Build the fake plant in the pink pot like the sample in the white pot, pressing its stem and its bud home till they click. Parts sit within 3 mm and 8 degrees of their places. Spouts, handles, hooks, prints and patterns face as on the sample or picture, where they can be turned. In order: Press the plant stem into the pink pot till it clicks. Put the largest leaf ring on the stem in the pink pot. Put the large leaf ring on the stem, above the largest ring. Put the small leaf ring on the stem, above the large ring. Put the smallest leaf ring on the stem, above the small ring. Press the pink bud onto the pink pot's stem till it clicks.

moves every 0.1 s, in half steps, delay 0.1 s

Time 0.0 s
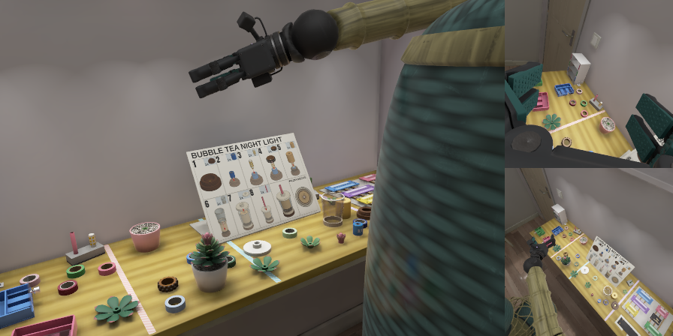C516 R474510443406531513511494599112e645477461

hold
R503502507
R510506518500500500460
R521512538500502500460
R533518562500502500460
R543524577498504499466
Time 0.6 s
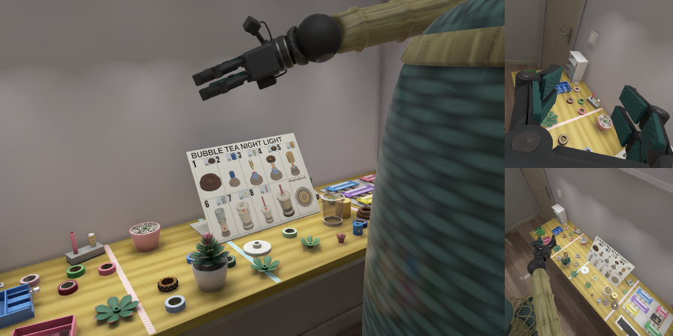C516 R477512449406531513512494599071e648479461

R548526587498506496500
R549526590498510496500
R547526589498512496500
R548528591498514496500e538524488
R547528589496516495500e538552499
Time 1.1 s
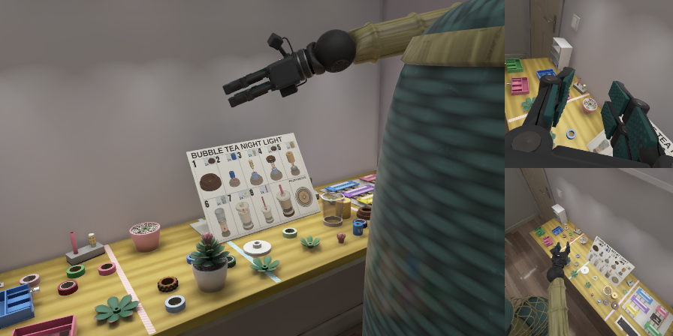C516 R491519474408533520519496598044e662485456

R549528590496518495500e538574506
R550528592497518493500e533564503
R549526590497518493500e526548499
R547526589496518495500e523550500
R549526590496518495500e521552501
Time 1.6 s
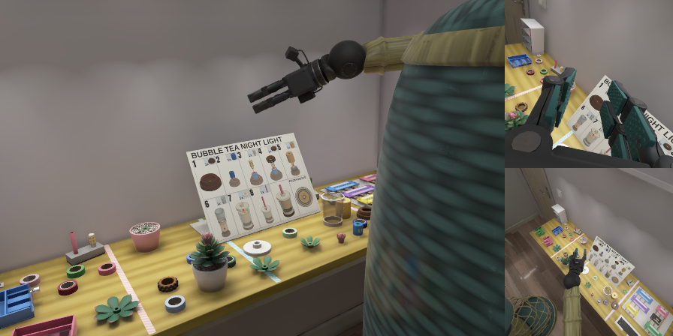C516 R505527499414539532534498594045e671500456

R551528591496518495500e517538499
R549526590496518495500e514522497
R547526589497518493500e508514498
R548526587497518493500e502514501
R547526589496518495500
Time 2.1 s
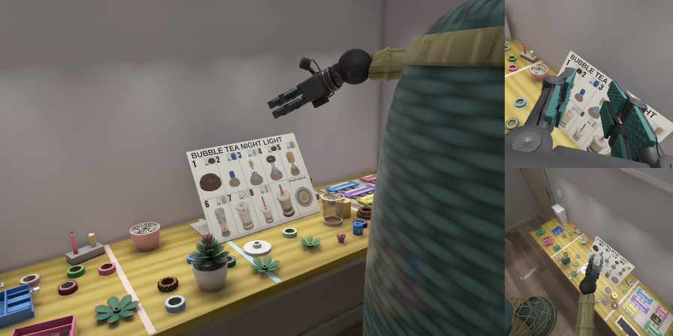C516 R519535525422544544549500587045e676509456

R549528590496518495500
R549526590496518495500
R549526590497518493500
R549526590497518493500
R548528587496518495500
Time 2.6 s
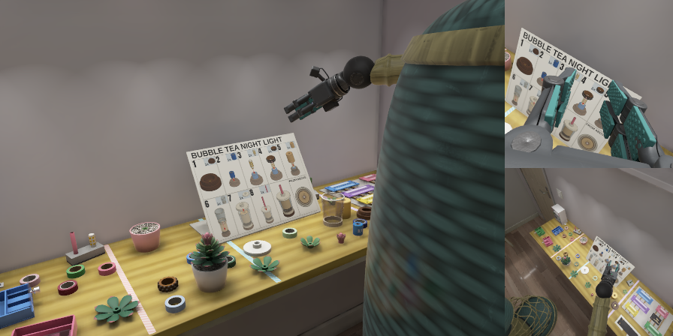C516 R533543550432550554562501578045e675510456

R548530587496516495500
R548538584496518495500
R543548579497518493500
R539556572497516493500
R534562564498516496500
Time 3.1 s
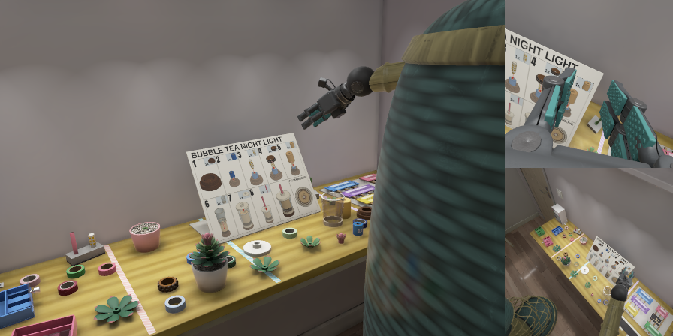C516 R546554574443555561574502567045e669507460

R530570555498516496500
R526580546498516496500
R520590537498514496500
R514596527498512496500
R509598517499508497500
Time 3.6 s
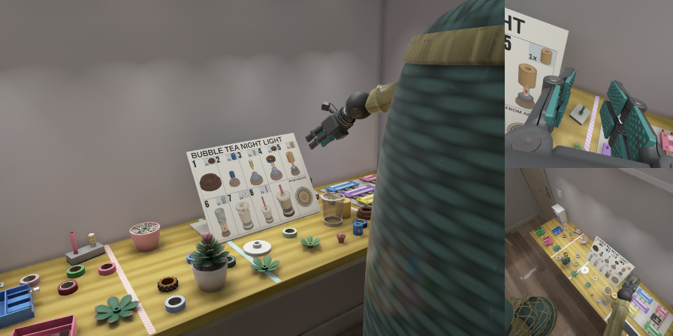C516 R554577588454559566582501557045e660506465

R507600509499506497500
R503592502
R498578499500502500500
R499556497
R498536496
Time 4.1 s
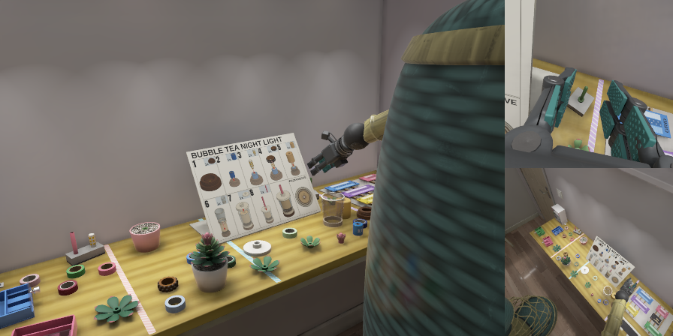C516 R555602590458560568585500553045e653514471

R498516496
hold
R498498496
hold
hold
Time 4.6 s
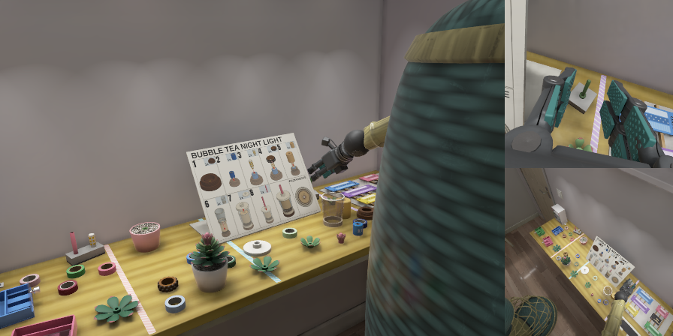C516 R555606590458560568585500553045e653517471

hold
hold
R496496495
R496496495
hold
hold
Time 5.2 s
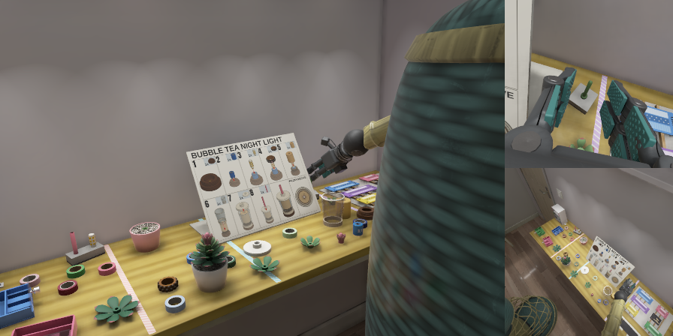C516 R555605590458560568585500553045e653517471

R497510505
R494524515
R487540525
R484548535
R482548534
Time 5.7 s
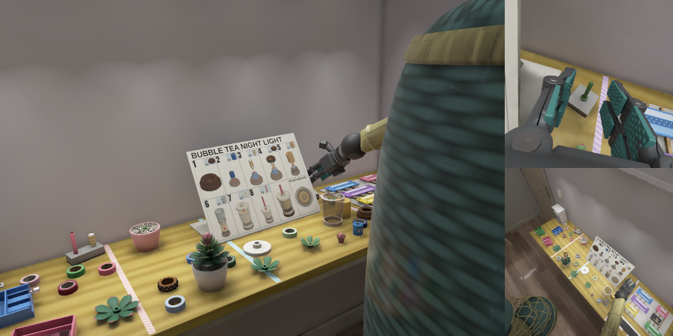C516 R553610593457560568585500553045e648519474

R484540527
R489528519
R491516511
R495504504
hold
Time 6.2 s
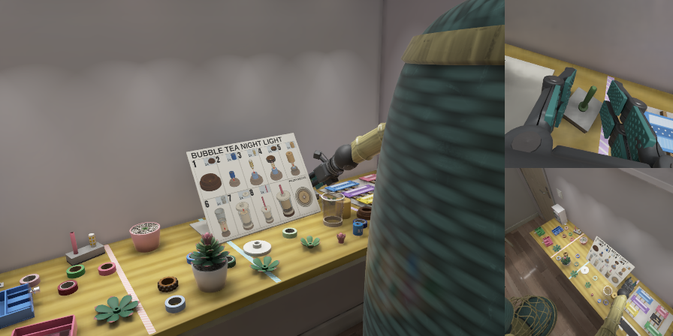C516 R549620600457560568585500553045e637524478

hold
R499496497500500500460
R498498499500500500460
R498498499500500500460
R500500500500500500476
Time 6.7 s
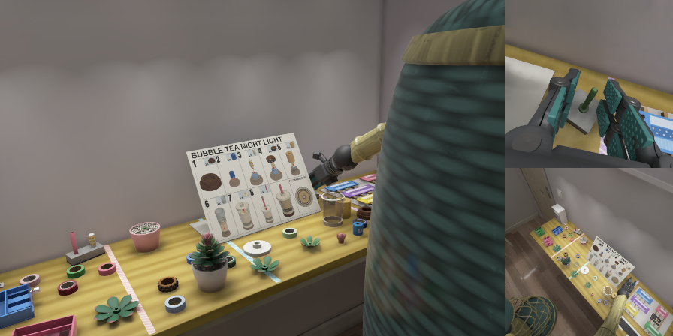C516 R549620600457560568585500553024e636524479

hold
R499498497
hold
hold
hold
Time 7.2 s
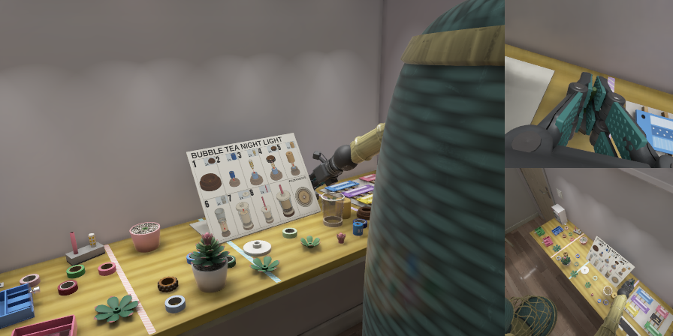C516 R549620600457560568585500553005e636524479

hold
R498486499
R501474498
R503464490
R506454478
R518446455
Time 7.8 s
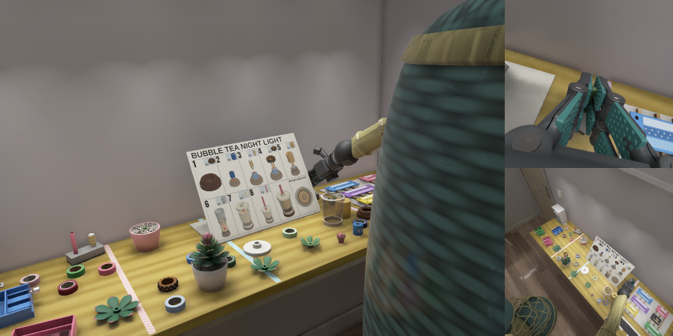C516 R549614599457560568585500553005e638520478

R528442433
R534444423500498500500
R531452421
R515460423498496499500
R500466426
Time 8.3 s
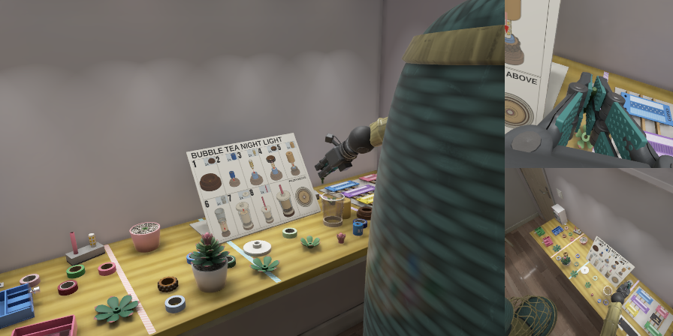C516 R557600580457560567584500553005e661517467

R481470423500496500500
R459472420500494500500
R439476419500494500500
R424480420500494500500
R415482424500494500500
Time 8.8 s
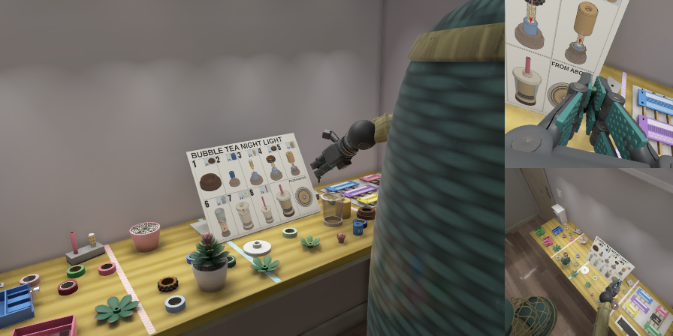C516 R548593559454560565582500557005e671520461

R410486428500494500500
R405490432500492500500
R405494437500492500500
R406494442500494500500e444482527
R410496444498494499500
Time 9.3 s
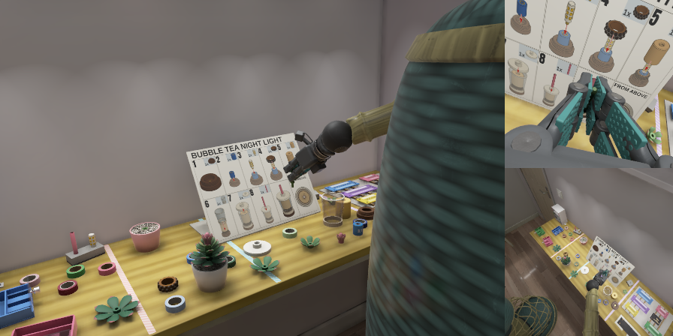C516 R523590541451560563579500562005e660513467

R411498450500494500500
R411500450499494502500
R408500447499492502500
R402494446500492500500
R401496448500494500500
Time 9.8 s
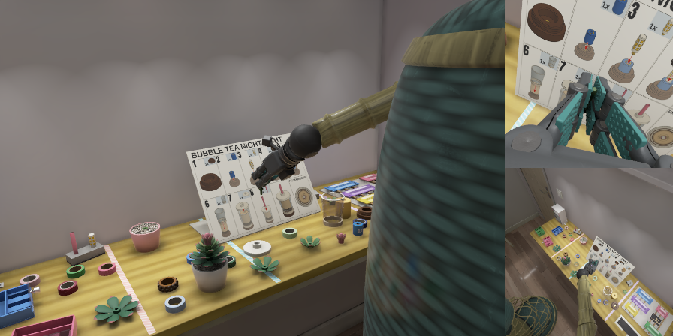C516 R498589526447560559575500566005e640508475

R401498451500494500500
R402502458500494500500
R398504460500494500500
R397506466500494500500
R396508471500494500500
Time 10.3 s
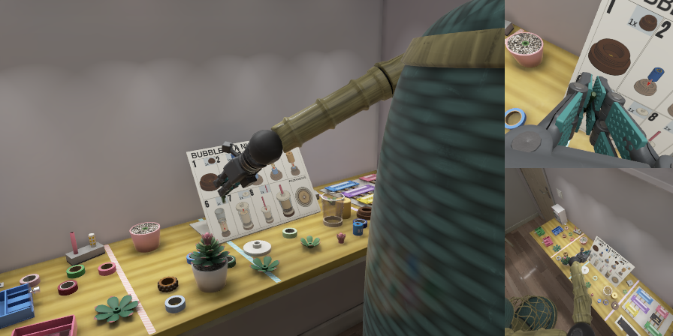C516 R469590514444561556571500570005e613503480

R396512480502494501500
R397518490502494501500
R398520502
R403522510
R418522516
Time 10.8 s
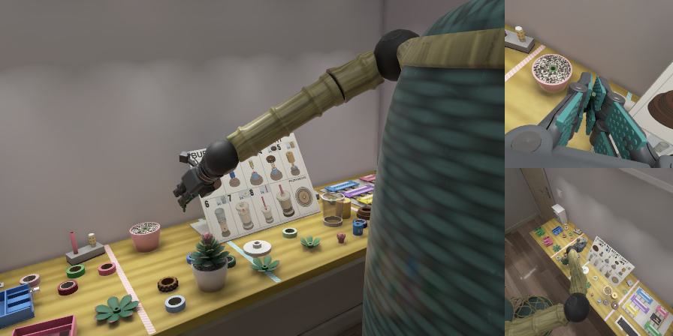C516 R441594511442561554568500573005e584504481

R434520521
R457516518
R477508514
R493504508500498500500
R499500502
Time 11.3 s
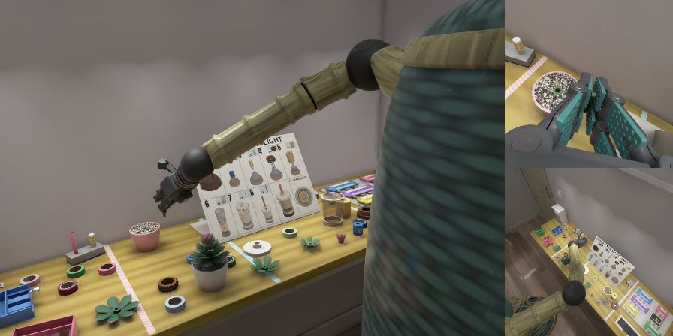C516 R427599516442561554568500573005e567509479

hold
hold
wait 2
R502500501
R503502502
hold
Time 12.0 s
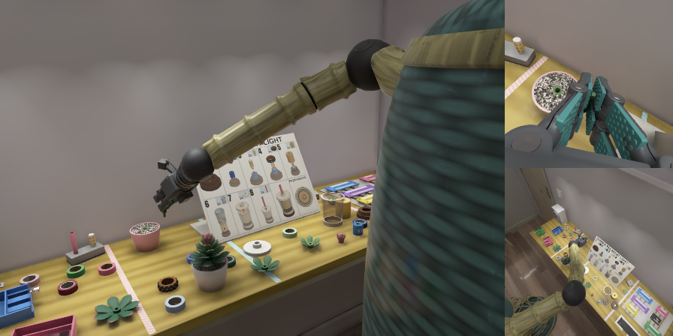C516 R427599516441561554567500574005e567509479

hold
hold
R488500497
R470500496
R449504493
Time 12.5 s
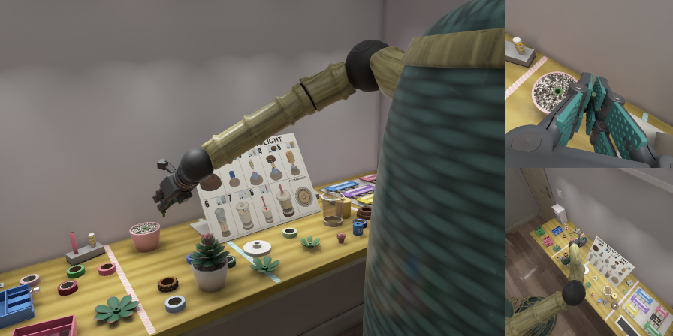C516 R425599516441561553567500574005e567509479

R436510490
R438516491
R453520493
R474522496
R492520498
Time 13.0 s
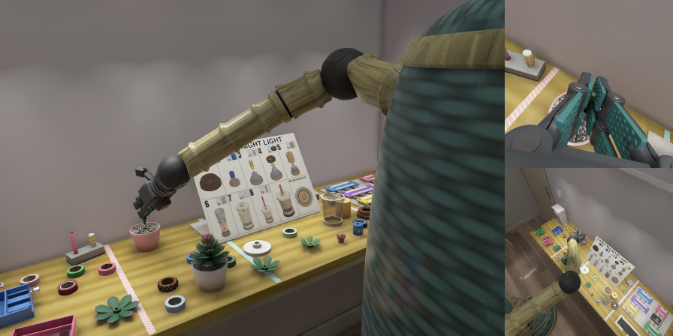C516 R411603514441561554567500574005e552513475

R499520497
R500518500
R500520500
R498526499
R497532501
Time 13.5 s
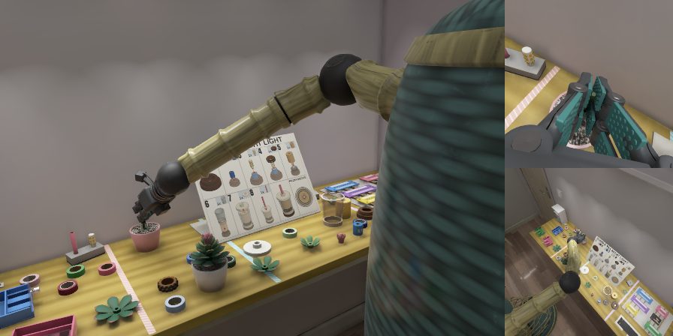C516 R411606514441560554567500574005e551516475

R497540501
R497546501
R496552502497500498500
R496556502
R496558502
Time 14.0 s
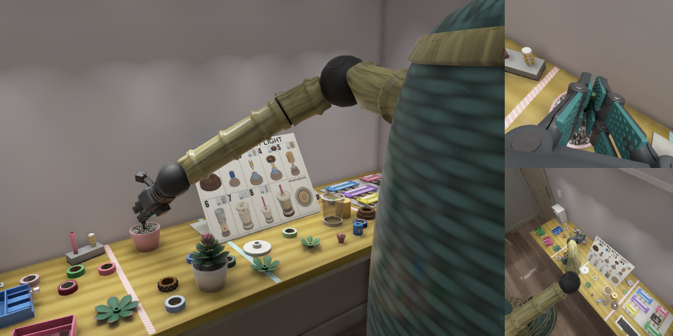C516 R411606514441559555568499574005e551517475

hold
hold
R495560504
R495562504
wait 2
R496548502
R497532501
R498514499
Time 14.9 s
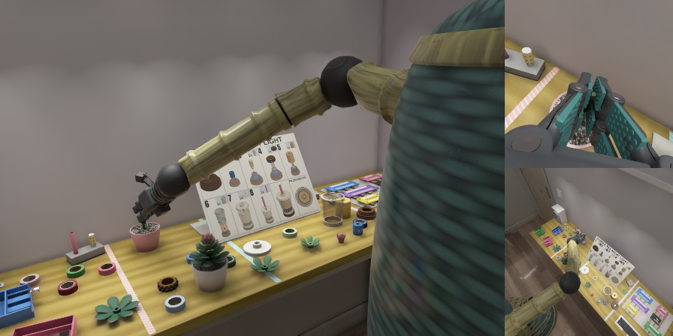C516 R411606514441558555568499574005e551518475

R500498496
R500488496493500496500
R500482500491500492500
R500488500492500490500
R500500500492500490500
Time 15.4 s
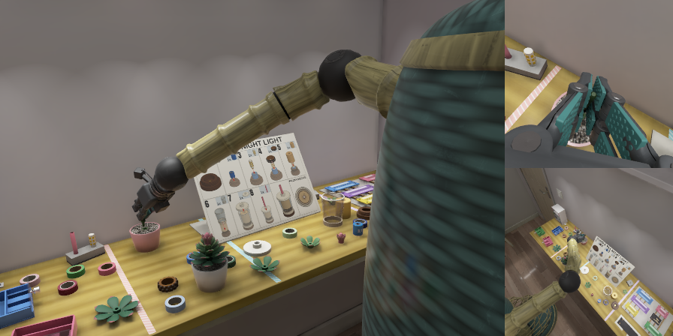C516 R411604514443563552568500574005e550512474

R501504503494500494500
hold
R501500498
hold
hold
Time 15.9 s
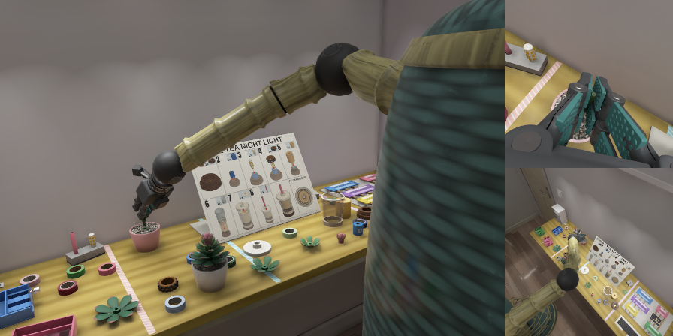C516 R411604514446568549567501574005e549510473

hold
R500502500
R498502499
hold
hold
hold
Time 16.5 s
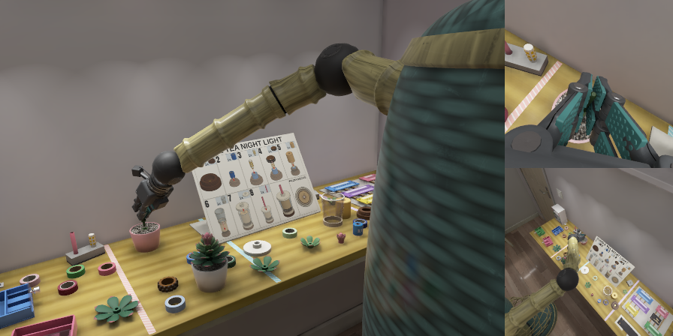C516 R411604514446568549568500574005e548510473

R501506498
R501514498
R500518500
R500518500
R500516500
R498516499
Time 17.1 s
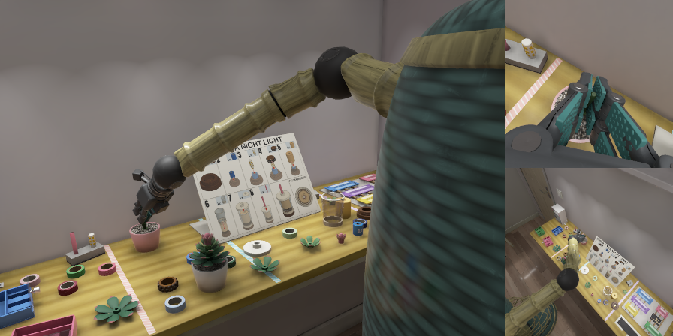C516 R411608514446568549568501574005e548512473

R498516499
R500516500
R500518500
R499524502498500499500
R497528501
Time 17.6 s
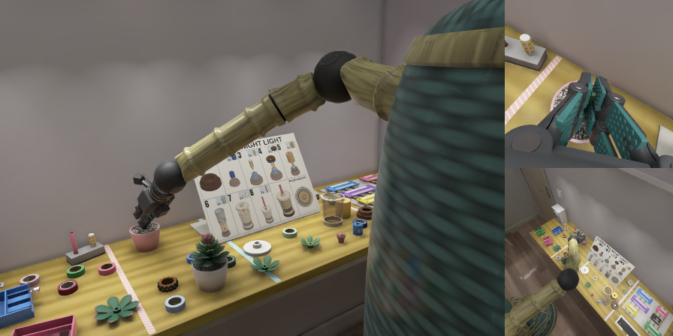C516 R411610514445567550568501574005e547514473

R497530501
hold
hold
R498524499
R498516499
R499508497
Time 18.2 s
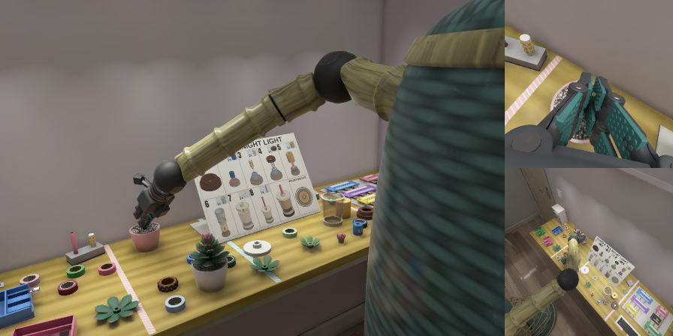C516 R411610514445567550568501574005e547514473

R500502496498500499534
hold
R499500497
hold
hold
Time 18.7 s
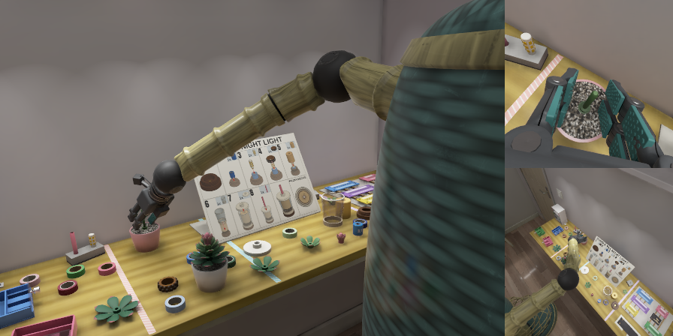C516 R411610513446568549568501574040e547514473

hold
R498486499
R499472497
R500460496
R502458489
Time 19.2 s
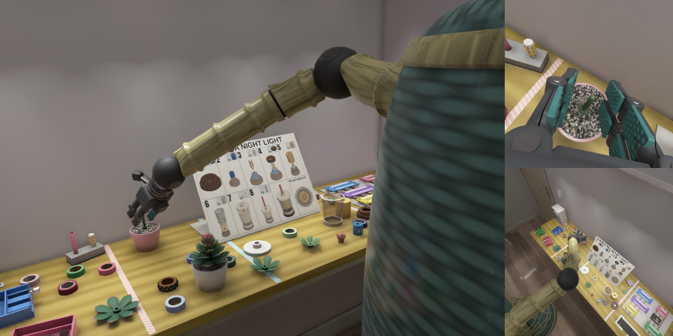C516 R411606513446568549568501574040e548512473

R504470463
R507486434500498500540
R508496412502492501540
R510506397502482501540
R512514391501474503540
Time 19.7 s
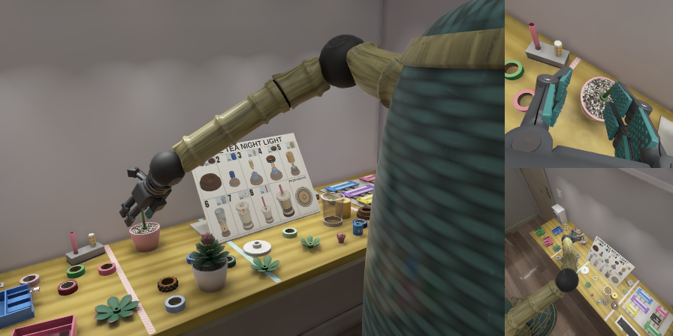C516 R412601497443568547564501577066e551506473

R512518391501466503533
R510520390501462505500
R511522388501462505500
R511524388501462503500
R511526392501464503500
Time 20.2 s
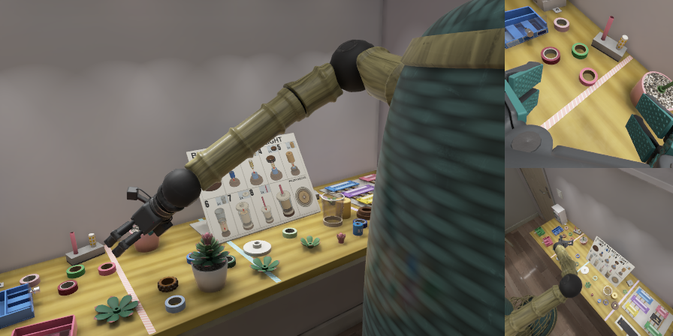C516 R416606467429564528537501593112e557509476

R511530392500466504500
R511534395500468504500
R509534410501478503500
R507534430502488501500
R503526453
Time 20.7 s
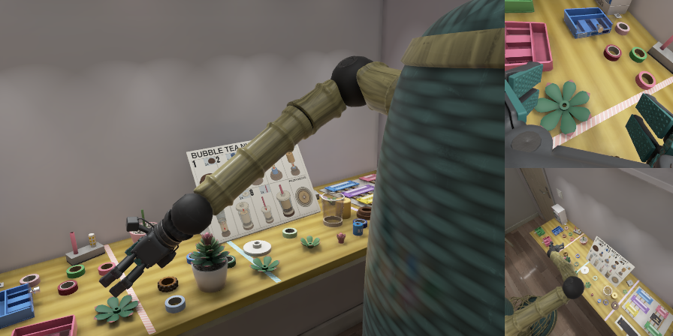C516 R418614440422562509512500599112e558517478

R502518473
R502510489
hold
hold
R493512500
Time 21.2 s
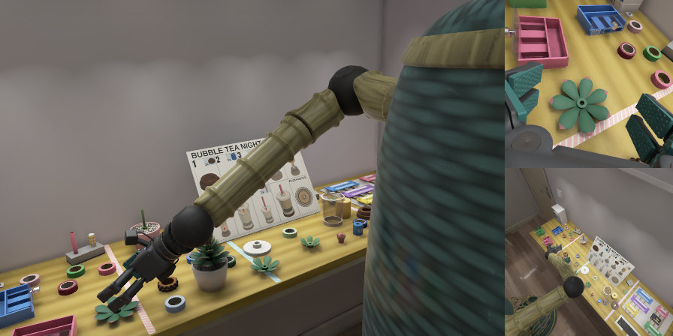C516 R419618435422562508510500599112e557523478

R487526499
R482538499497500501500
R482544499
R487536502
R496524500
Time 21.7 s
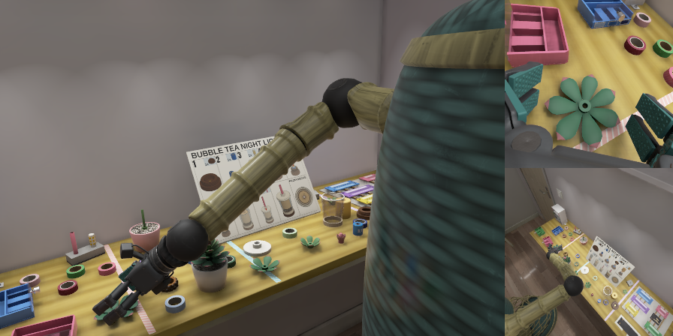C516 R415627435422562507510501599112e553530477

R498510499
hold
hold
R500500500500500500488
hold
hold
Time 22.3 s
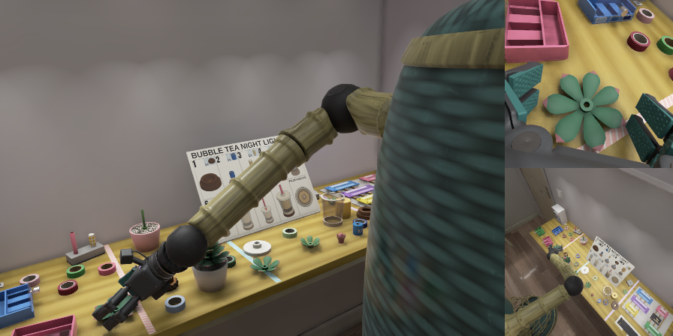C516 R415629435422562508510501599111e553533477

hold
hold
hold
R499486502
R500470504
R499456513
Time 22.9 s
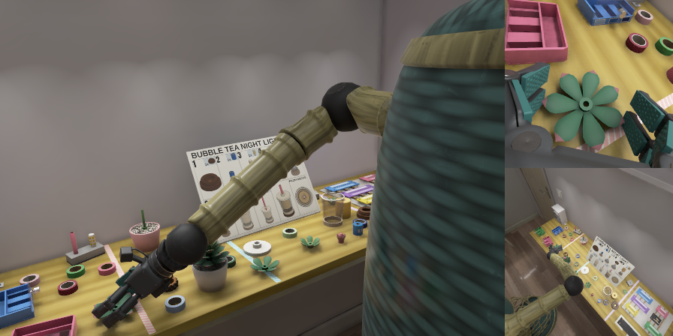C516 R414627435422562508510501599101e553532477

R499450525501504498500e504444498
R496446549501510498500e508440498
R495446574500516500500e513448498
R495450590500524500500
R497452596500530500500
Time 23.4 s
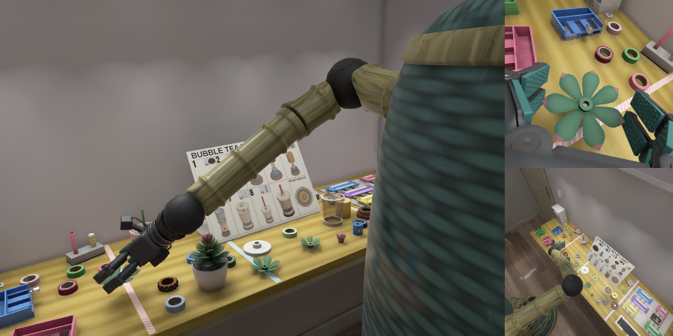C516 R414613449423562515520501598101e555518477

R494454599500532500500
R495456599500532500500
R494460599501534498500
R496460600501534498500
R496462600500534500500
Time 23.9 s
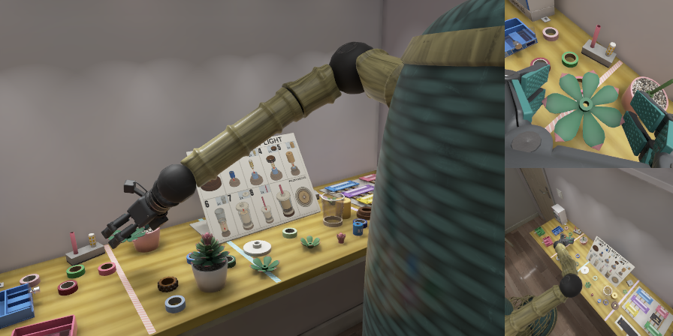C516 R413601476431562537548501588101e557510476

R495466602500532500500
R495472602501528498500
R496480600501526498500
R495492586500516500500
R496504570502508501500
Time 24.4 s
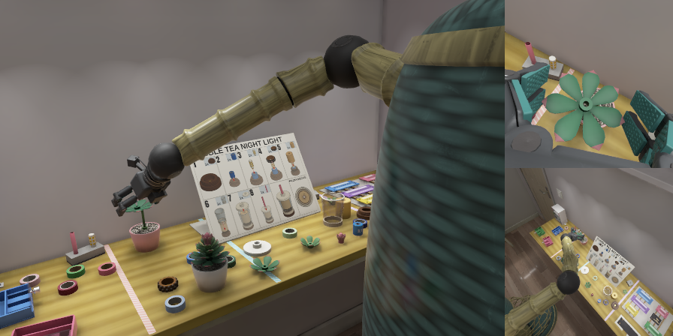C516 R412593504444563553570501572101e554506474

R499512548
R499512525
R499506509
hold
hold
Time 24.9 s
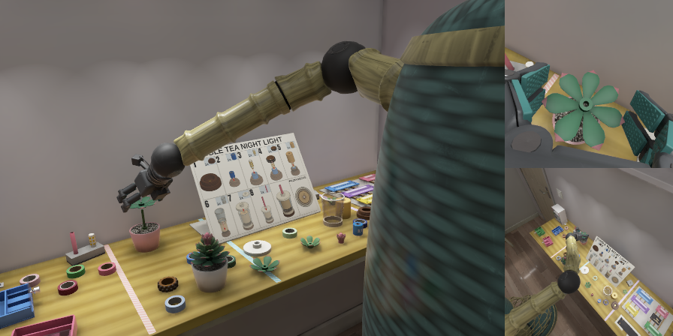C516 R411595514445563555571501570101e552509474

R501508498
R499514497
R498514499
R498512499
R501514498
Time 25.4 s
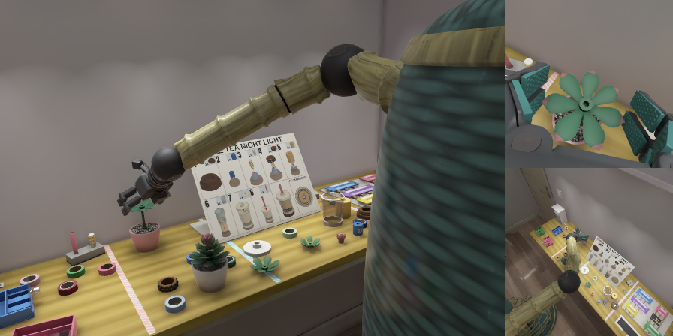C516 R411598514445562555571501570101e552511475

R501518498
R500528500
R498538499
R499542497
R501538498
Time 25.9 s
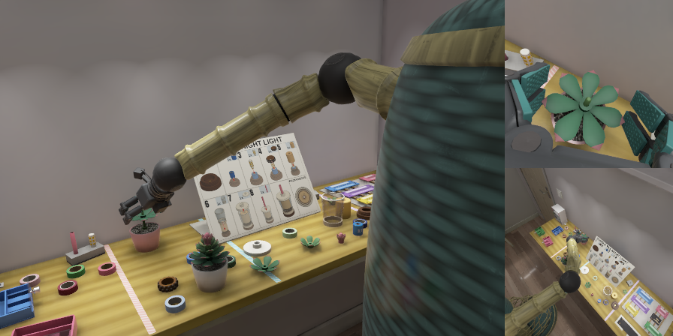C516 R411606513445563555571501570101e551515475

R501528498
R500518500501500498511
R498508499
hold
R501500498
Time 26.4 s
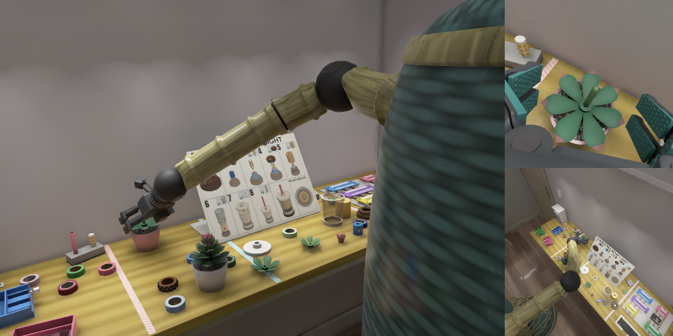C516 R411612513445563555571500570112e549520475

hold
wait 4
R500498500
R500496500
hold
hold
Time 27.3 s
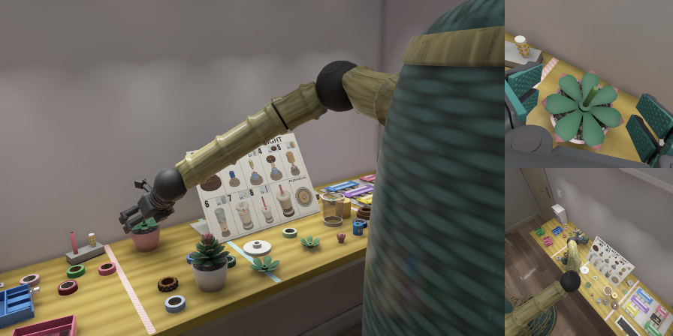C516 R411611513445563555571500570112e549519475

hold
R500486500
R500472500
R501454498
R504448498
R514456492
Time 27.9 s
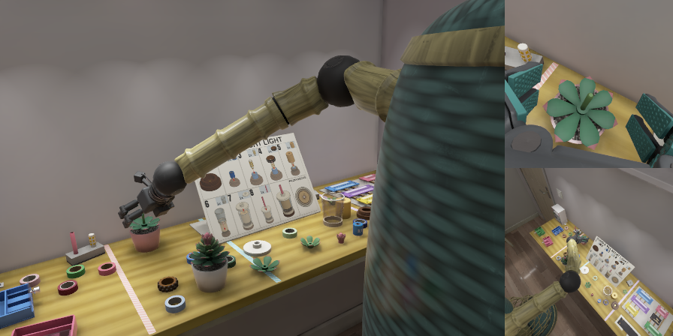C516 R411606513445563555571500570112e550516475

R530470485500498500488
R555476477500496500500
R578476467498494499500
R592476459498490499500
R594474456498486499500
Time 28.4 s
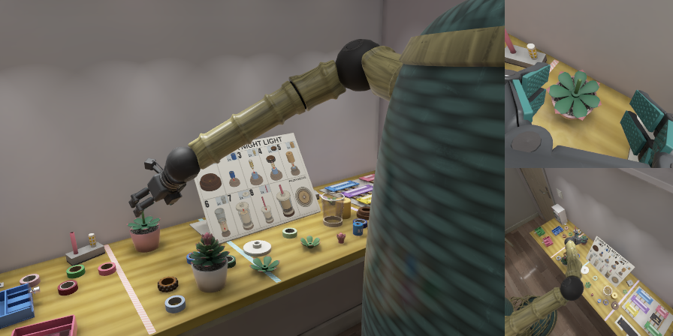C516 R423597508444563554569500572100e564507478

R596478457498482499500
R596480457498480499500
R597482455498480499500
R598488456498480499500
R597498455498480499500
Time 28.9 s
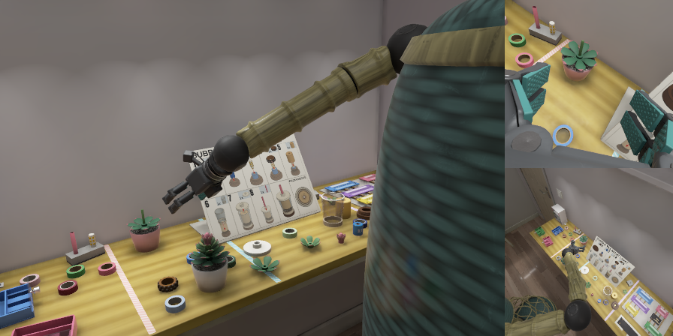C516 R450590496436563544557500582100e594501481

R597508455499480497500
R597518455499480497500
R596530457498482499500
R590542458498482499500
R585552460497480498500
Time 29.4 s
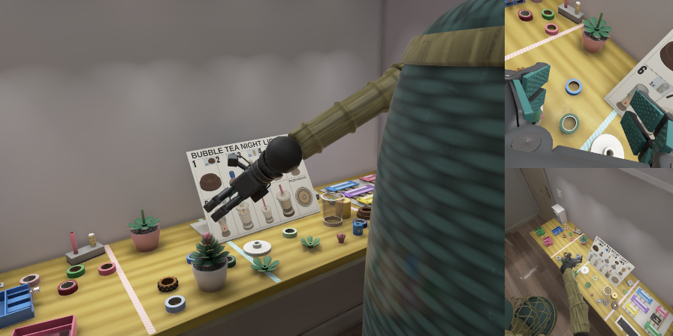C516 R477593484430564532541500591100e624504478

R578562463498482499500
R572566466499488497500
R561564471499492497500
R546554478
R530540485
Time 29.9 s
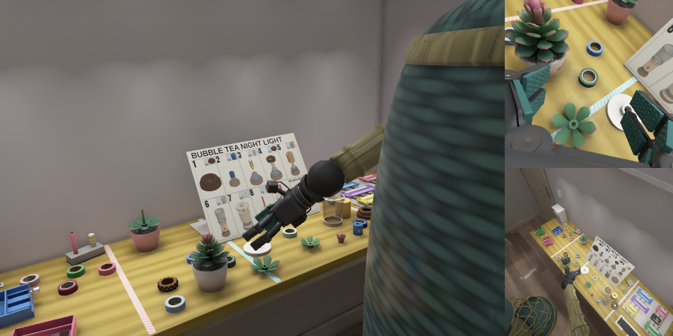C516 R497610475427565521528500596100e645515475

R517524491
R508512495
R501502498
hold
hold
R492512502
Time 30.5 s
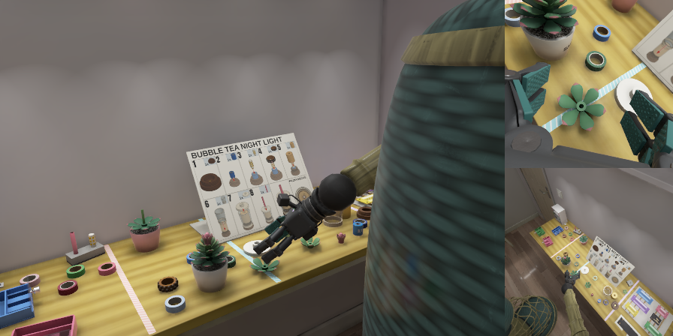C516 R502616473427565521528500596100e649521474

R485524502
R482536503
R482542503
R487536502
R495524501
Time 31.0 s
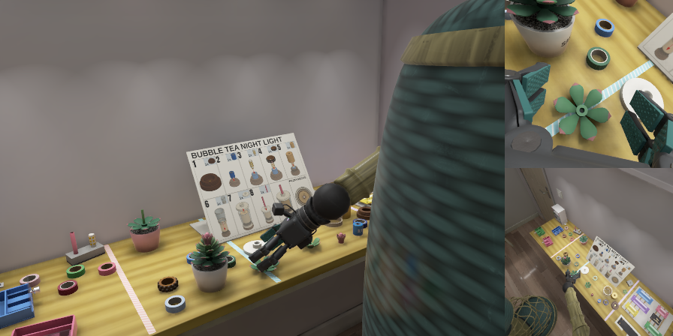C516 R499623474427565521528500596100e643525476

R497510501
hold
hold
R501498498500502500481
hold
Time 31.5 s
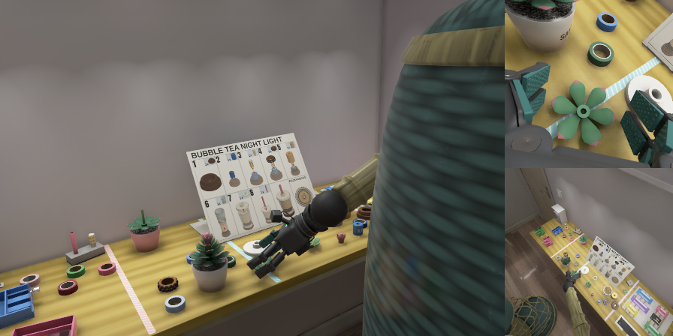C516 R498627474427565521528500596100e642527477

hold
R498500499
hold
hold
R497488501
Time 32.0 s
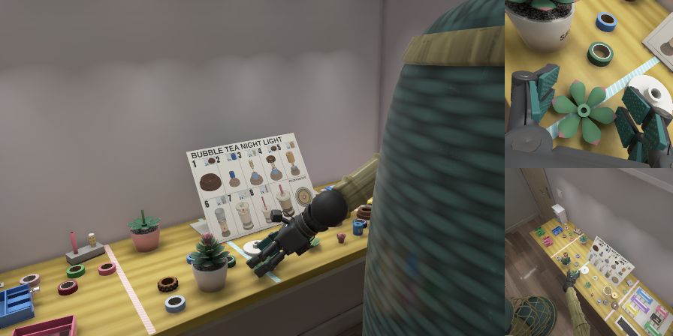C516 R498627474427565522529500596082e642527477

R493470503
R485442505
R479424508
R472418511500502500500
R466424515
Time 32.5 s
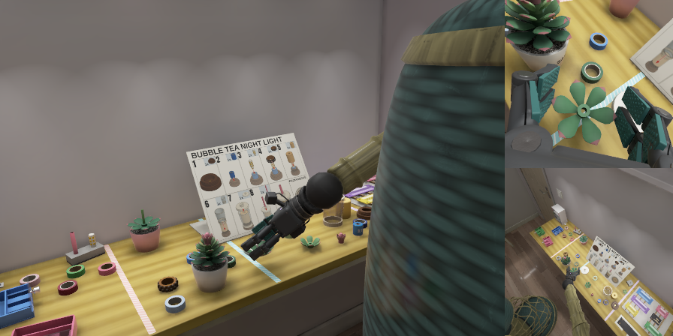C516 R494613475427565522529501596082e641519476

R447436522500504500500
R429446532500506500500
R416458539501508498500
R408466541501508498500
R405472541500508500500
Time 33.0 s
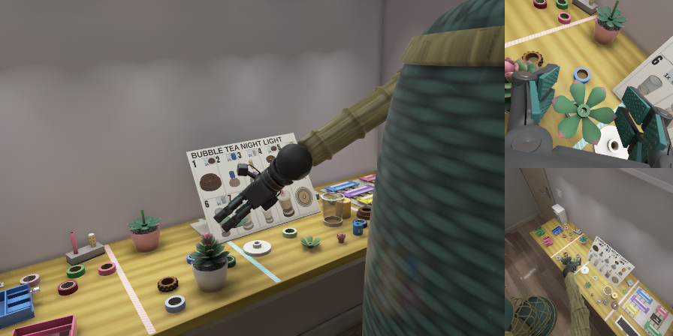C516 R477598484429565525534500594082e626504478

R405478541500508500500
R404484543502508501500
R404488543502508501500
R404492543500508500500
R403490542500508500500
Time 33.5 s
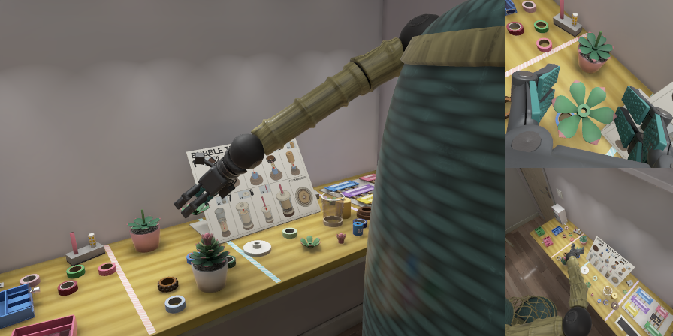C516 R450593496431566530541501591082e598497479

R403492542502508501500
R404494543502508501500
R404498543500506500500
R407500542500504500500
R420502536502504501500
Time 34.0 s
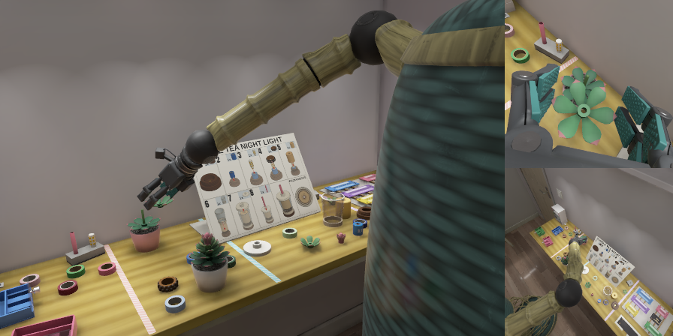C516 R423591508433566534546501589082e568494475

R436506529
R459510522
R476510513
R490506506
hold
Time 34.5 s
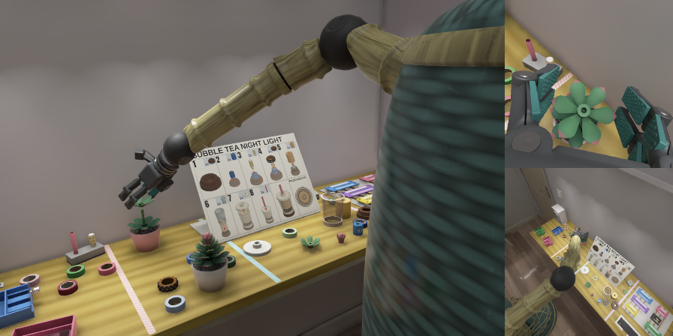C516 R409592514433565535547501588082e551496470

hold
hold
hold
R500502500
hold
hold
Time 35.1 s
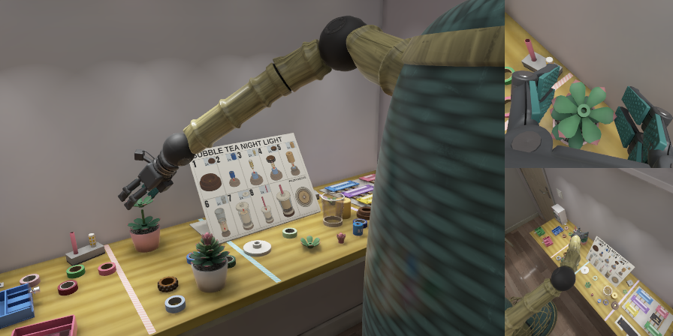C516 R409593514433565536547501588082e550496470

hold
R500506500
R500512500
R500514500
R500514500
R501518498
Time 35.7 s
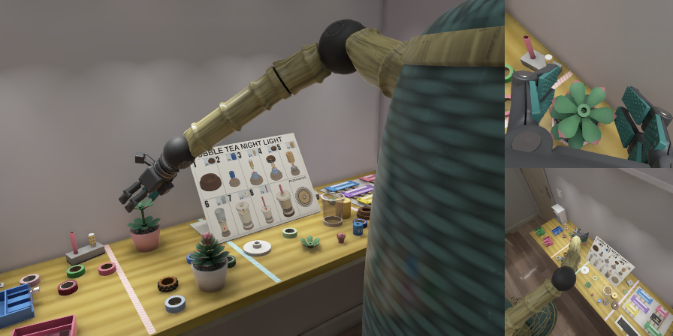C516 R410595514433565536547501588082e550498471

R499526497
R500536500
R500540500
R500532500
R500520500500500500514
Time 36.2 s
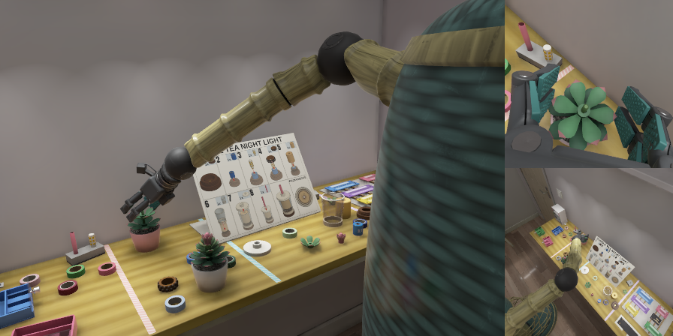C516 R410604514433565536547501588082e550505472

R501510498
hold
hold
hold
hold
hold
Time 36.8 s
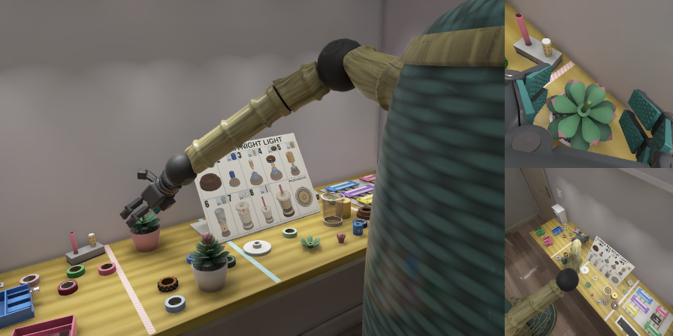C516 R410606514433565536547501588097e550508473

hold
R498498499
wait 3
R500486500
R501470498
R507448497e504450489
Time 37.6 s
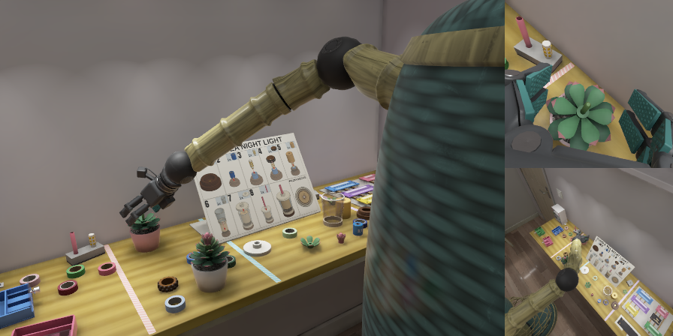C516 R409604514433565536547501588097e550507473

R514430497500500500483
R520428498
R530442497501502498500
R552458494500506500500
R576474489500508500500
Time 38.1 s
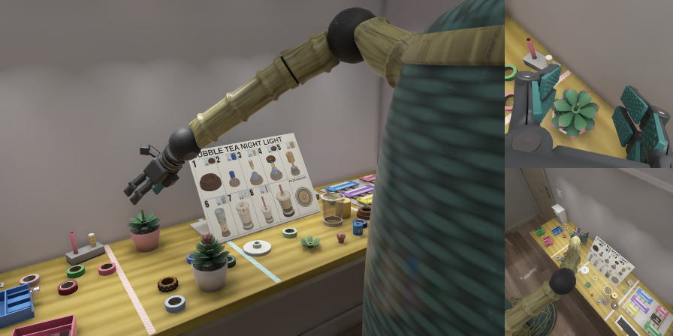C516 R415588513433565537549500587080e555492471

R595488489500512500500
R603500487500514500500
R606512486500516500500
R603514487500518500500
R603516487500518500500
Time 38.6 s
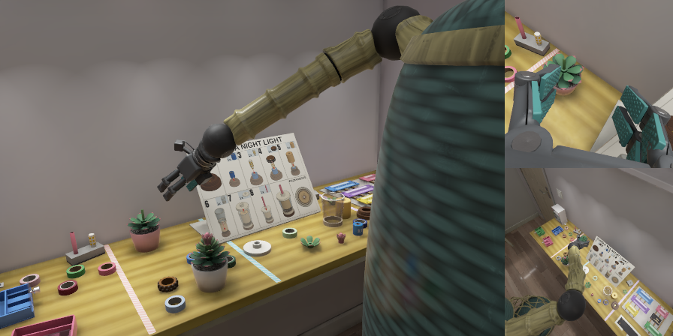C516 R443587510439565545560500580080e581492477

R603518487500518500500
R606520486500518500500
R603522487498518499500
R603522487499520497500
R603522487501520498500
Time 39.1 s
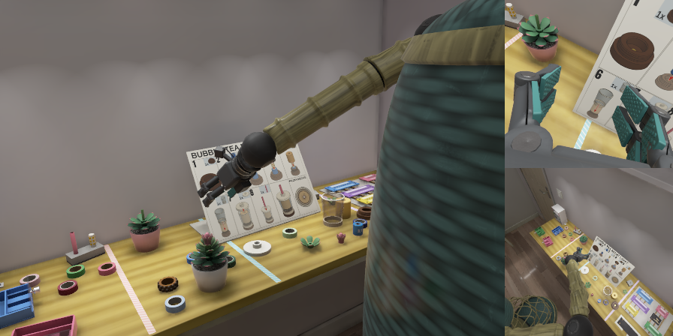C516 R472592507447565555572501569080e606498479

R603522487500518500500
R605522488500518500500
R605524488500518500500
R603528487501518498500
R600530488501518498500
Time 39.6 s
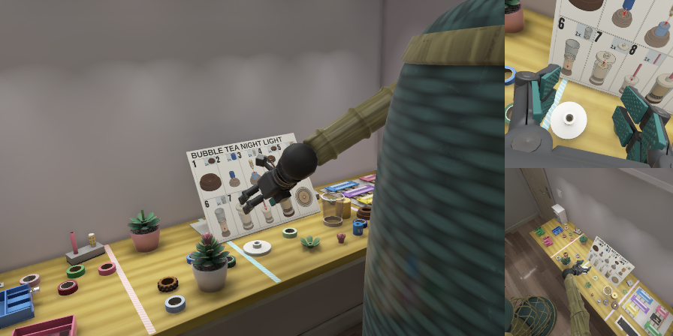C516 R501598503457565563583501556080e629505477

R602534489500518500500
R600538488500514500500
R596540487501510498500
R579540489
R559538491500504500500
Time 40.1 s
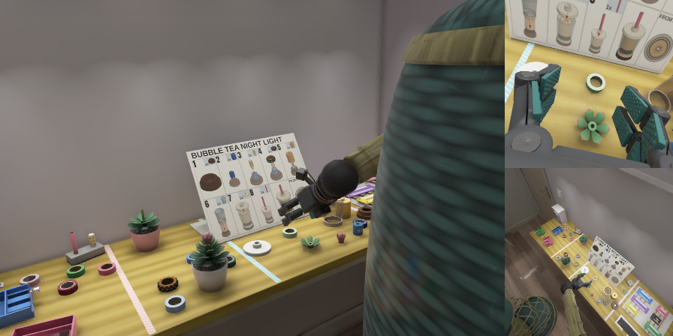C516 R528608500465564568589500545080e652516471

R538530495
R521520496
R508508498
hold
hold
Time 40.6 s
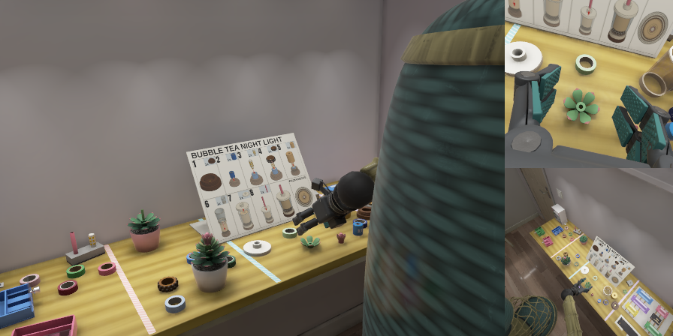C516 R535614499466564569590500544080e661522467

hold
R497512505
R493526512
R491538515498500499500
R492542514
R495534509
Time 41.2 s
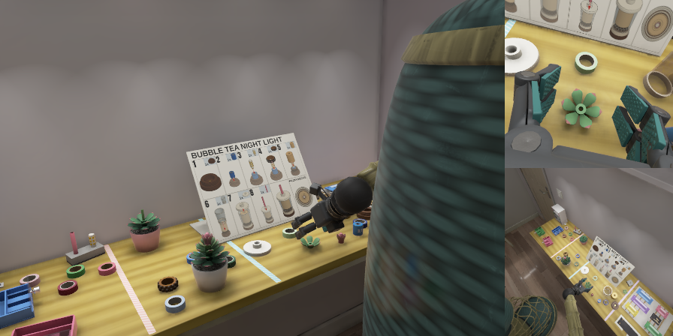C516 R534619501466565568590500544080e658522470

R498522503
R498510499
hold
hold
R500498500501500498482
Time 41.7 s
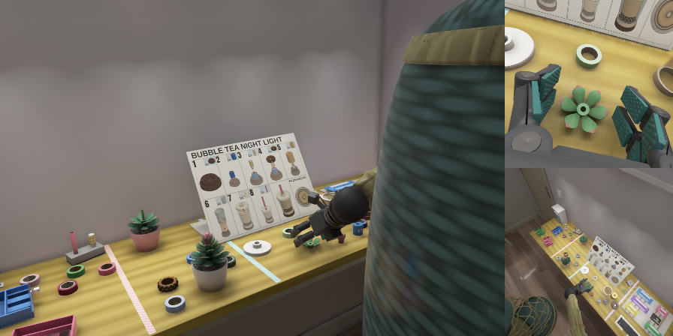C516 R534625502466565568590500544080e654523471

hold
R500500500500500500500
hold
hold
hold
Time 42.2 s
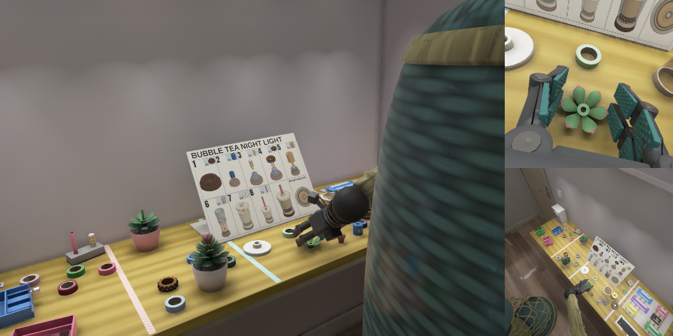C516 R534625502467565568590500544063e654523471

R496486500
R493470500
R488448500
R478434501
R459434503
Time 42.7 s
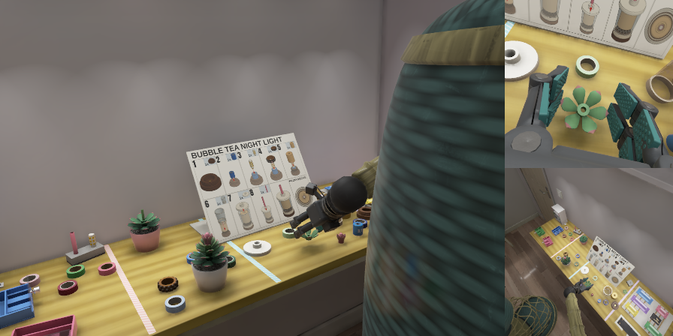C516 R532617503467565568590500544063e655521471

R439444505
R419454507500498500500
R405458506500496500500
R400464508
R397470509500496500500
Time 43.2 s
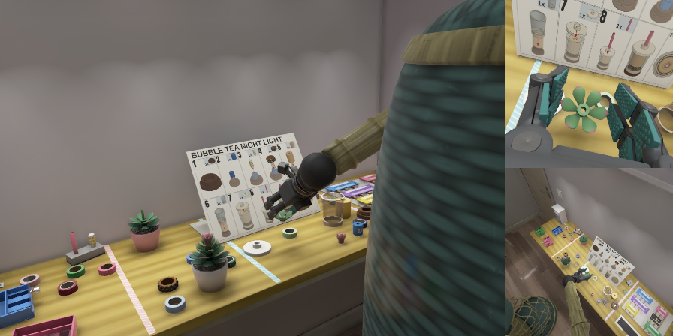C516 R511603505465565568589500545063e640510475

R395474508
R398478507500496500500
R397478509
R394478509502496501500
R395480508502496501500
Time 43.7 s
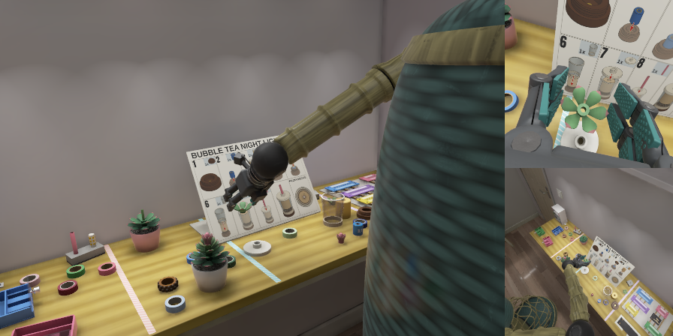C516 R482596507464565567588500548063e611501480

R397480509500496500500
R397480509500496500500
R397478509
R397480509502496501500
R397482509
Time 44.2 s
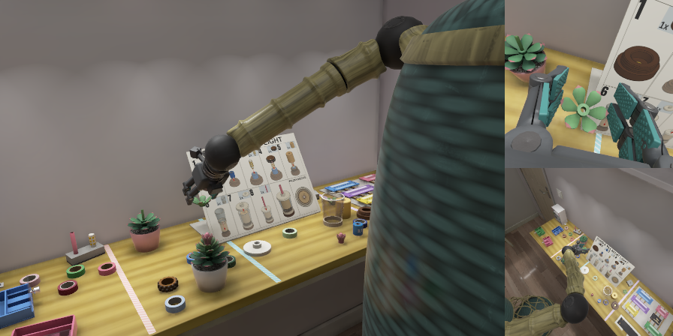C516 R453591510462565566586500550063e584497479

R397484509500496500500
R394486509
R396492510
R399500510502498501500
R413508509
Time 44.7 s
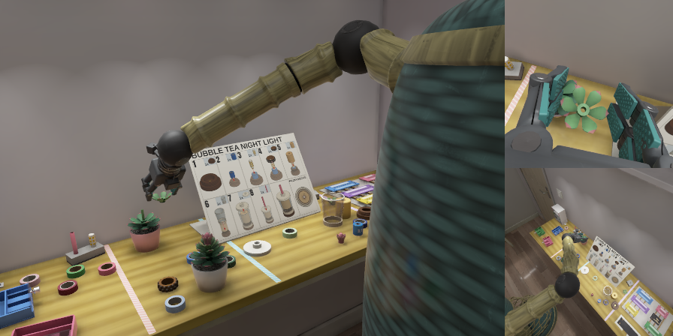C516 R424588513460565564585500552063e558499474

R433514507
R456514507501498503500
R477514503
R493506503
hold
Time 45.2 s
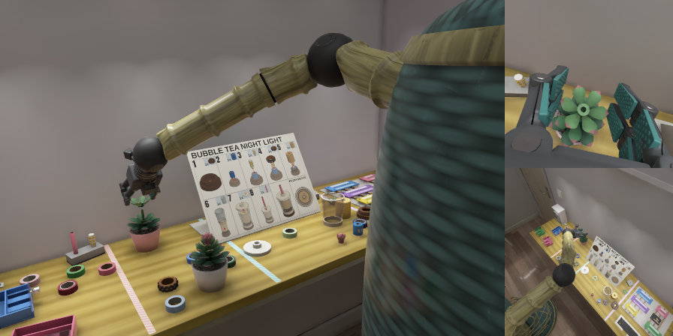C516 R410591514459565564585500553063e544505470

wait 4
R500500500
hold
hold
R503506499
R504512500
R503514499
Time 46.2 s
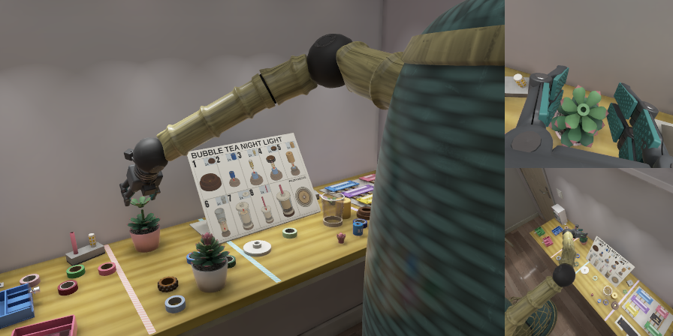C516 R410592514459565564584500554063e544505470

R500514500
R498514499
R498516499
R501524498
R501532498
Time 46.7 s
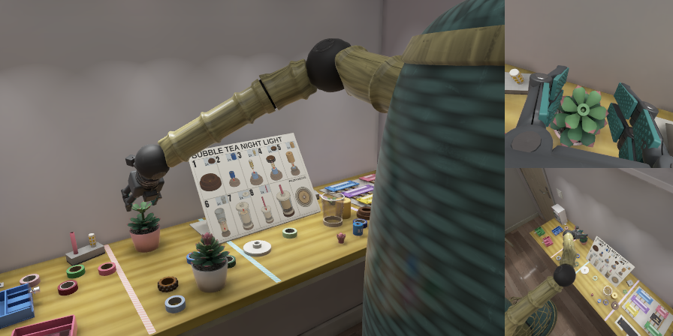C516 R411596514459565564584500554063e543508470

R500528500
R500518500500500500514
R500506500
hold
hold
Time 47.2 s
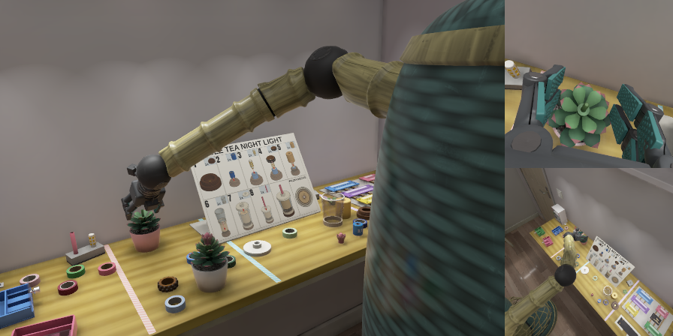C516 R411602514459565564584500554078e542511470

hold
hold
R501488498
R505474499
R522464494
R546462490498500499485
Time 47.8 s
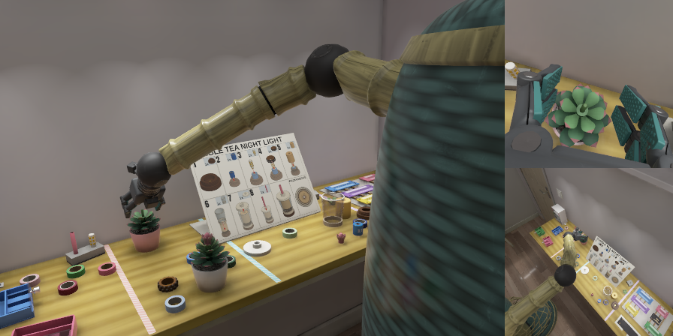C516 R411600514459565564584500554077e543510471

R572464485
R589464483
R596470483
R597476486499498497500
R599484494498498496500
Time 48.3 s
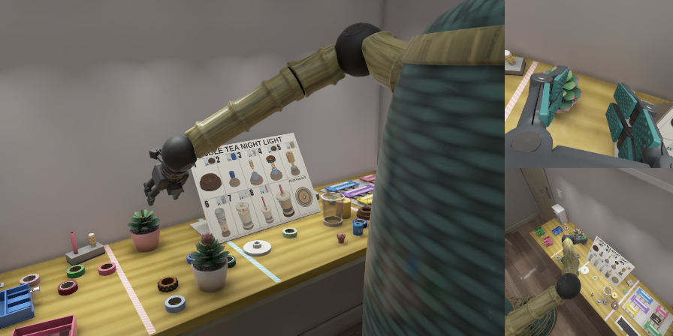C516 R431590510459565564584501554062e563499475

R601488507497498498500
R604492518497498498500
R603496526497498498500
R600500532498496496500
R600502536498496496500
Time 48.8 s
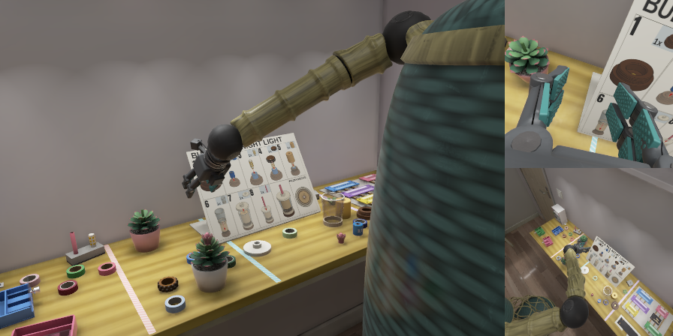C516 R459587513458567562583500556062e591495479

R595502540497498498500
R595506543497498498500
R594504545498498496500
R592506545498498496500
R591506547497498498500
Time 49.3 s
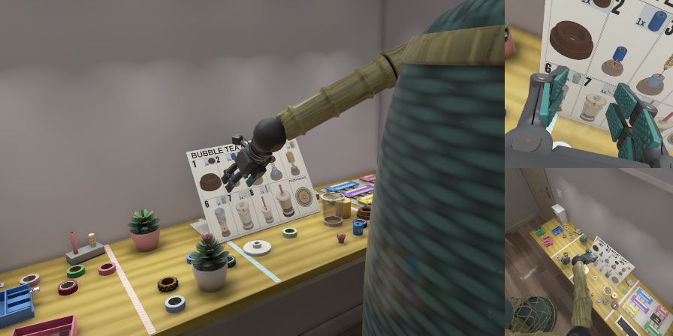C516 R486588524458569559581500558062e618497478

R590508549497496498500
R590510551
R590508551498498496500
R589508550498498496500
R587506549497498498500
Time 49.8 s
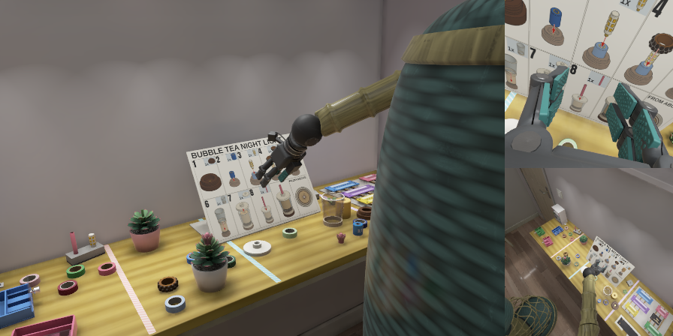C516 R512591538458572555579500561062e641501473

R589510550497498498500
R589510553499498497500
R589512553499496497500e558526476
R588512552498496496500e549530480
R587518554
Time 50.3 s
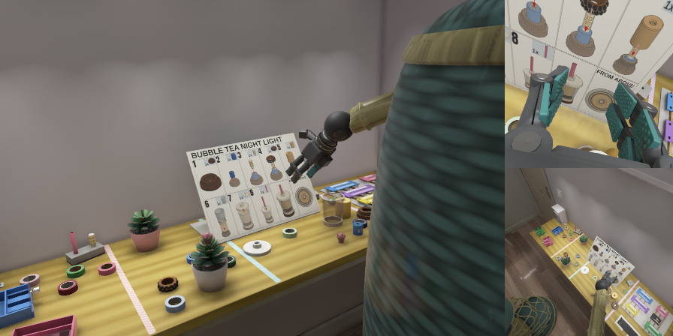C516 R536593553457573553577500563062e658507466

R583522556497498498500
R580528557
R576530557
R565538555499500497500
R549542550
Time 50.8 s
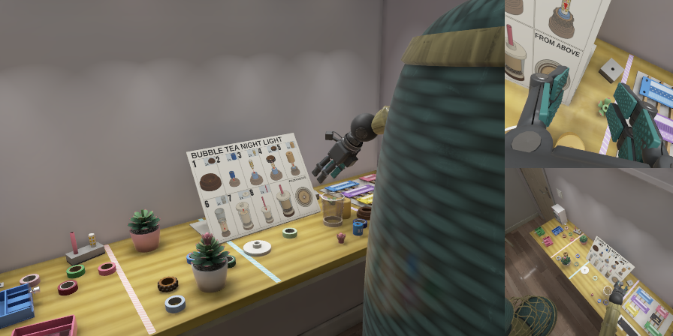C516 R559600568457575550576501565062e667515463

R528546542
R513544533
R499532521
R495520509
R494506499
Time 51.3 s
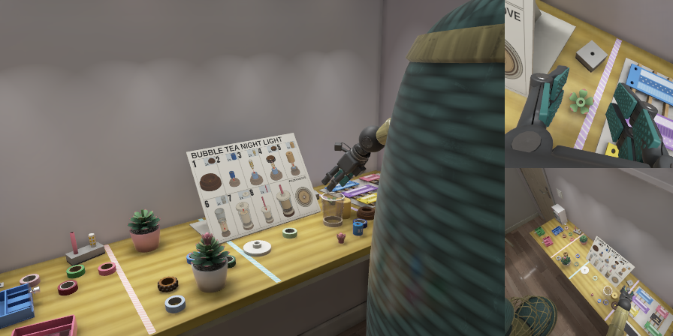C516 R568613580457576549576501565062e661517467

hold
R493494491
hold
hold
hold
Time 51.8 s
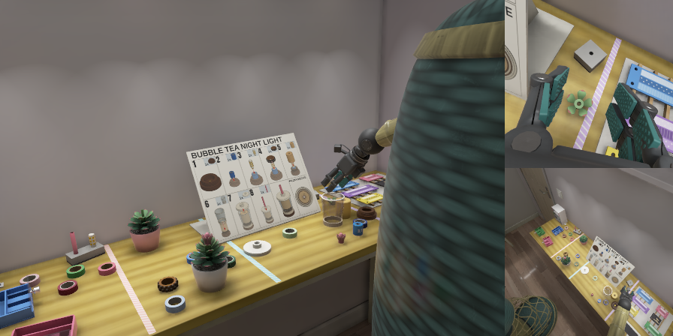C516 R567614581458576550576500565062e660516467

R495498492
R494498490
R493500489
hold
hold
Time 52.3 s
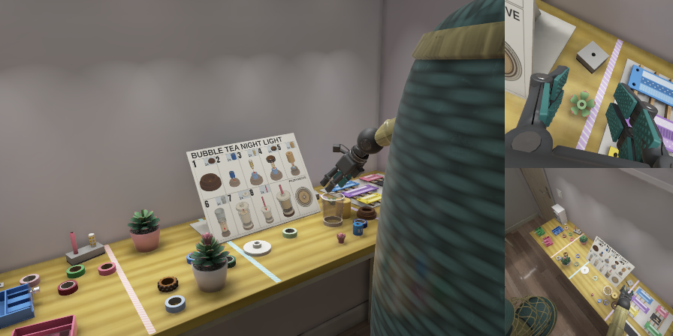C516 R566613580458576550576500565062e660515467

hold
hold
R498514503
R494528510
R491542515
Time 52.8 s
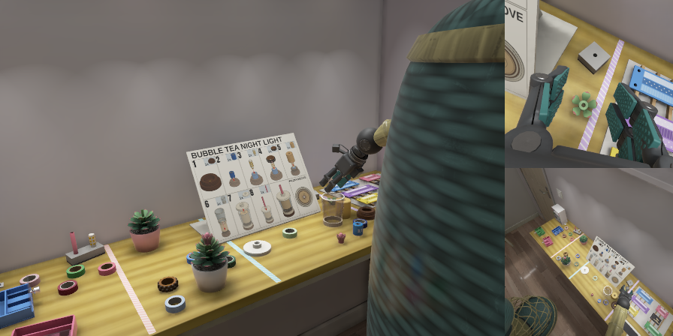C516 R565614580458576550576500565062e659516468

R492548514
R494536510
R500524504
R499510502502498501500
hold
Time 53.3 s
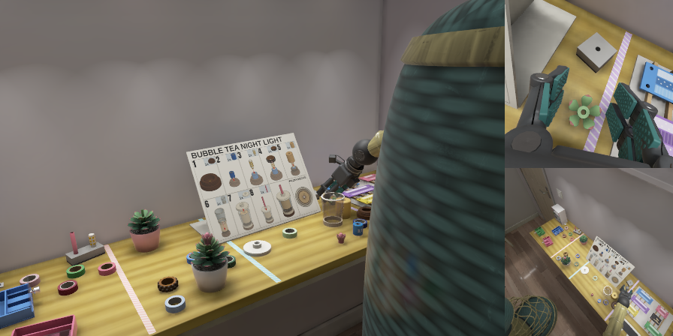C516 R564624583458576550576500565062e652520472

R501500498500500500500
R499498497500500500480
hold
hold
hold
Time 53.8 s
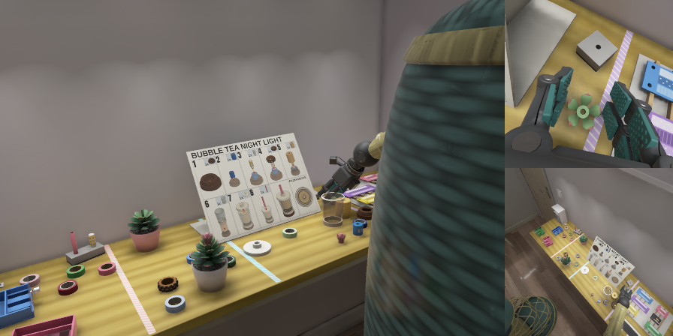C516 R564625583457576549576500565044e652520472

hold
hold
hold
R498496496
R497496498
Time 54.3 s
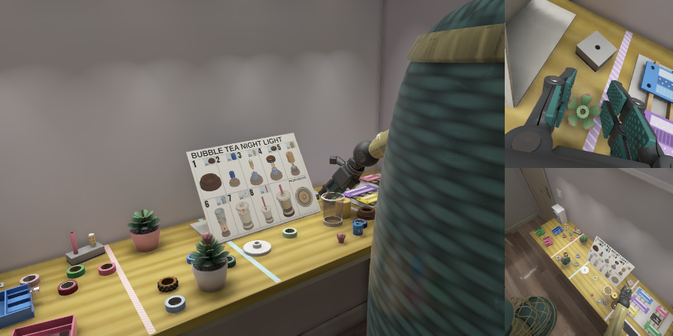C516 R564625584457576549576500565043e652520472

hold
R498498496
hold
hold
R499486495
R501468491
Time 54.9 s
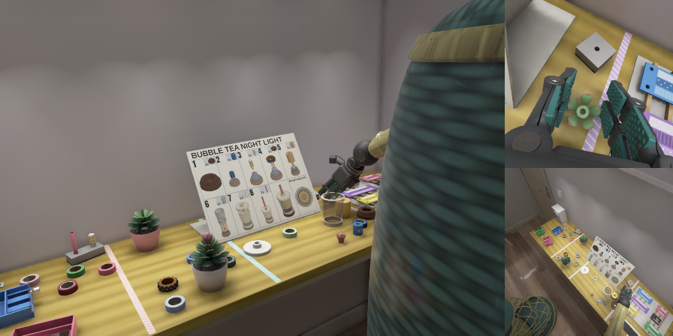C516 R564624584457576549576500565043e652519472

R503444476
R505428461
R503430455
R493438454
R472450446
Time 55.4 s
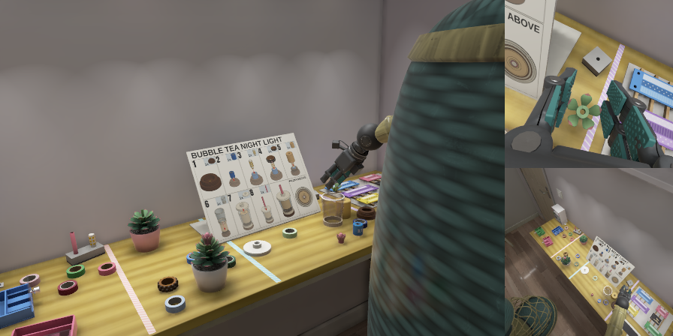C516 R565608576457575550576500565043e662515466

R451454438500498500500
R433460432
R423466431498496499500
R414470433
R412476433500496500500
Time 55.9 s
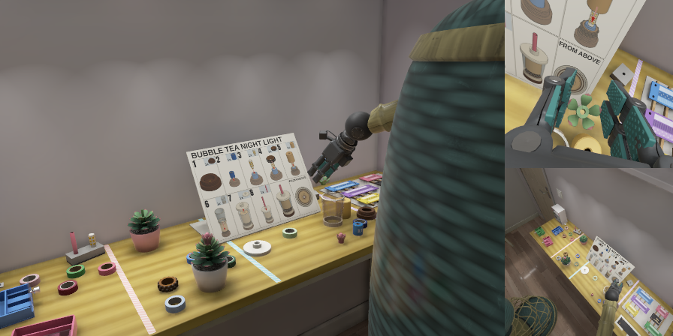C516 R549596559456576549574500567043e665511463

R412480433500496500500
R413482434500496500500
R411482438499496502500
R414486442499496502500
R415488443499496502500
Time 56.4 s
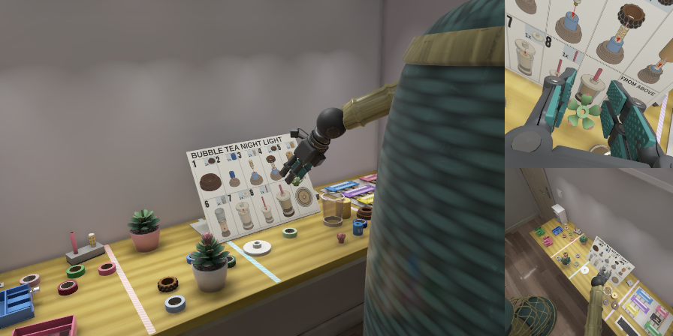C516 R524590541455576548572500569043e653502468

R416488445499496502500
R413488443498496499500
R408484440500496500500
R403484440500496500500
R404488445500496500500
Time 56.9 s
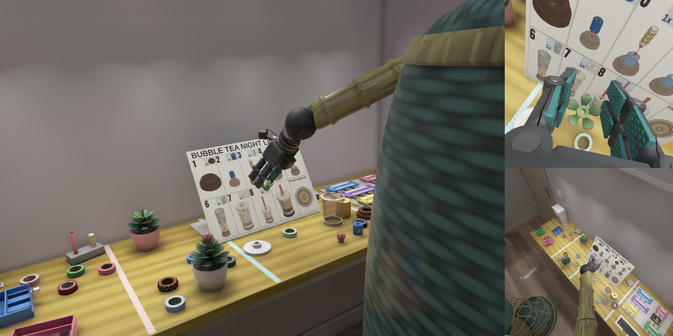C516 R499587525453576546570500571043e634493472

R404490454499496502500
R401494459499496502500
R396494464500496500500
R394496467500496500500
R395498473500496500500
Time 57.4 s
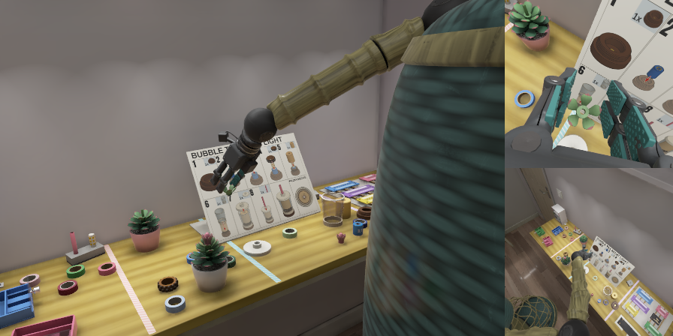C516 R471585514452576544568500574043e608487475

R396500480502496501500
R396506487502496501500
R393506492499496502500e402516497
R392508498499496502500
R392510506
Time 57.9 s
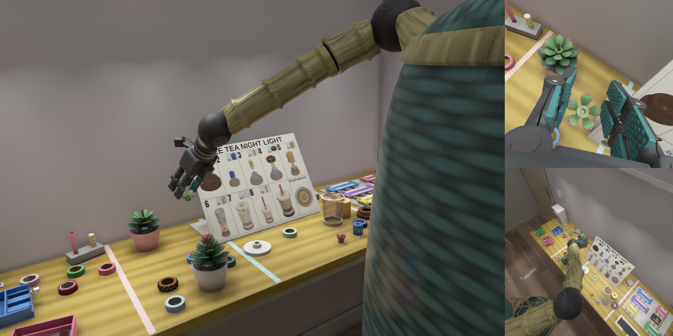C516 R442586510450576542565501576043e580488475

R395514512502498501500
R399514514
R414514516
R430510516
R451506515
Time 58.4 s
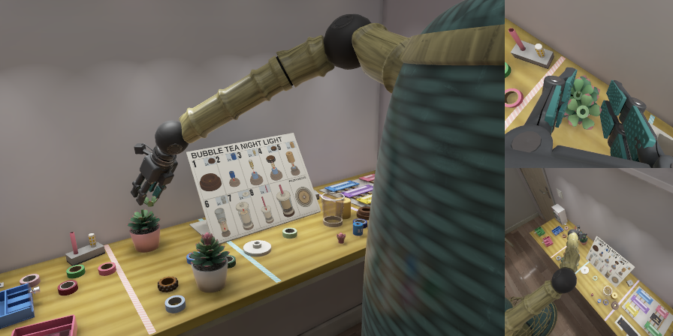C516 R415590513450576541564501577043e553495471

R474504512
R491500507
R499498502
hold
hold
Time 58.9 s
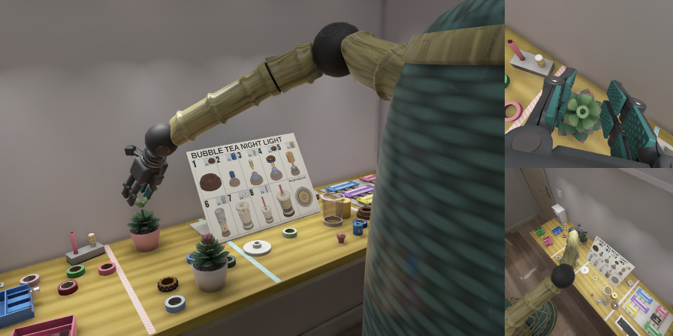C516 R409591514449576541564501577043e546499469

hold
hold
R502500501
R504500505
R504502505
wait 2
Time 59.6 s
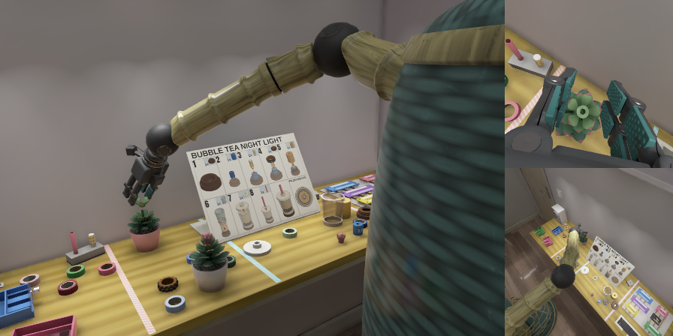C516 R410591515449576541564501577043e547499470

R500498500
hold
R498502499
R497510498
R497514498
R498514499
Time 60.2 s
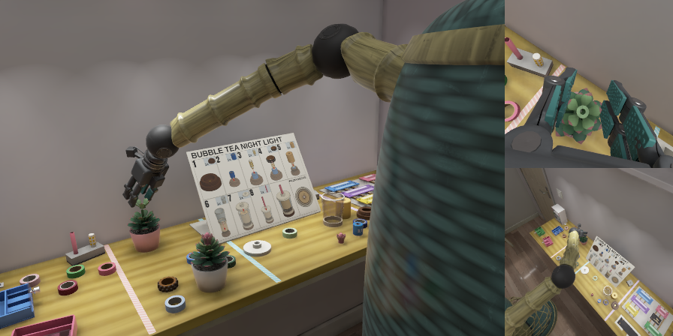C516 R409593515449576541564501577043e546500470

R498516499
R500520500
R500522500
R500520500501500498514
R501512498
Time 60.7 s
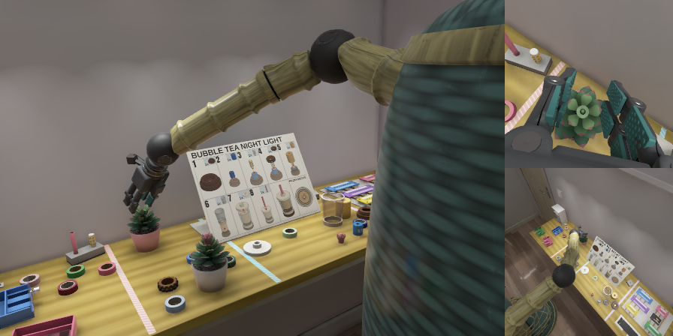C516 R409598515449576541564501577043e545503470

R501504498
hold
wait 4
R497498498
hold
R499500497
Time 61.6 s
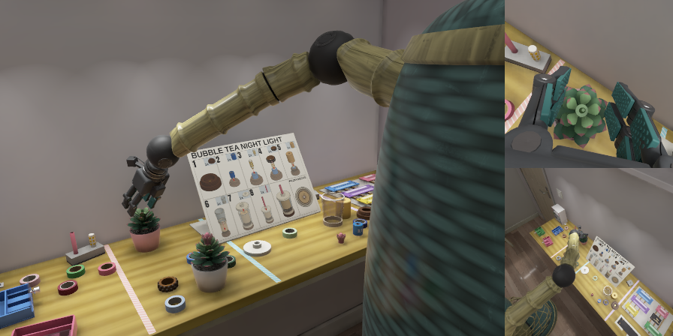C516 R409599515450576542564500577058e544503470

hold
hold
R500498500
R500486500
R503472499500500500492
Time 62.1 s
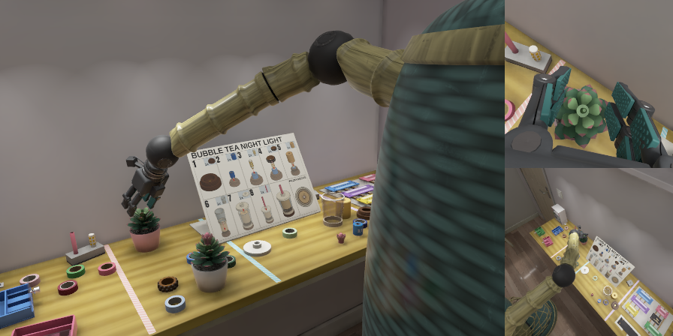C516 R409599515450576542564500577058e544503470

R510454499
R520446498
R541454497
R564470494500502500500
R586484493499504502500
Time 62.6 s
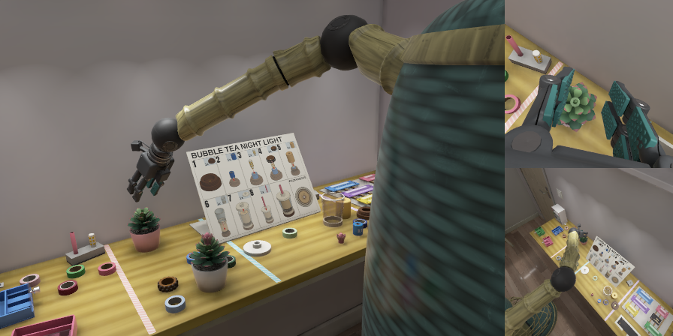C516 R416587514450576542564500577050e551496470

R603496491501506503500
R610504491502506501500
R608508490502508501500
R608512490502510501500
R608516490502510501500
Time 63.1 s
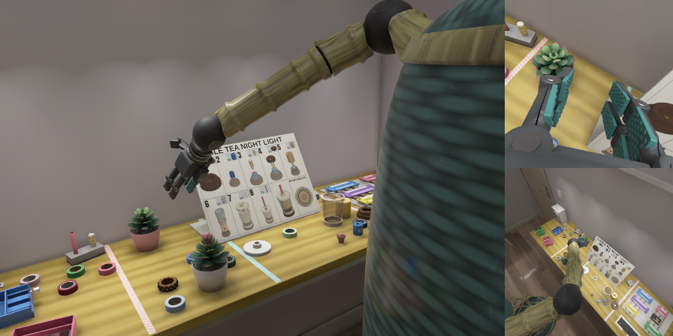C516 R444587512451574546569500572050e576489475

R610516491503510502500
R609516493503510502500
R609516493502510501500
R607514492502508501500
R607514489503508502500
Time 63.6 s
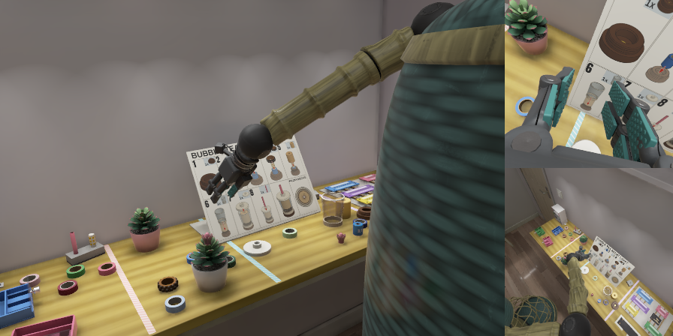C516 R475591510454571553575500566050e603491478

R608516490503510502500
R607516492503510502500
R607516492502510501500
R610516491502510501500
R607514492503510502500
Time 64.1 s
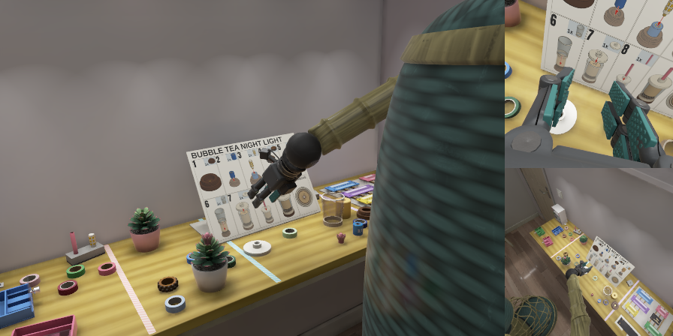C516 R505596507457569558581500559050e633500475

R606518491503510502500
R606520491503510502500
R607522492503510502500
R605526492503508502500
R597530493502506501500
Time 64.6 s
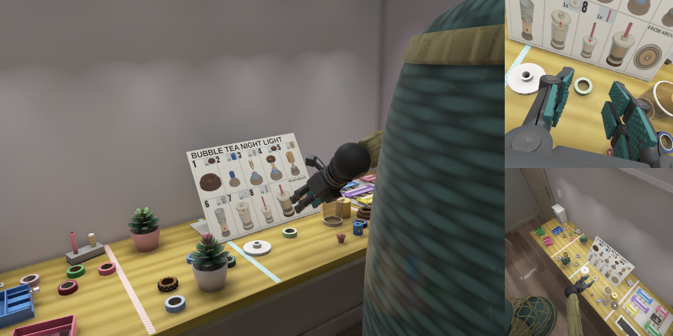C516 R535601505461566564585501552050e666516464

R588532492500506500500
R577534492
R565538492
R547532495503500499500
R529522499
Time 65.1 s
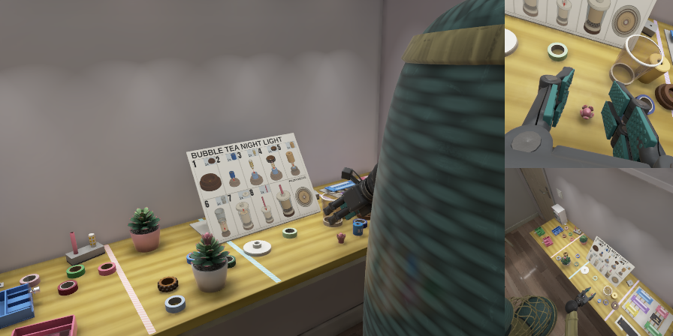C516 R557611503462565565587501549050e692542444

R513512498
hold
hold
R500500500
hold
hold
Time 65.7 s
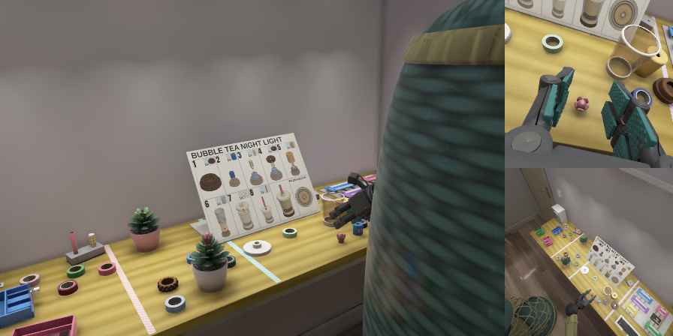C516 R559613503462565566587500550050e695548440

R495510504
R491524511
R491538515
R492544514
R493536508
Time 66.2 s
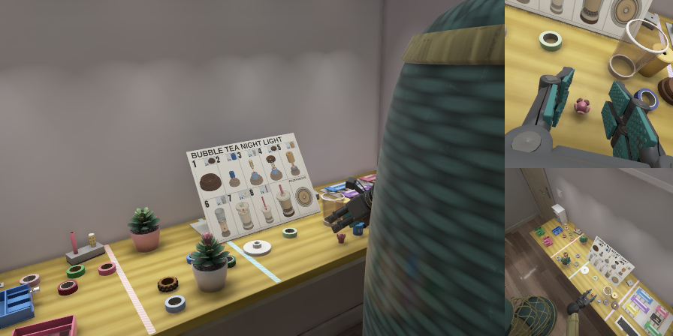C516 R558618505462565566587500549050e692543444

R496522502
R499510502
R498502499
hold
R498498499500500500460
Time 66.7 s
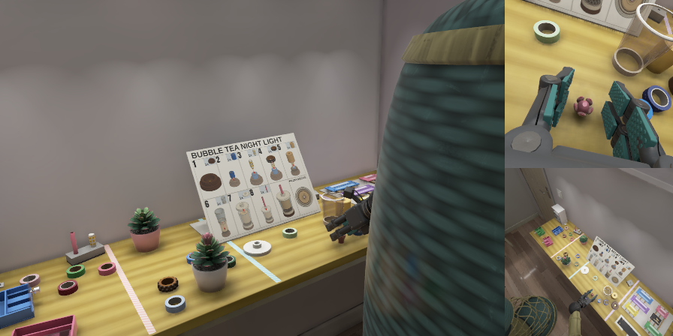C516 R557624507462565566587500549050e687537449

R500498500500500500460
R500498500500500500460
R498498499500500500466
hold
hold
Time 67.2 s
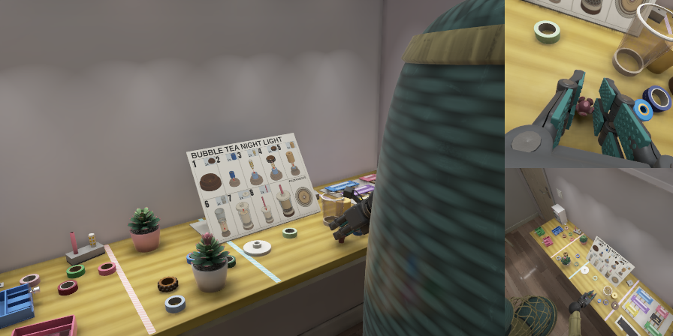C516 R557624507462565566587500549023e687537449

hold
hold
R498486499
R496470500
R488450500
R478436501
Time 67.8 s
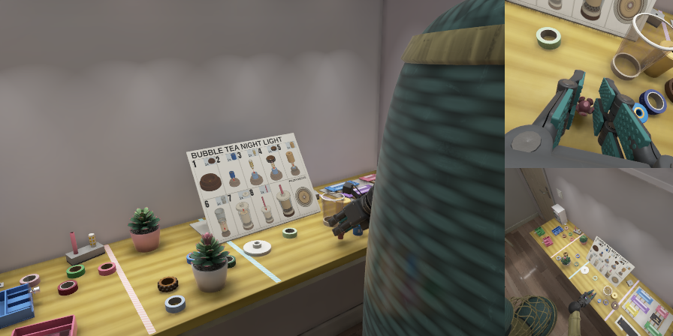C516 R557620507462565566587500549023e688538448

R460436502
R441444502500498500500
R422454502500496500500e426416561
R413464502500494500500e408412564
R405470504500494500500e395416563
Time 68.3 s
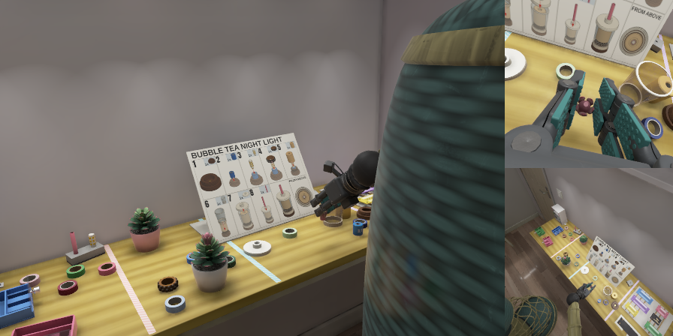C516 R541605508461565565586500551023e678527456

R399474505498492499500
R396478503498490499500
R396478503500490500500
R396480503500492500500
R397482504499492502500
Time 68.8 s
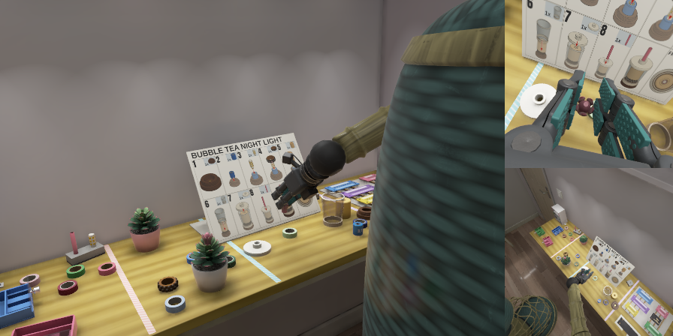C516 R513598509457566562582500557023e648506471

R396482503501490503500
R396482503502490501500
R396480503500492500500
R396480503500492500500
R397482504500490500500
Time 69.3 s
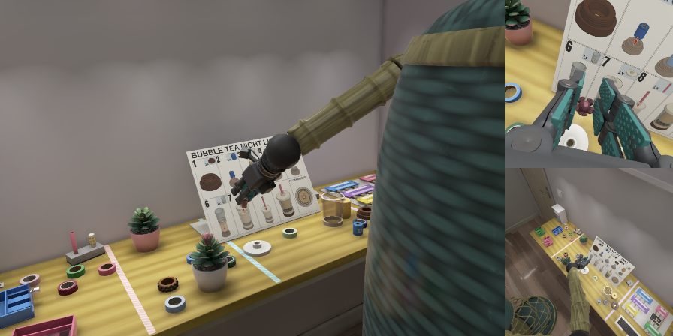C516 R484593510452565558577501564023e619497477

R397484504500490500500
R396482506500492500500
R396482506502492501500
R397482504502490501500
R397482504500490500500
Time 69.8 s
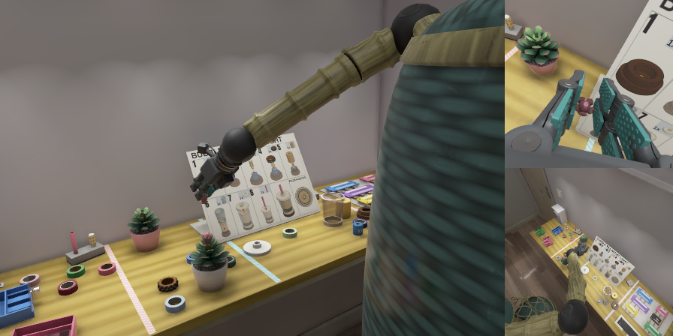C516 R455589511447566554571500570023e592491477

R396486506500492500500
R395490505502494501500
R396494506502494501500
R401498506
R414506504500498500500
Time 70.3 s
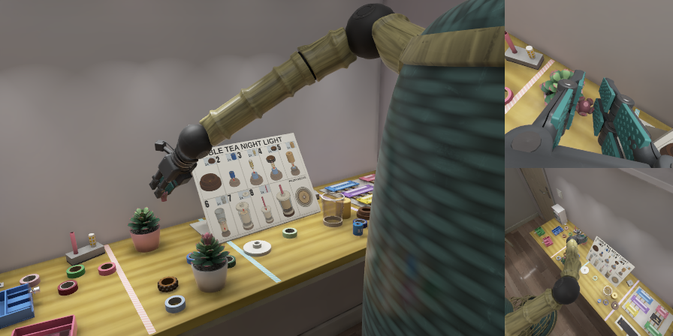C516 R426586513443566550566501575023e566491473

R430514505
R453516505
R476514505
R492508505
hold
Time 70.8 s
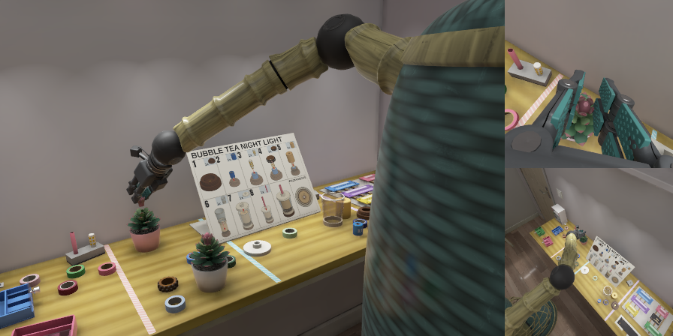C516 R411590513443566549566501575023e549495469

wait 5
R500500500
hold
hold
R500508500
R500514500502498501500
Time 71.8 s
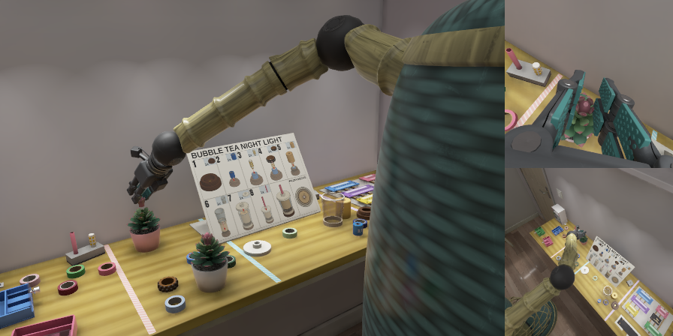C516 R411590514443566549566501575023e549496469

R500516500
R501514498
R501512498
R498514499
R500516500
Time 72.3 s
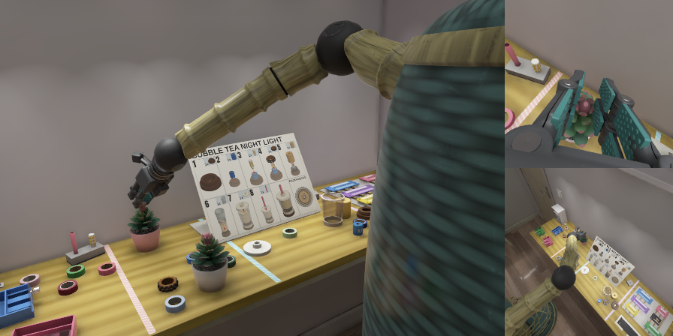C516 R411594514442565549565501576023e549499470

R500518500
R500520500
R499526502
R499526502
hold
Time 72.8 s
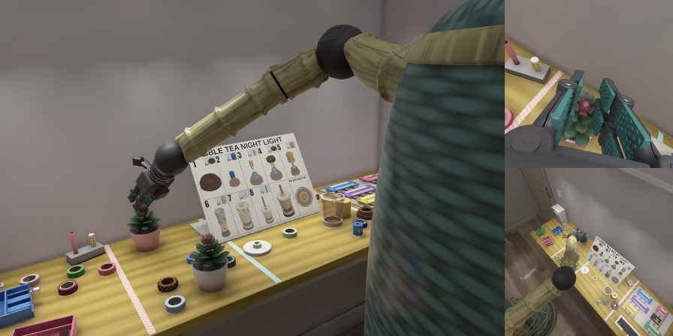C516 R411596514442564550565501576023e548501471

hold
R500512500
R499502497498500499527
R499500497
hold
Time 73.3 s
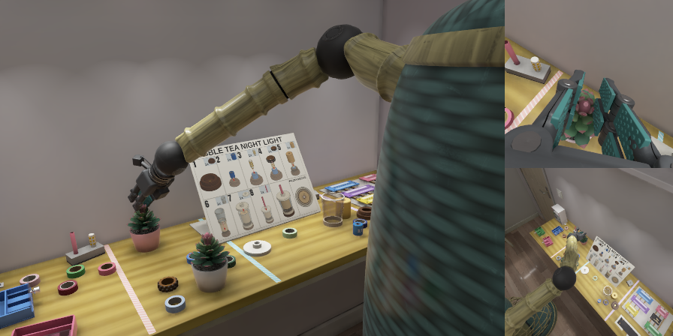C516 R411596513442565550565501576028e549501471

hold
R500496500
R500490500
R504478498
R512460488
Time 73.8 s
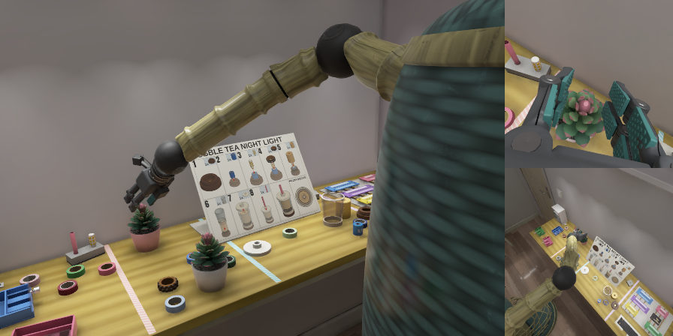C516 R411595513442565549565501576050e549500471

R522448478
R535442469
R545444464
R542452465
R535464469
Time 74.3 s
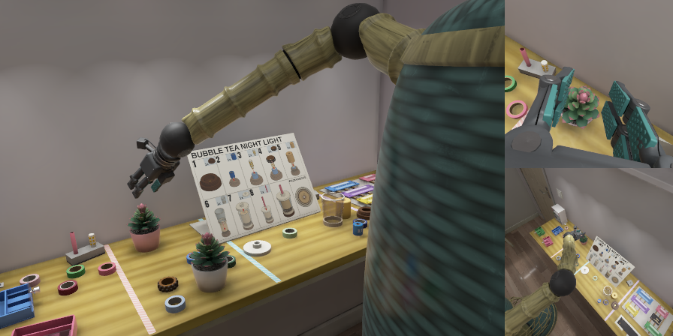C516 R419582507442565549565501576050e558489470

R521478480
R513488489
R506496494
hold
hold
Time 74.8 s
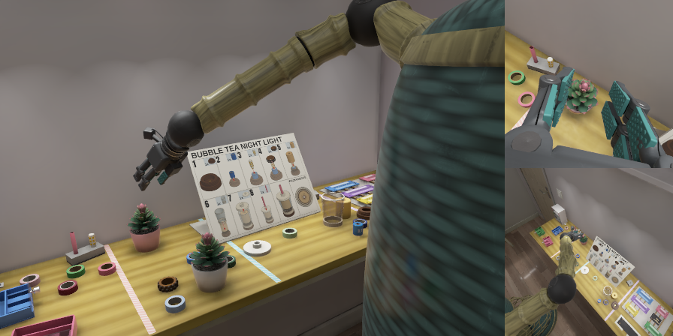C516 R424576502442565549565501576050e565484470

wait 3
R498498499
hold
hold
R499500497
hold
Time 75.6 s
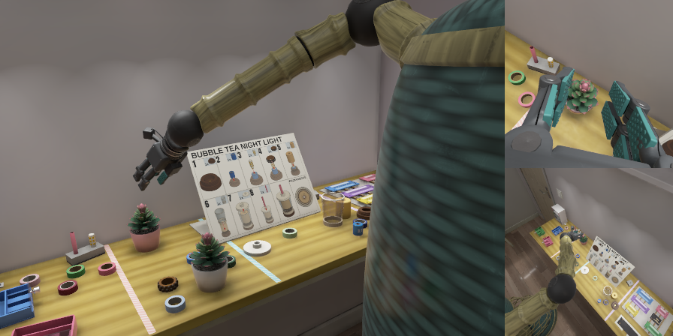C516 R424576502442565549565501576050e565484470

hold
R500500500
hold
hold
hold
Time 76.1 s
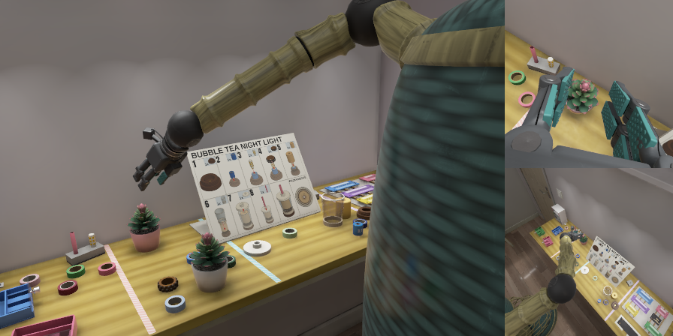C516 R424576502442565549565501576050e565484470

done
